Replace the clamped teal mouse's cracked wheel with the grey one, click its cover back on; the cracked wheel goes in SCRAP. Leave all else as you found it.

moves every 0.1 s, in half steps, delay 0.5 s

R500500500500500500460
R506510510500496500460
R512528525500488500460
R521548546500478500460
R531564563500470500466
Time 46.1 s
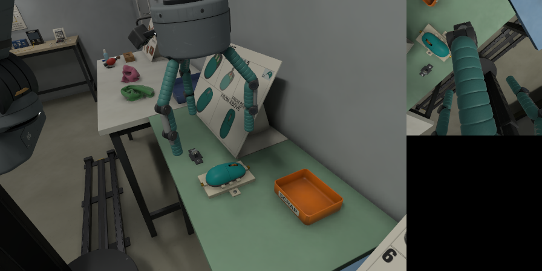C534 R493553334501600501536500407128e436466343

R535572572500466500500
R535576572500466500500
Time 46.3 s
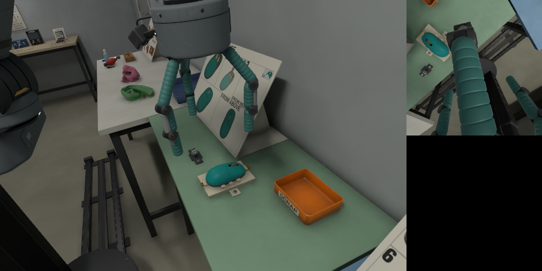C534 R493553334501600500537500407125e436466343

R535576572499466498500
R534576570499466498500
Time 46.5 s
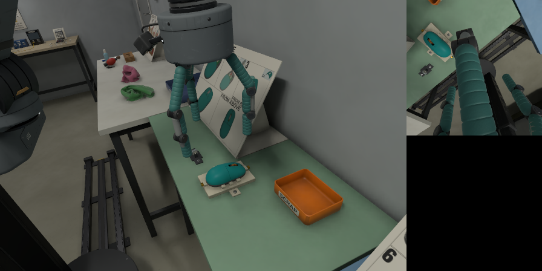C534 R494557337501600501542500409109e438467344

R533578567501470497500
R529580560502476499500
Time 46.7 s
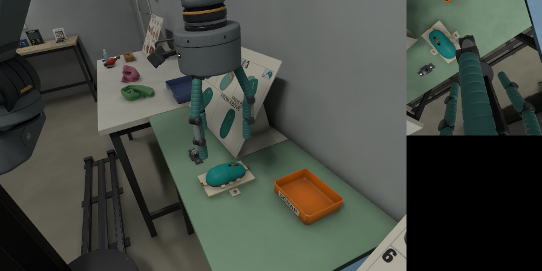C534 R499567347500600501556501417087e445472349

R522568540501486497500
R514550524
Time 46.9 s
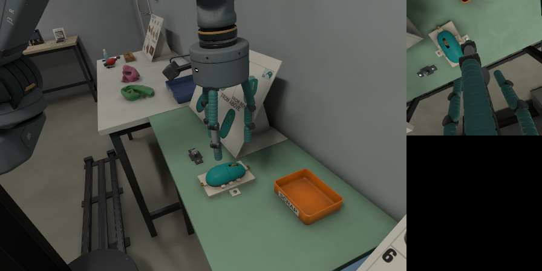C534 R503576355499600500566501425080e450477354

R506532510501500497500
R504518503
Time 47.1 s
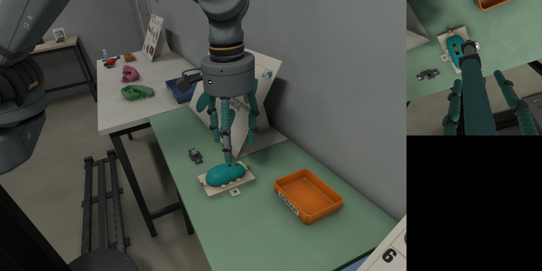C534 R506584362499600500574501433080e455482359

R503508501
hold
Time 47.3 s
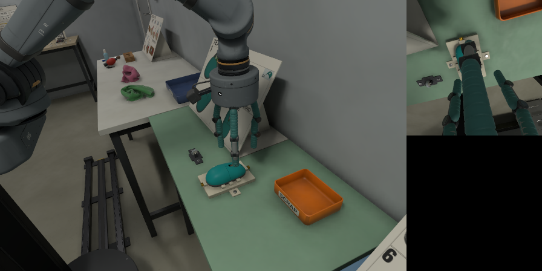C534 R508591366499600500578501437080e458486361

hold
R500502500
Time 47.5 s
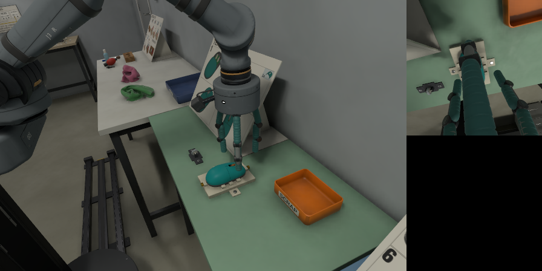C534 R509596368500600500578500438080e460489363

R498516508
R496532514
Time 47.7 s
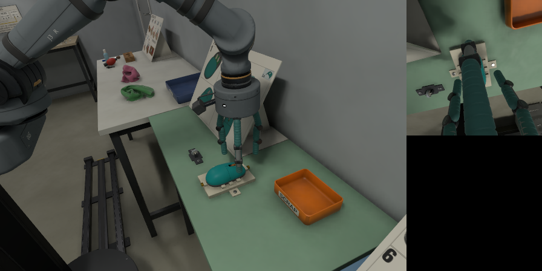C534 R509597369500600500578500438080e461491363

R497538511
R500534504
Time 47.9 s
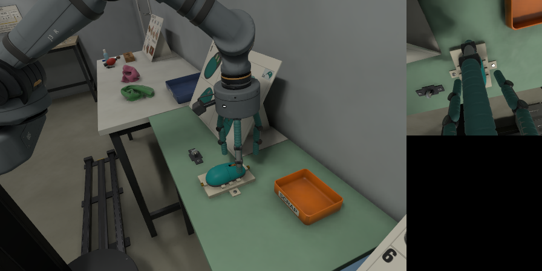C534 R509597369500600500578500438080e461491363

R500524500500502500500
R499512498
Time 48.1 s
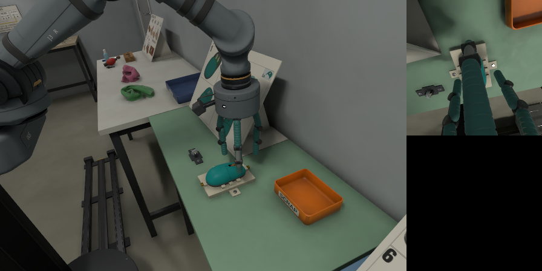C534 R509599369500600500578500438080e462491363

R500506500
hold
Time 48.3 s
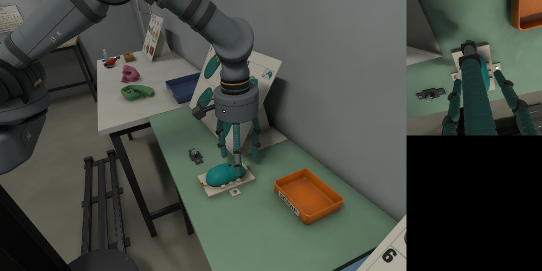C534 R509602370500600500578500438080e462493364

hold
R500498500500500500470
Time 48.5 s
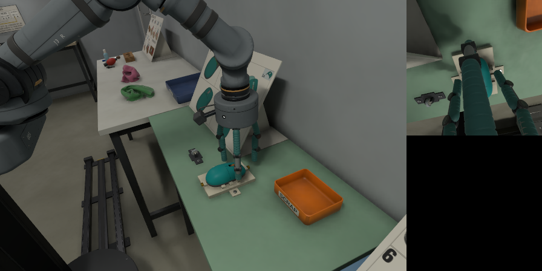C534 R509605371500600500578500438080e463495365

hold
hold
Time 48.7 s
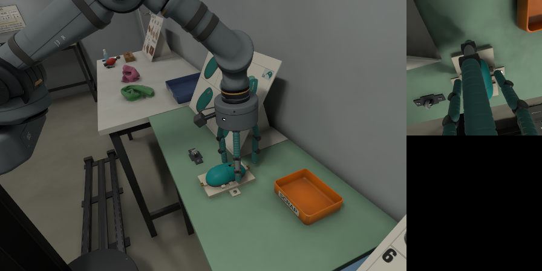C534 R509607371500600500578500437080e464496365

hold
hold
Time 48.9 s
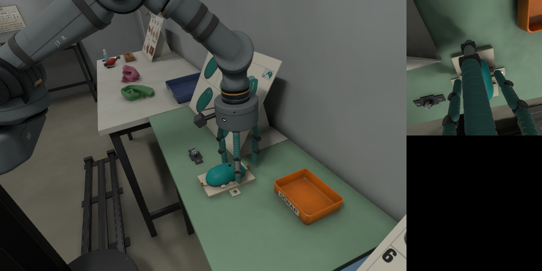C534 R509607371500600500578500437080e464496365

hold
hold
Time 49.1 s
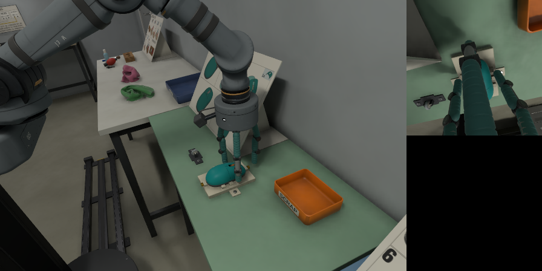C534 R509606371500600500578500437076e464496365

hold
hold
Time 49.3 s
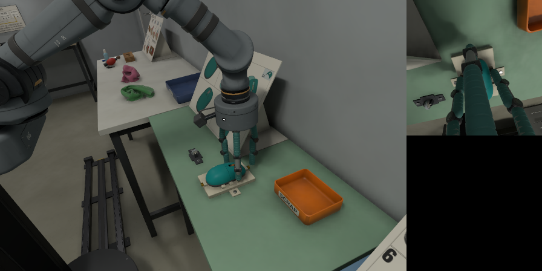C534 R509606370500600500578500437063e464496365

hold
R501494502
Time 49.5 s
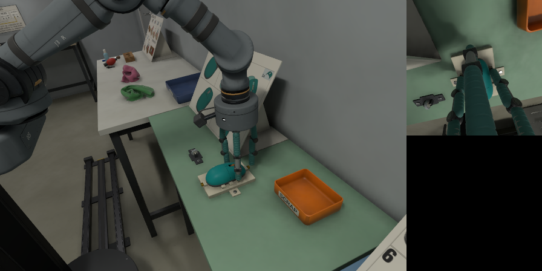C534 R509606370500600500578500437062e464496365

R501484502
R501472502
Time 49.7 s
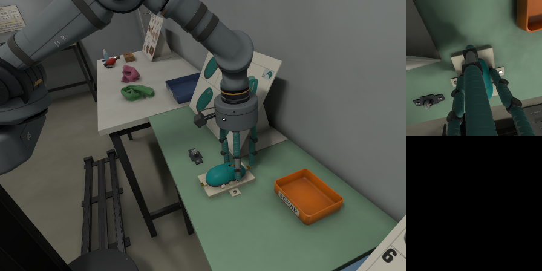C534 R509606370500600500578500437061e464496365

R499470498
R500466488
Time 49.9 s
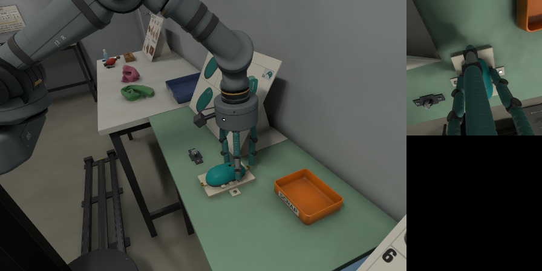C534 R509606370500600500578500437061e464496365

R497464474
R494474444
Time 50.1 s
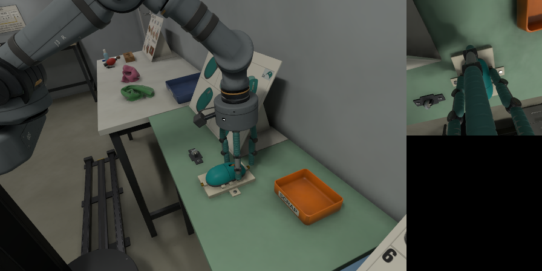C534 R509605371500600500578500437060e463495365

R493488417
R493498401
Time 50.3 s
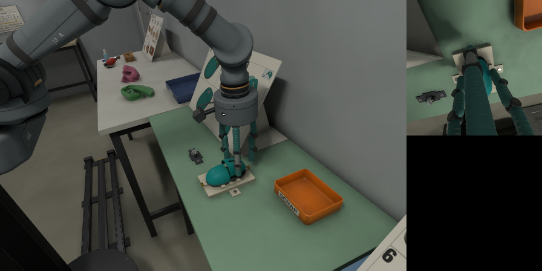C534 R509602371500600500578500437060e463494365

R493504401
R493512410
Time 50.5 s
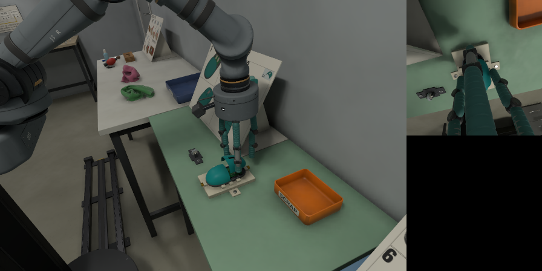C534 R509598369500600500578500437060e462492364

R495524425
R496548452
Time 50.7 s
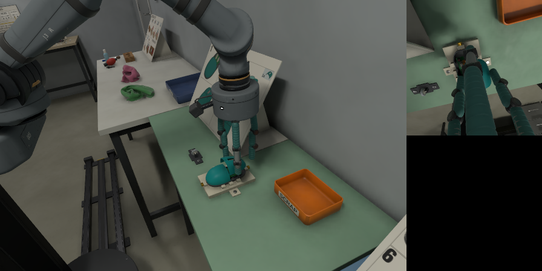C534 R508596362500600500578500437060e460489361

R498564476
R501556493
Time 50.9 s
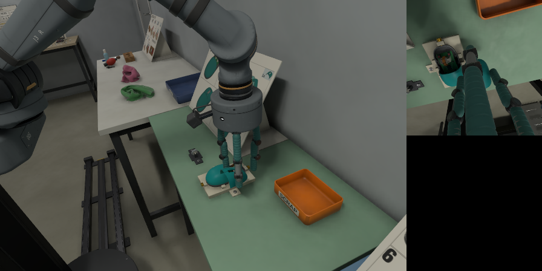C534 R507596348500600500578500437060e459489350

R500538500
R500522500
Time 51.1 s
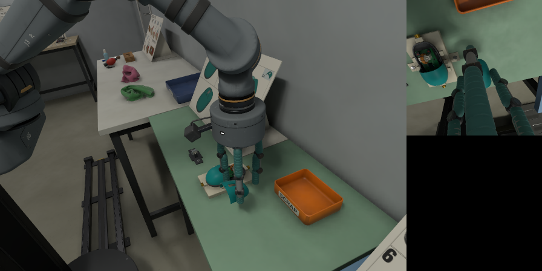C534 R506599340500600500578500437060e460490344

R498512501
hold
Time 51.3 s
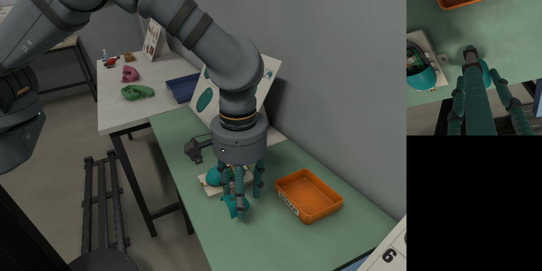C534 R506604337499600500578501437060e461492343

hold
R500502500500500500517
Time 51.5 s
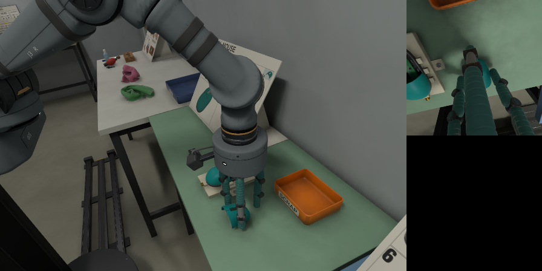C534 R506610336500600500578500437060e463497342

hold
hold
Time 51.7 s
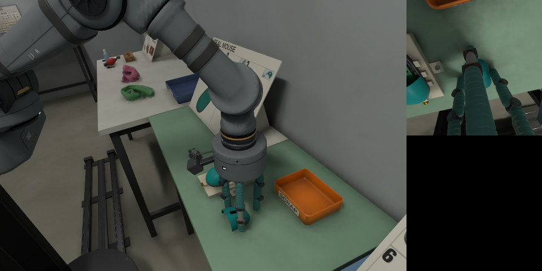C534 R506612336500600500578500437060e464498342

hold
hold
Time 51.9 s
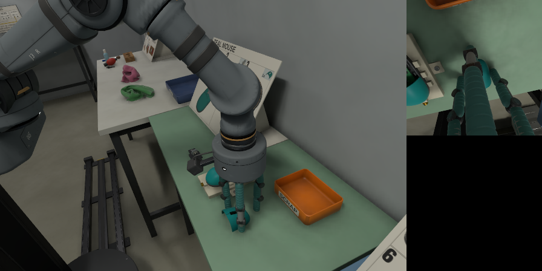C534 R506612336500600500578500437060e464498342

hold
hold
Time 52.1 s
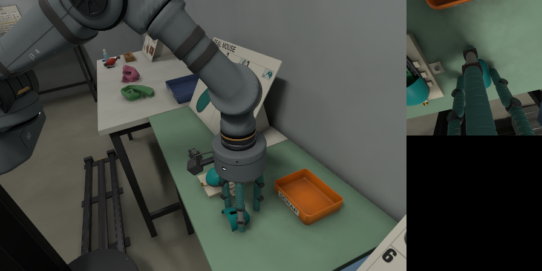C534 R506612336500600499578500437062e464498342

hold
R500480500
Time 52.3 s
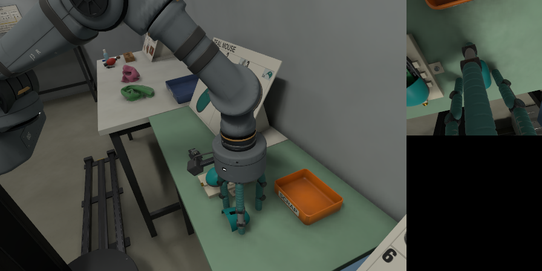C534 R506612336500600500578500437075e464498342

R501458502
R499440507
R499434519501500502460
R502448545501500502460
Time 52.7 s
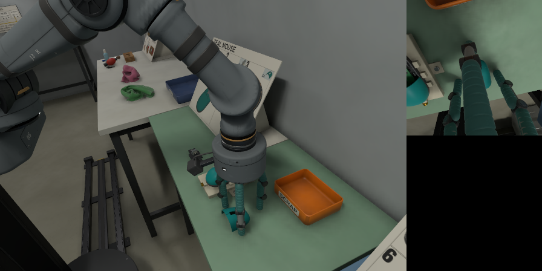C534 R506612336500600500578500437077e464498342

R503470571500500500460
R502490590500500500460
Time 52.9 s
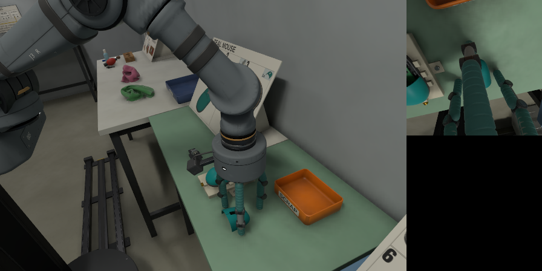C534 R506609336500600500578500437077e462495342

R501500596500500500466
R501504589
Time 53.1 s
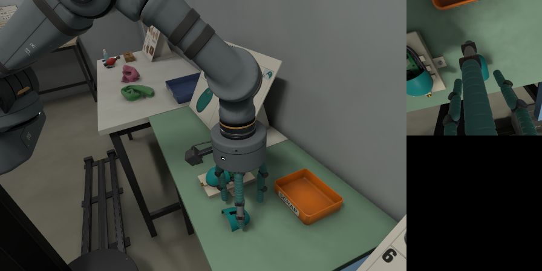C534 R506604337500600500578499437077e461493342

R502506577
R501508555
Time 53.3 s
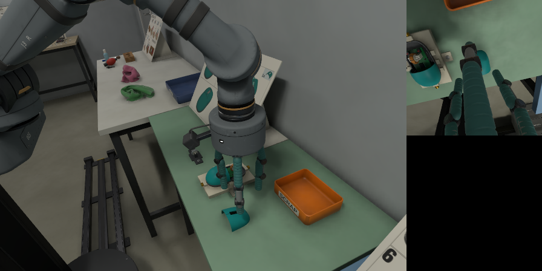C534 R506597343500600500578500437066e459488348

R500510532
R499512514
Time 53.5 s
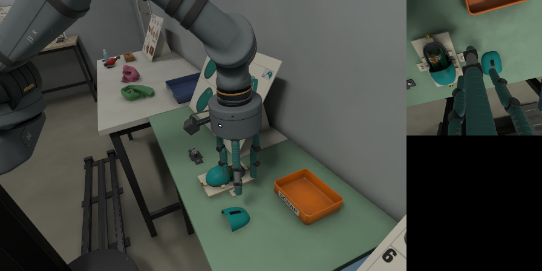C534 R507596351500600500578500437053e459488352

R499510507
hold
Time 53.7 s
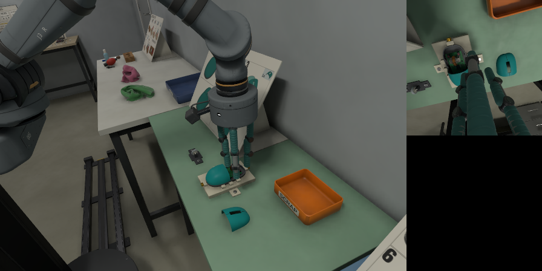C534 R507596361500600500578500437035e459488358

R502502499500498500500
R501500497
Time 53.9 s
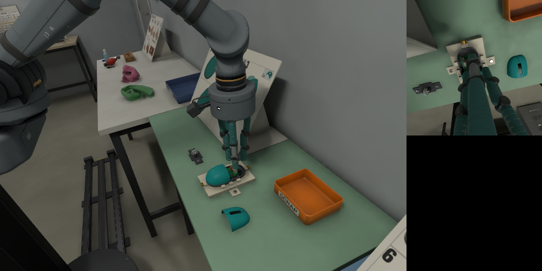C534 R507597368500600500578500437028e460489363

hold
hold
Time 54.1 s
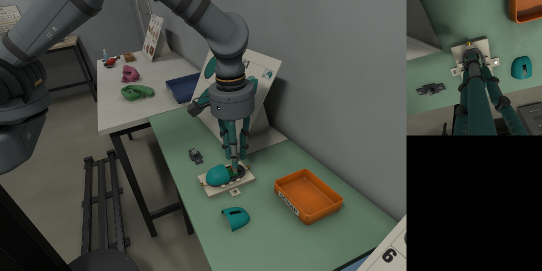C534 R507599369500600500578500437028e460489364

hold
R500510500
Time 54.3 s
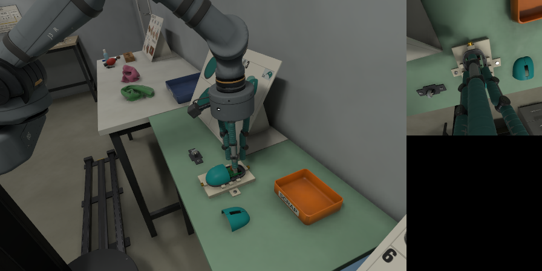C534 R507599370500600500578500437028e460490364

R500520500
R500518500
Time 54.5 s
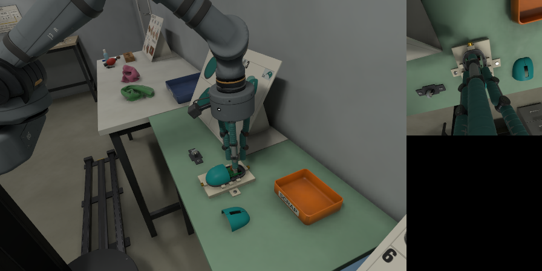C534 R507599370500600500578500438028e461490364

R500512500
hold
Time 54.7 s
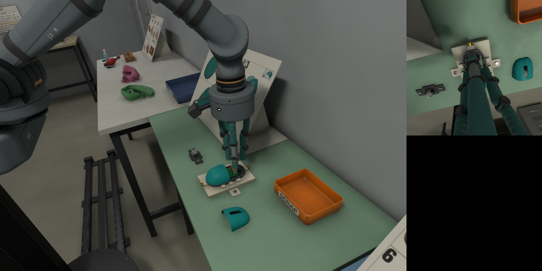C534 R507599370500600500578500438028e461490364

R500502500
hold
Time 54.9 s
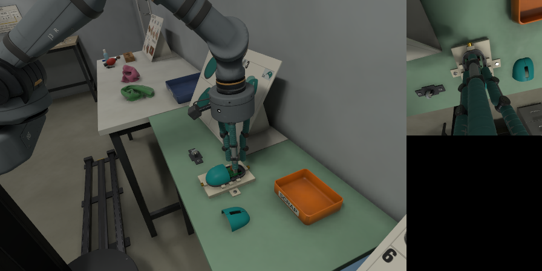C534 R507601370500600500578500438028e461490364

R500500500500500500472
hold
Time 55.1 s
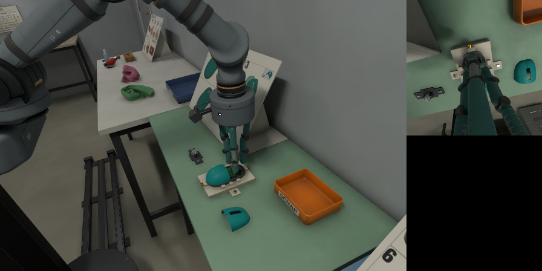C534 R507603370500600500578500438028e462492364

hold
hold
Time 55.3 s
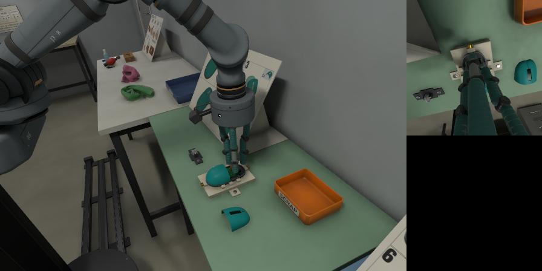C534 R507603370500600500578500438028e462492364

hold
hold
hold
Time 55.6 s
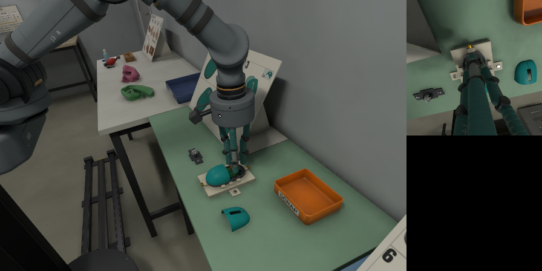C534 R507603370500600500578500438024e462492364

hold
hold
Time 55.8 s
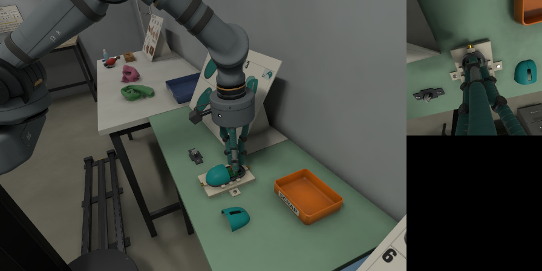C534 R507603370500600500578500438009e462492364

hold
hold
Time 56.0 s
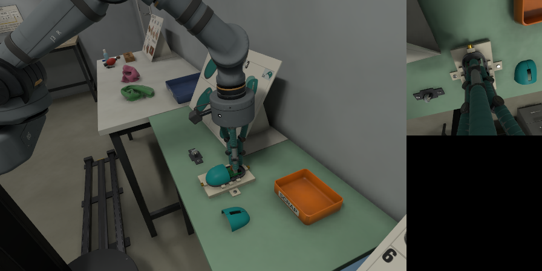C534 R507603370500600500578500438008e462492364

hold
R500488500
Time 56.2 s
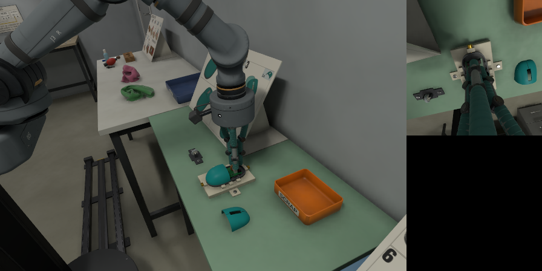C534 R507603370500600500578500438008e462492364

R502474499
R511464491
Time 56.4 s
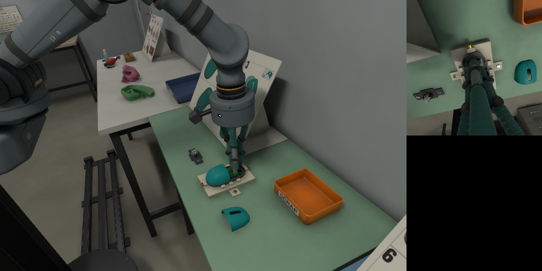C534 R507603370500600500578500438007e462492364

R526460481501500497500
R551472465503502494500
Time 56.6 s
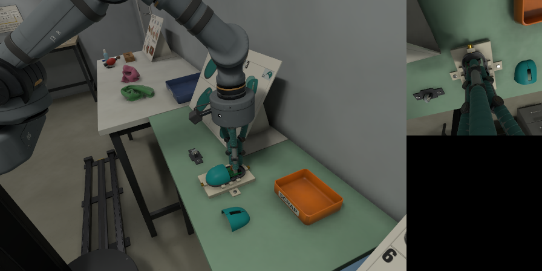C534 R507603370500600500578500438007e462492364

R573490450507502487500
R585500443506500483500
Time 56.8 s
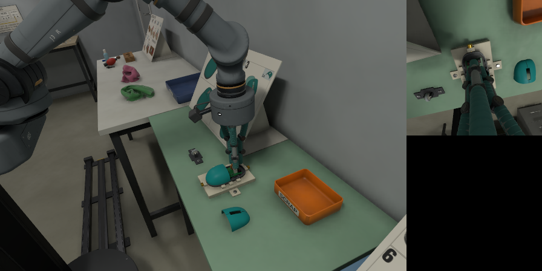C534 R507601370500600500578500438007e461491364

R587502442505500481500
R582502445506500483500
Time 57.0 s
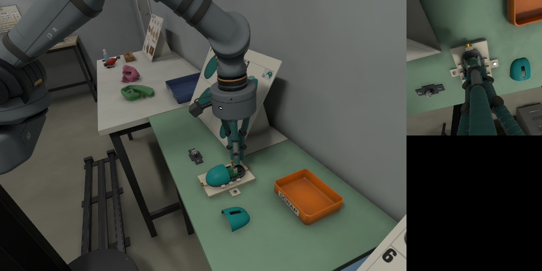C534 R508597368501600500578500438007e461490364

R576504451506500483500
R556508464
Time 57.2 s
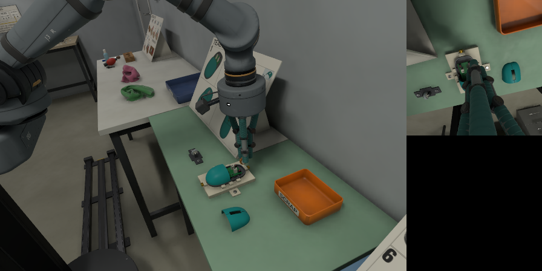C534 R515594364504600502578498437007e461490361

R534512479501500493500
R518512492
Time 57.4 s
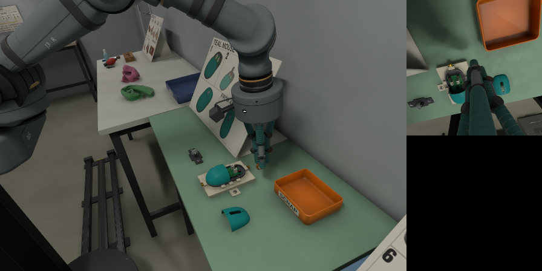C534 R524594358509599504578495437007e464495356

R509508495
R503504498
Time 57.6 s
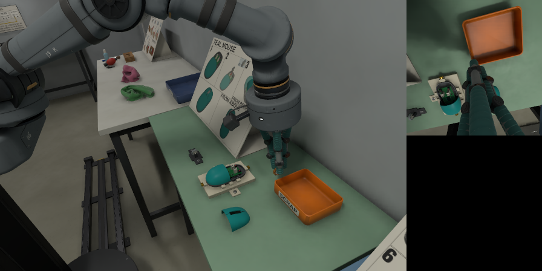C534 R535595351516598507577492437007e467504349

hold
hold
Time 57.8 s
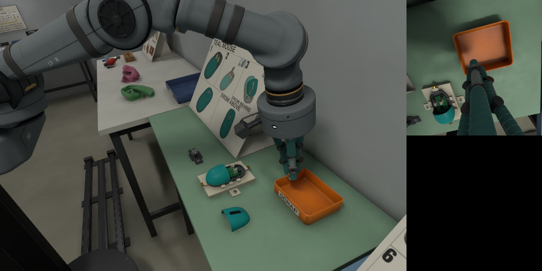C534 R538596348518598508577491437007e468508347

hold
R500522500
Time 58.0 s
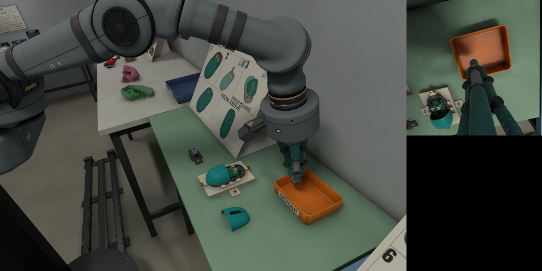C534 R539597348519598507577490437007e469510347

R502542499
R503546501
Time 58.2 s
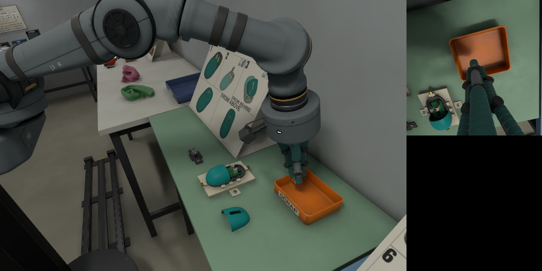C534 R540597347519598507577490437007e469510347

R501538502
R500524500
R502512499502500499521
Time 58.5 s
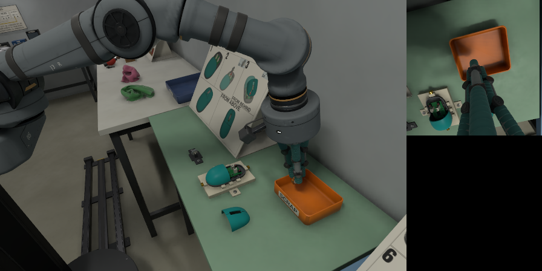C534 R540597348519598507577490437007e469510347

R500506500
hold
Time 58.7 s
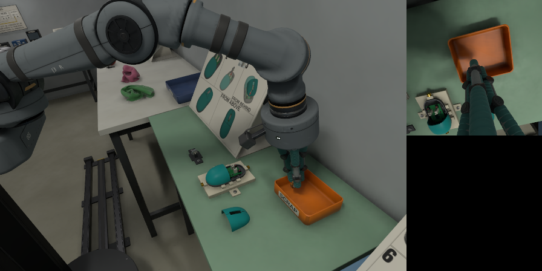C534 R540603347519598507577490437007e470515347

hold
R500500500
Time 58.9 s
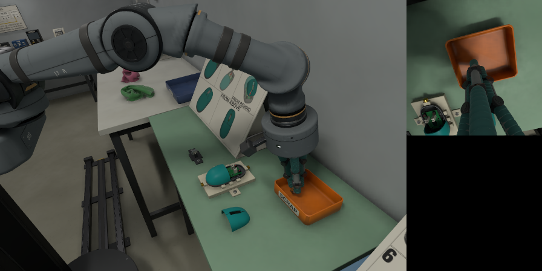C534 R540606348519598507577490437007e470516347

hold
hold
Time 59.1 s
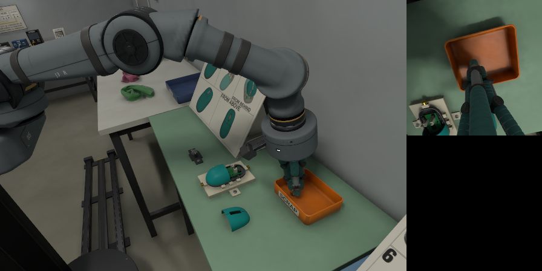C534 R540608348519598508577490437009e470517347

hold
hold
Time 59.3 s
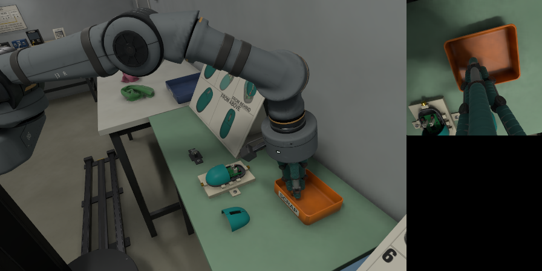C534 R540608347519598508577490437019e470517347

R500476500
R497452504
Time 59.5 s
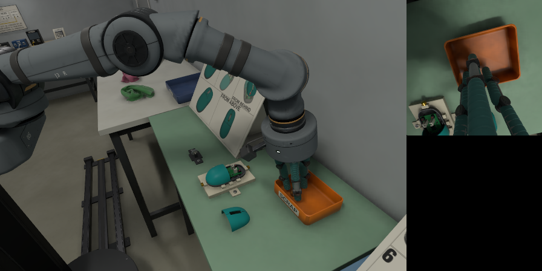C534 R540608348519598508577490437028e470517347

R481444515498500501500
R460452531497500504500
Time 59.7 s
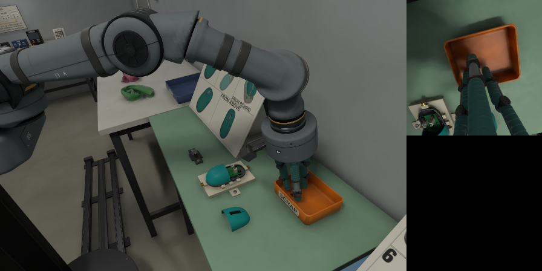C534 R540608347519598508577490437028e470517347

R439472550497500506500
R421490564496500509500
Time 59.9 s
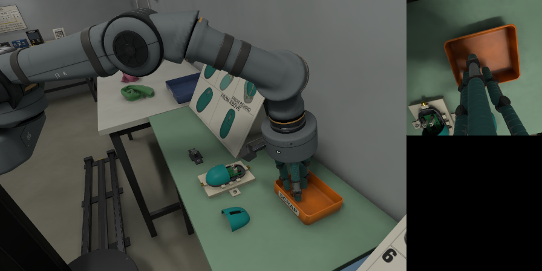C534 R540606347519598508577490437028e470516347

R414498571497500511500
R413500569497500511500
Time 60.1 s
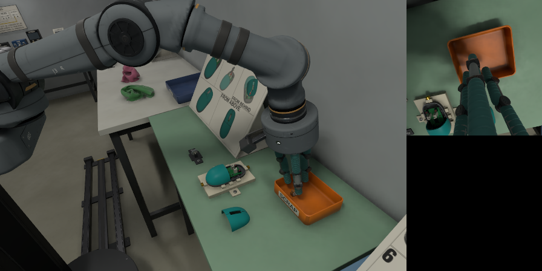C534 R539601348520598508577490437028e469513347

R413502569497500511500
R414502568497500511500
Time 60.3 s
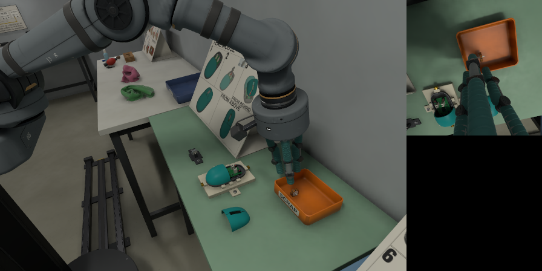C534 R532596354518598506577490437028e466500351

R414500568497500511500
R414500568497500511500
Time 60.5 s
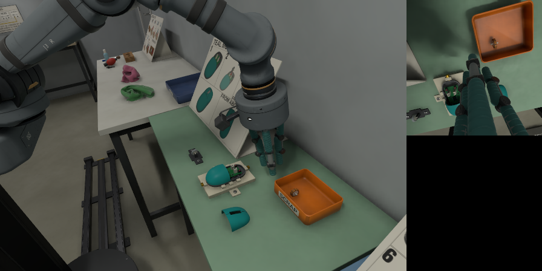C534 R525596360516599505577491437028e464495354

R413502569497500511500e470478544
R414504568497500511500e471482546
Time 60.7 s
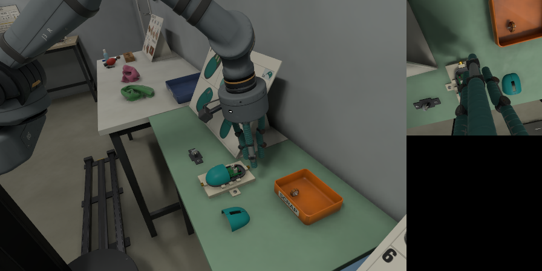C534 R513596369512599504577493437028e459487362

R420510563498500508500
R429518558498500508500
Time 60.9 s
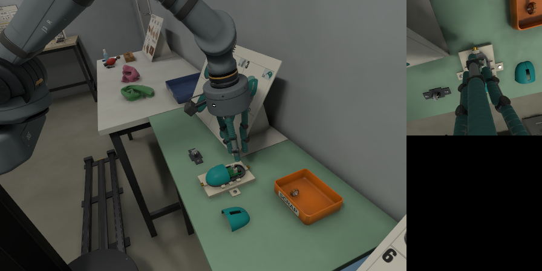C534 R504596377509600503578495437028e455483367

R454526537
R479530516
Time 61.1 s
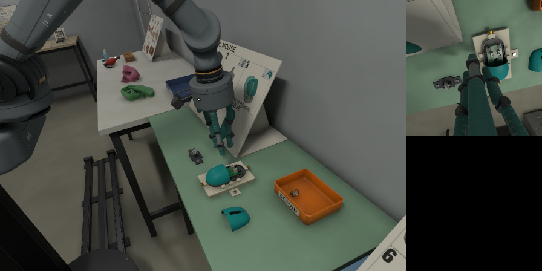C534 R496596382506600502578496437028e454481370

R495526503
R498516501
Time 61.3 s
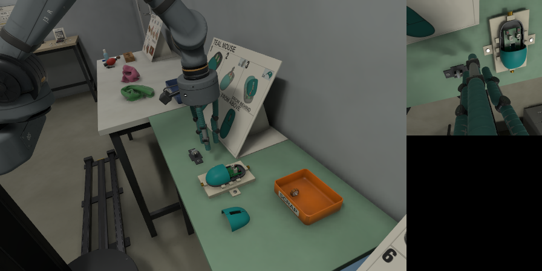C534 R485597391503600501578498437028e449478378

R500506500
hold
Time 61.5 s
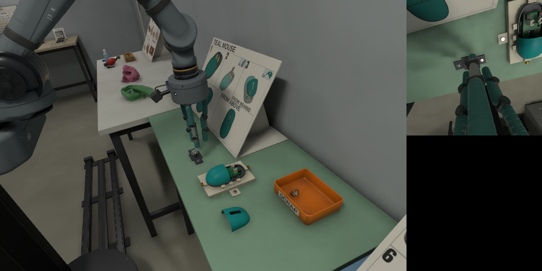C534 R479600396501600499578499437028e448478383

hold
hold
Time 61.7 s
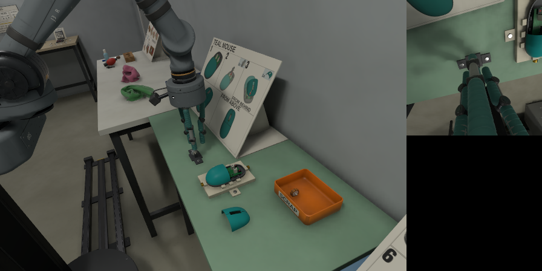C534 R479603396500600500578499437028e449480384

R499510498500498500500
R498520497500496500500
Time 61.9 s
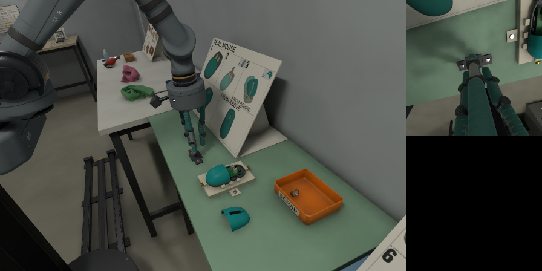C534 R479604396500600500578500437028e450481384

R499520498
R500512500
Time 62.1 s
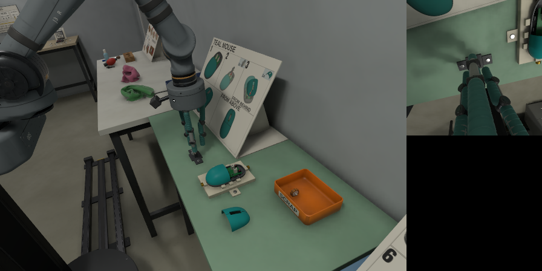C534 R479604396500600500578500437028e450481384

hold
hold
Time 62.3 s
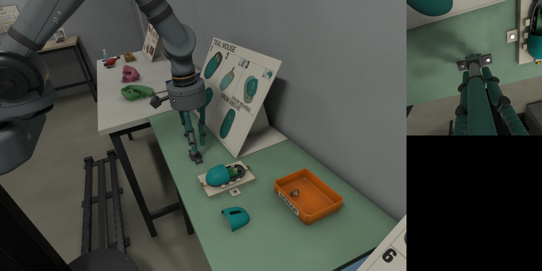C534 R479605396500600500578500437028e450481384

R500500500500500500472
hold
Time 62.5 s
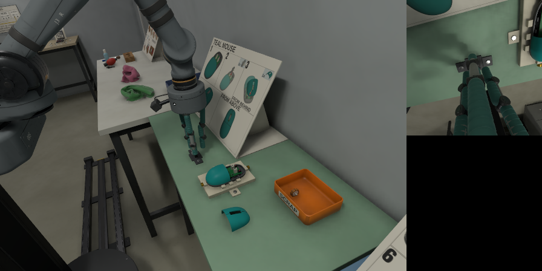C534 R478606396500600500579500438028e451482384

hold
hold
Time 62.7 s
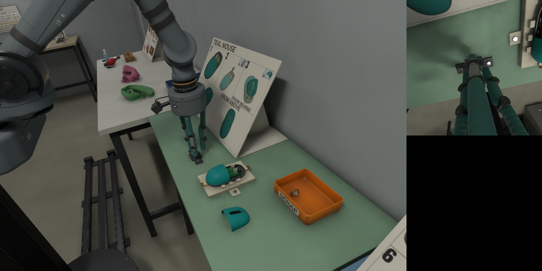C534 R478607396500600500579500438028e452483384

hold
hold
hold
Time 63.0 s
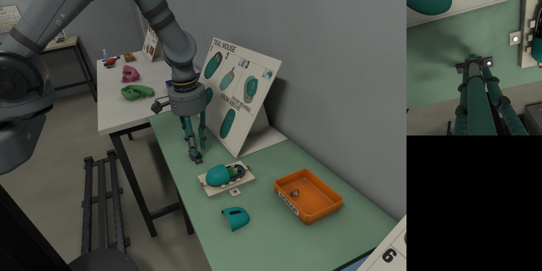C534 R478607396500600500579500438028e452483384

hold
hold
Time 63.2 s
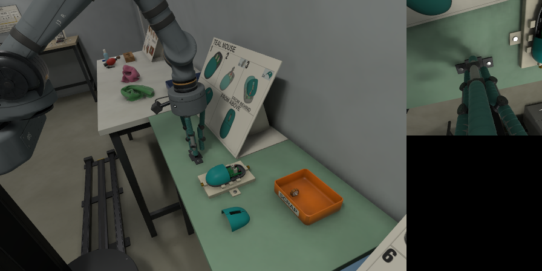C534 R479608396500600500579500438017e452483384

hold
hold
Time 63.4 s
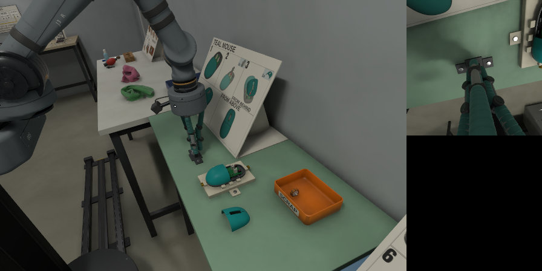C534 R478607396500600500579500438008e452483384

R500500500
hold
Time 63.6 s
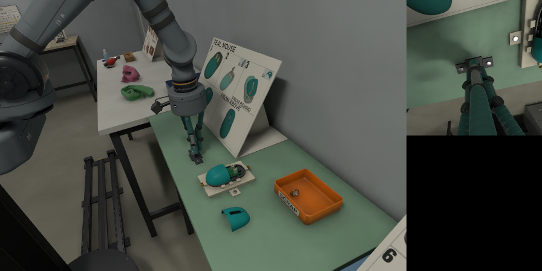C534 R478607396500600500579500438008e452483384

hold
R500488500
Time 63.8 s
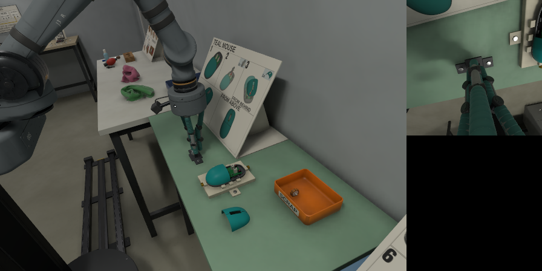C534 R478607396500600500579500438007e452483384

R502470499
R507448492
R519438480
R542452461
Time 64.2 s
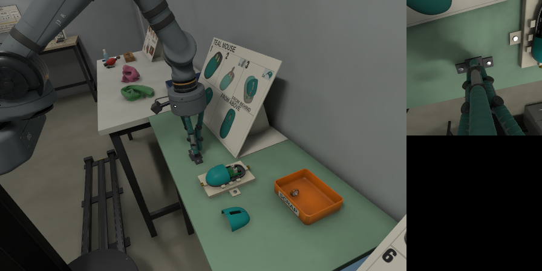C534 R478607396500600500579500438007e452483384

R564474442501502502500
R576492428
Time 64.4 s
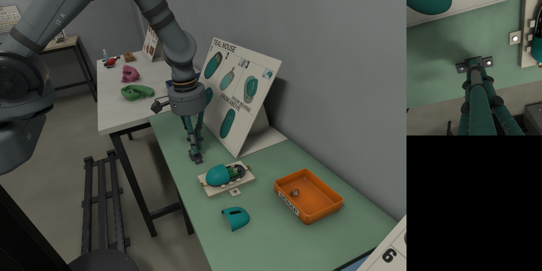C534 R478607396500600500579500438007e451482384

R579502424
R575506429
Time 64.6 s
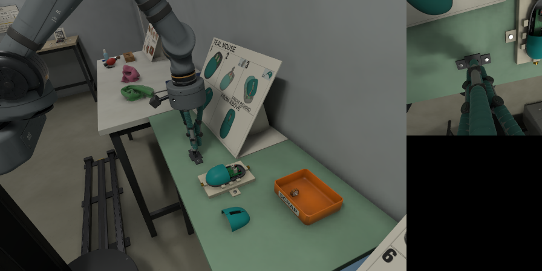C534 R480599395501600500579499438007e447477381

R568508437
R547516458499502498500
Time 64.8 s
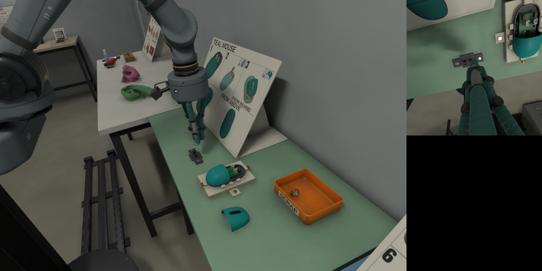C534 R485594390500600500579500438007e449478376

R524524477
R509520491
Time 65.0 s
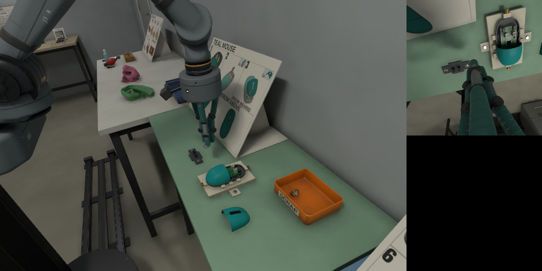C534 R494594382499600501578501438007e454482370

R503512498
R500506500499500498500
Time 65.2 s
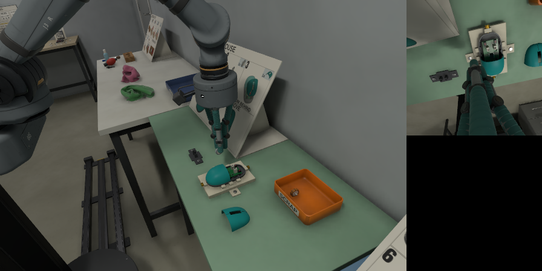C534 R501595374499600501578501438007e458486365

hold
hold
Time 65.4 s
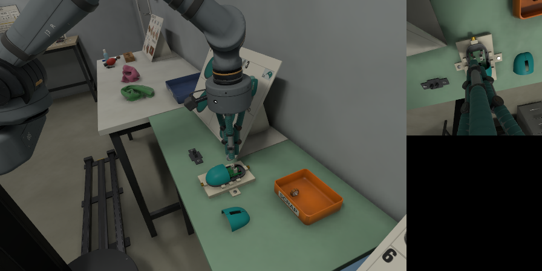C534 R505596371499600501578502437007e459488364

R498506501
R498514501
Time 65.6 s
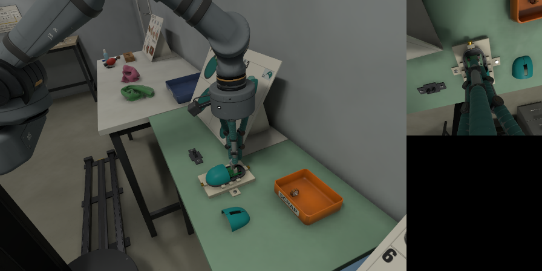C534 R507599370499600500578501437007e461490364

R500516500
R500514500
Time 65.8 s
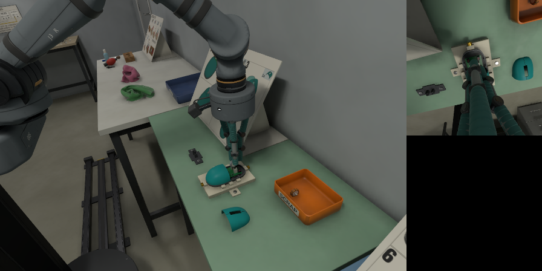C534 R507599370500600500578500437007e460490364

R500510500
R500508500
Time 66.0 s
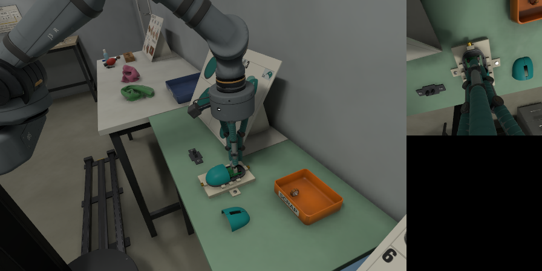C534 R507599370500600500578500437007e460490364

hold
hold
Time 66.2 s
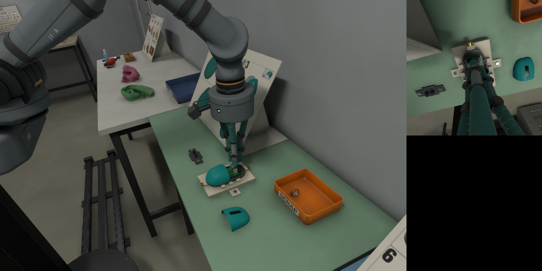C534 R506601370500600500578500437007e461491364

R500502500500500500510
R500500500500500500521
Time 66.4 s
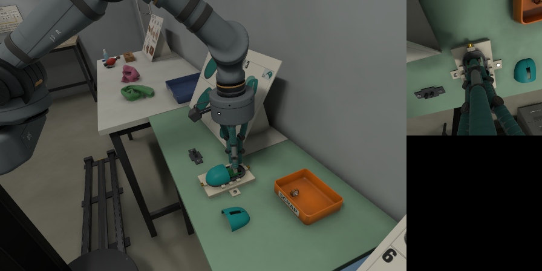C534 R506603370500600500578500437007e462492364

hold
R500500500
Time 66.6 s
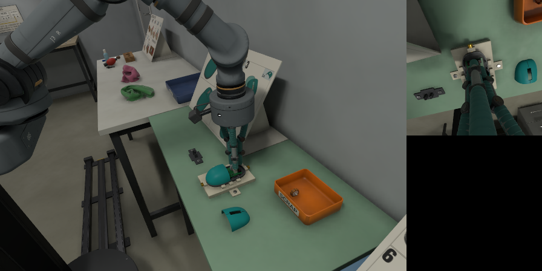C534 R506603370500600500578500437007e462492364

hold
hold
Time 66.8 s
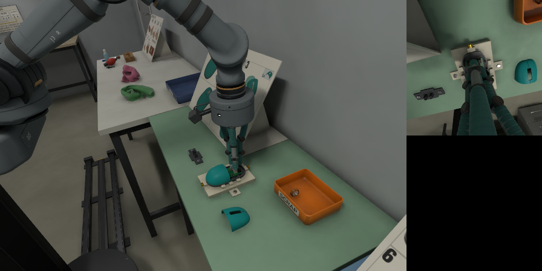C534 R506603370500600500578500437007e462492364

hold
hold
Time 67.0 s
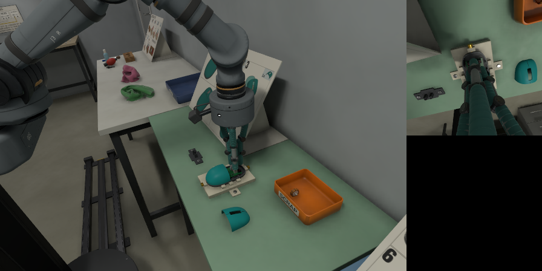C534 R506603370500600500578500437018e462492364

hold
R499482498
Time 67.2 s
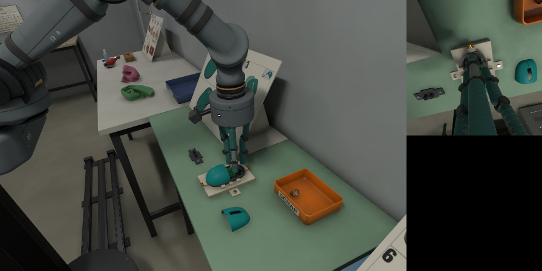C534 R506603370500600500578500437028e462492364

R501464493500500500540
R500466463500500500540
R501480431500500500540
R500492409501500502540
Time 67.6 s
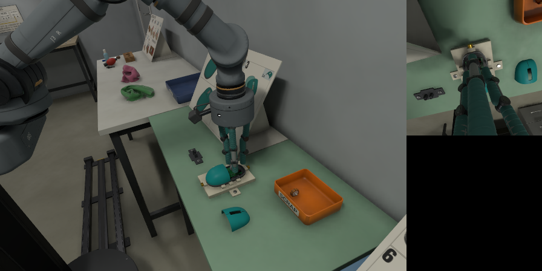C534 R506603370500600500578500437028e462492364

R500500397501500502535
R500508397
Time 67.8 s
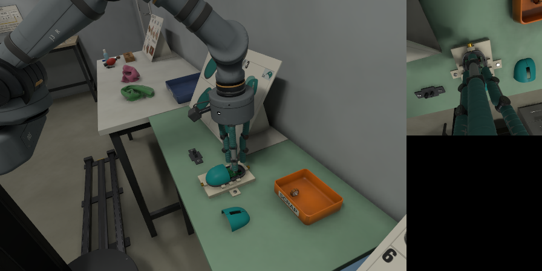C534 R506600370500600500578500437029e461491364

R500514409
R499524441
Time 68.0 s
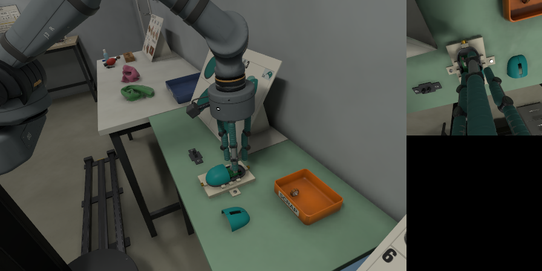C534 R506597364500600500578500437041e460489362

R501530472
R501524493
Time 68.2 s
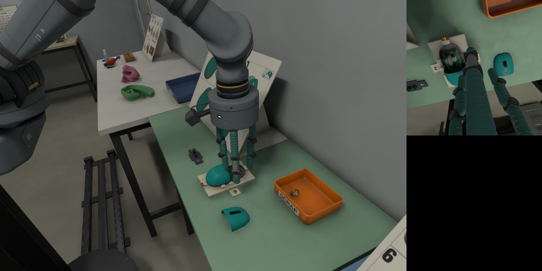C534 R506596351500600500578500437063e459488351

R500514500
R500506500
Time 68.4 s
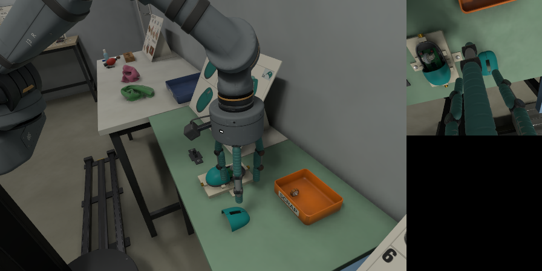C534 R506598340500600501578501437080e460490345

hold
hold
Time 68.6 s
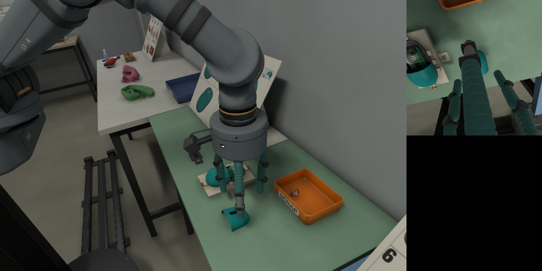C534 R506601337500600501578501437080e461492342

hold
R498518501
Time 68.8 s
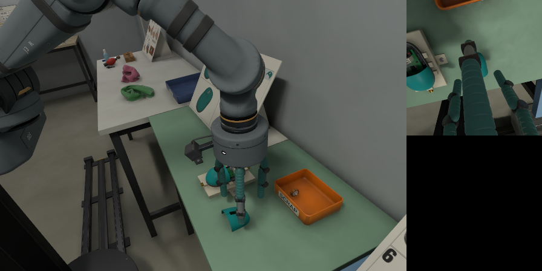C534 R506603337500600500578501437080e461493342

R498534501
R500536500
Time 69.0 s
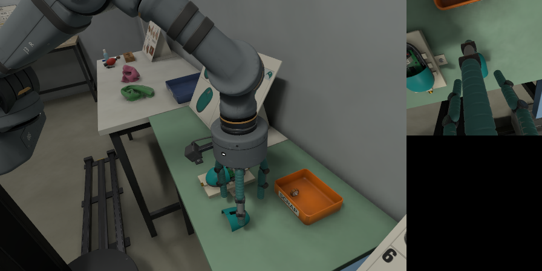C534 R507603336500600500578500437080e461493342

R500528500
R500518500
R500512500
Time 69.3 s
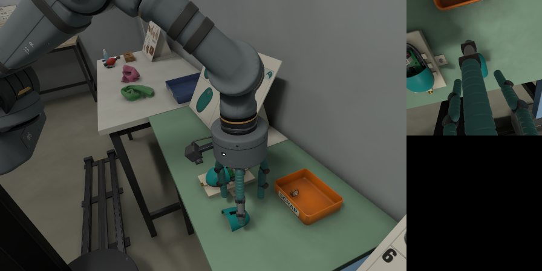C534 R507603336500600500578500437080e461493342

hold
hold
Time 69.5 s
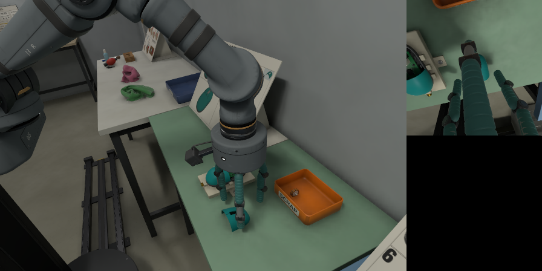C534 R506607337500600500578500437080e462495342

hold
R500500500500500500480
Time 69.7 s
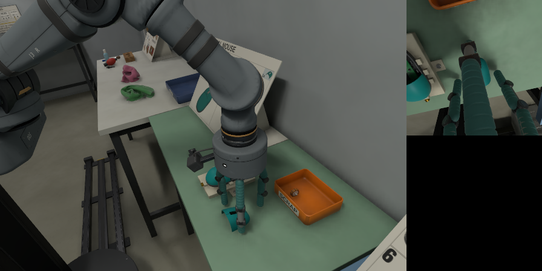C534 R506610337500600500578500437080e463498342

hold
hold
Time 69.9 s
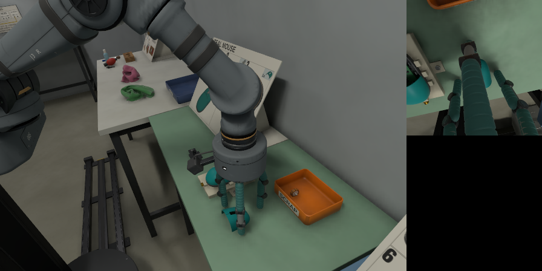C534 R506612337500600500578500437080e464499342

hold
hold
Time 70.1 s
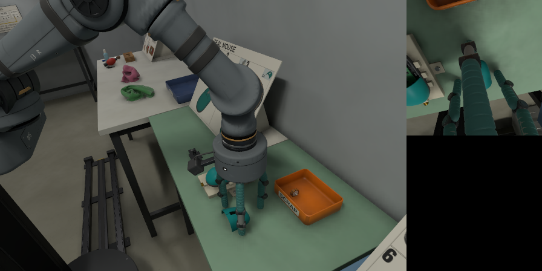C534 R506612337500600500578500437080e464499342

hold
hold
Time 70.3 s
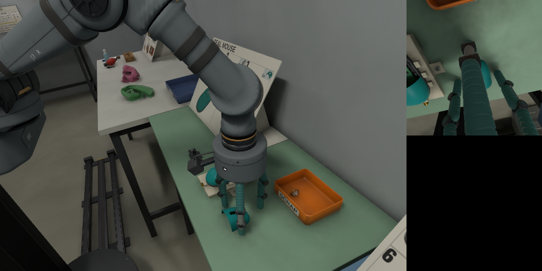C534 R506612337500600500578500437078e464499342

hold
hold
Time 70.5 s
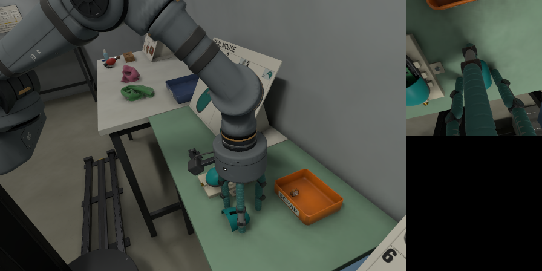C534 R506612337500600500578500437063e464499342

hold
R500478500
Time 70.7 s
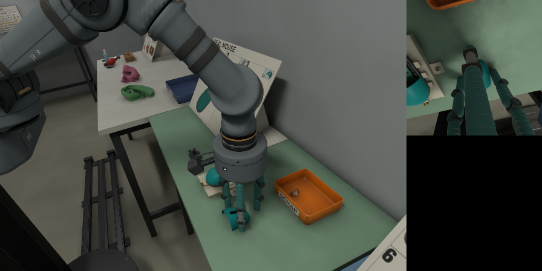C534 R506612337500600500578500437061e464499342

R500454500
R499434507
R501428518
R504446544
R506474572
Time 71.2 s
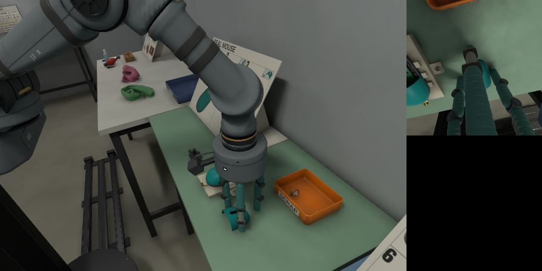C534 R506611337500600500578500437061e463497342

R509492594
R511498597
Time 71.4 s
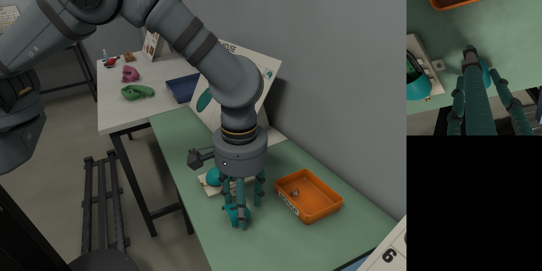C534 R506605337500600500578500437061e461493343

R509502594
R506506584
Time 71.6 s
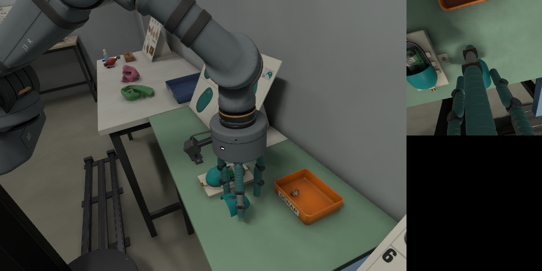C534 R507599338500600500578500437061e460490344

R504510560
R503514535
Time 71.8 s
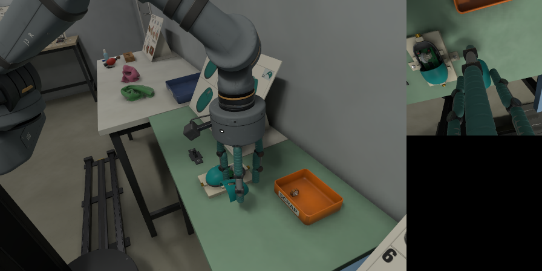C534 R507595346500600500578500437061e459488348

R503514514
R502510503
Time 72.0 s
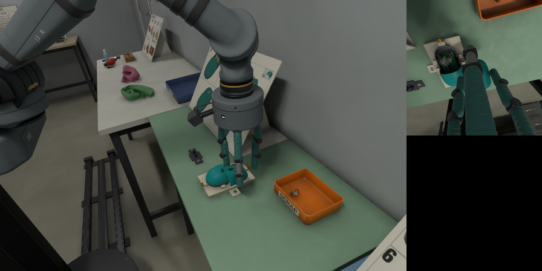C534 R508595357500600500578500437061e460489356

R500506500
hold
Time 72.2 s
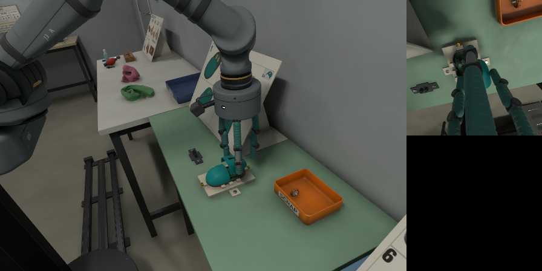C534 R509596368499600500578500437061e461490364

hold
hold
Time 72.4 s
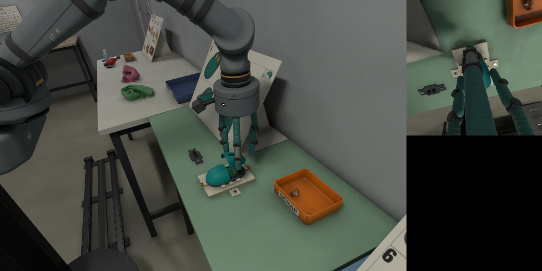C534 R509598371499600500578500437061e462492365

R500514500
R497528499
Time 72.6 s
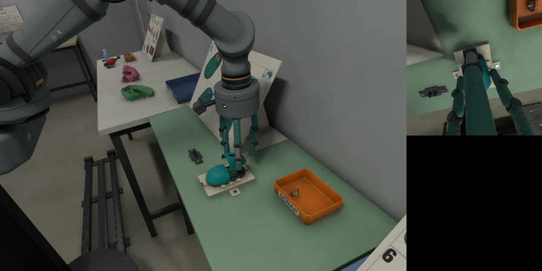C534 R509598371499600500578500437061e462492365

R497532499
R497528499
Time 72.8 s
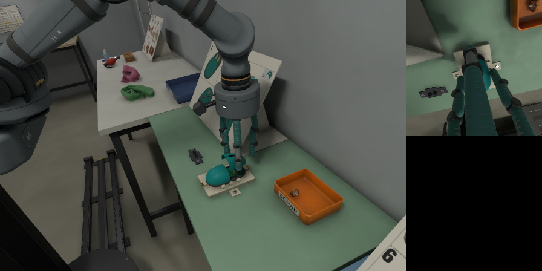C534 R509599371500600500578501437061e462492365

R500522500
R500516500
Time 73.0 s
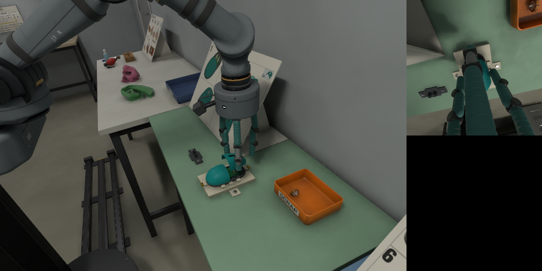C534 R509599371500600500578500437061e462492365

R500512500499500498497
R501512502
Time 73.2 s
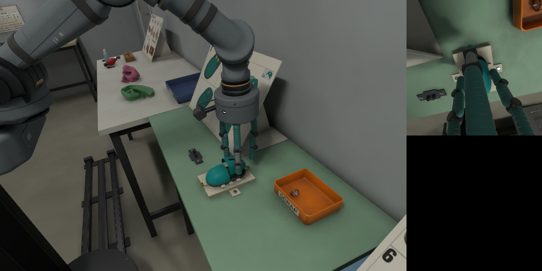C534 R509603371499600500578501437062e463493365

R498514501
hold
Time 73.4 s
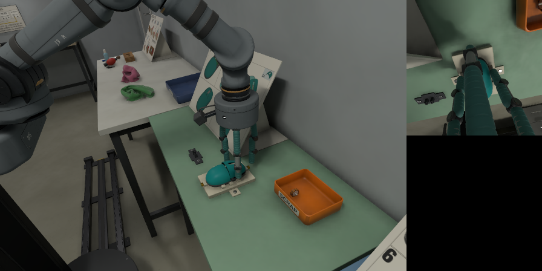C534 R509606371499600500578501437062e464496365

R498508501
R498502501
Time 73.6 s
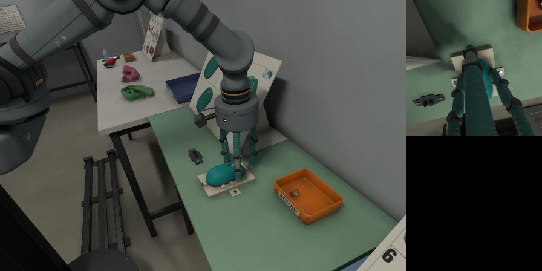C534 R509607370500600500578500437062e464496365

R498498501
R498494501
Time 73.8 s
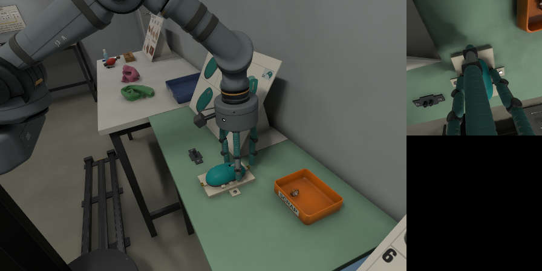C534 R509607370500600499578500437062e464496365

R498492501
hold
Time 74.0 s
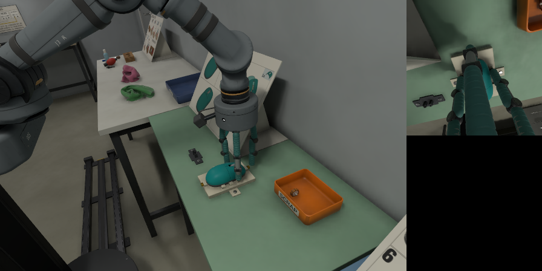C534 R509607370500600499578500437062e464496365

hold
R498496501
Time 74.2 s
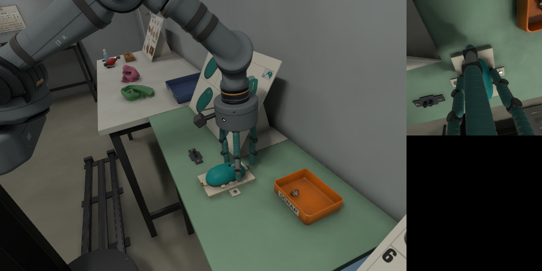C534 R509607370500600500578500437062e464496365

R498498501501500502517
R498500501
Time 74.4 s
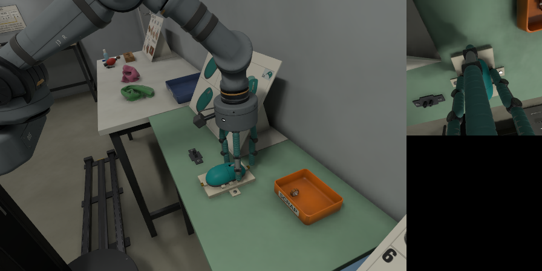C534 R509607370501600500578499437062e463495365

hold
R500502500
hold
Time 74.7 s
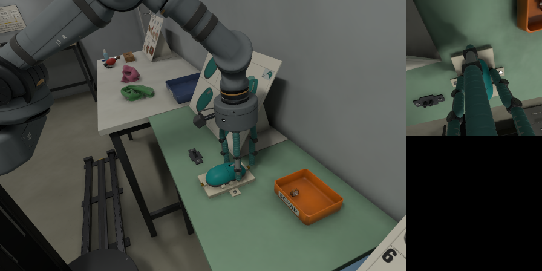C534 R509607370501600500578499437062e464495365

hold
R500496500
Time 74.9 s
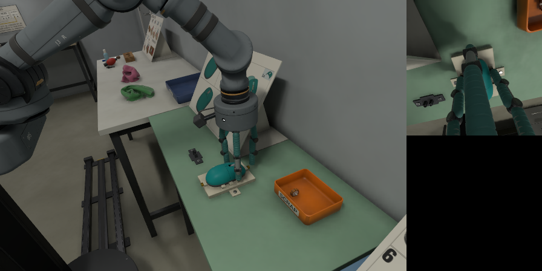C534 R509606371500600500578500437066e464495365

R500480500
R499458498
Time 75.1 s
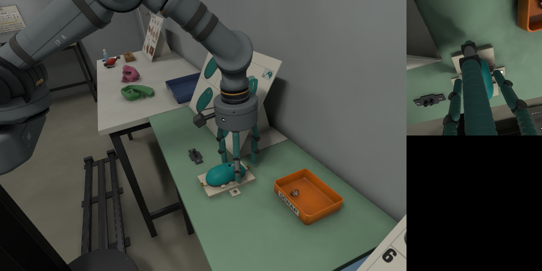C534 R509606371500600500578500437079e464496365

R490432499
R480418497500500500520
R461424496
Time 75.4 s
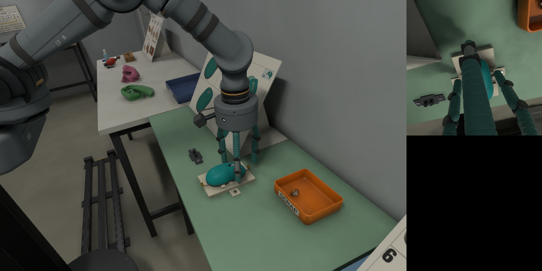C534 R509606371500600500578500437080e464496365

R450440496
R457460497
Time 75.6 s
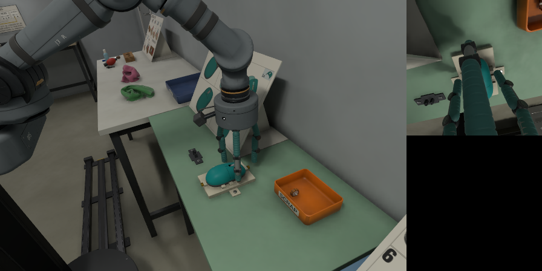C534 R509605371500600500578500437080e463495365

R471476498
R483488498499500503500
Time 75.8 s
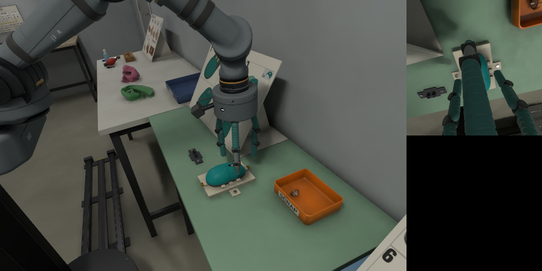C534 R507595370500600500578500437079e458486364

R488494500
hold
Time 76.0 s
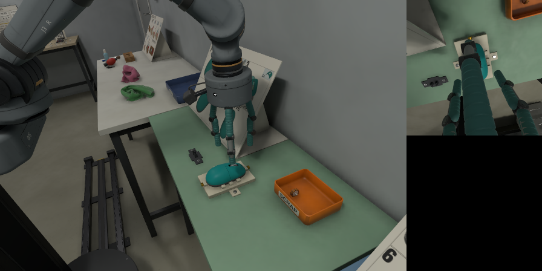C534 R502587370501600500578500437087e453479364

hold
hold
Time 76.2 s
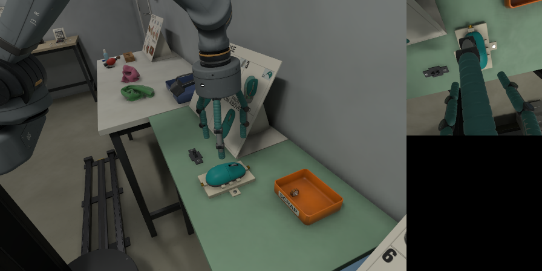C534 R499584370501600500578499437099e451477363

hold
hold
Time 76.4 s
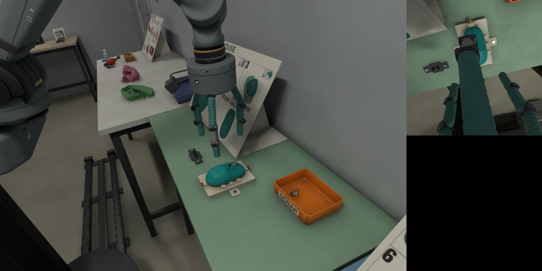C534 R497582369501600500578500437099e449476363

hold
hold
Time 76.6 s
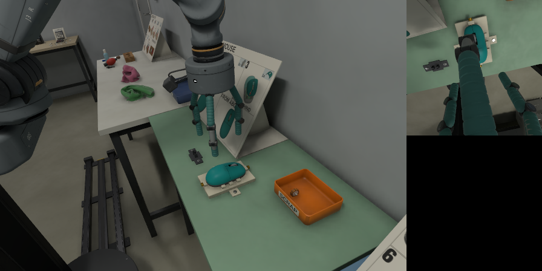C534 R496582369500600500578500437099e448475363

hold
hold
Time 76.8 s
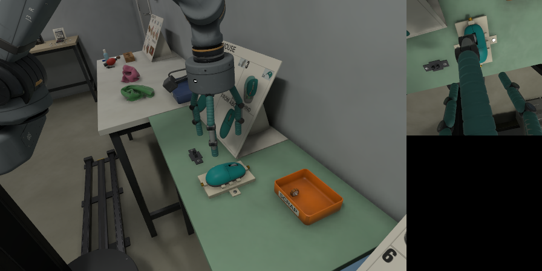C534 R496582370500600500578500437099e449475363

hold
hold
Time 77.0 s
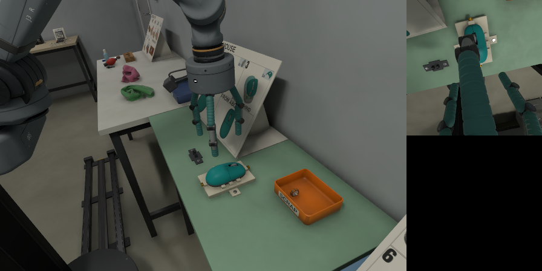C534 R496582370500600500578500437100e449475363

hold
hold
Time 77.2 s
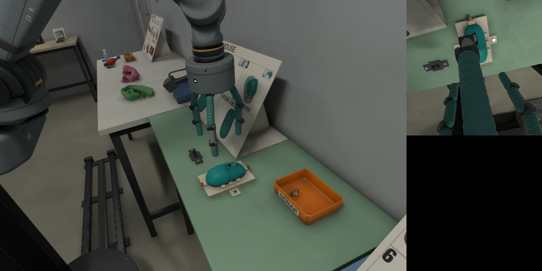C534 R496582370500600500578500437099e449475363

hold
hold
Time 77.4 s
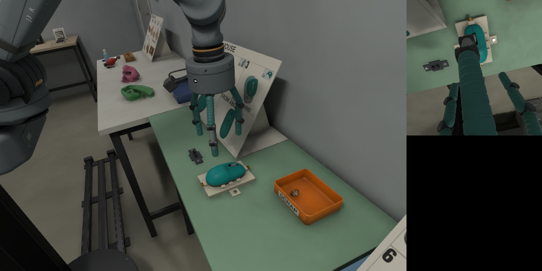C534 R496582370500600500578500437100e449475363

hold
hold
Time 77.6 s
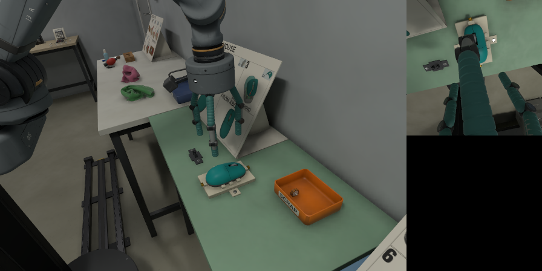C534 R496582370500600500578500437100e449475363

done
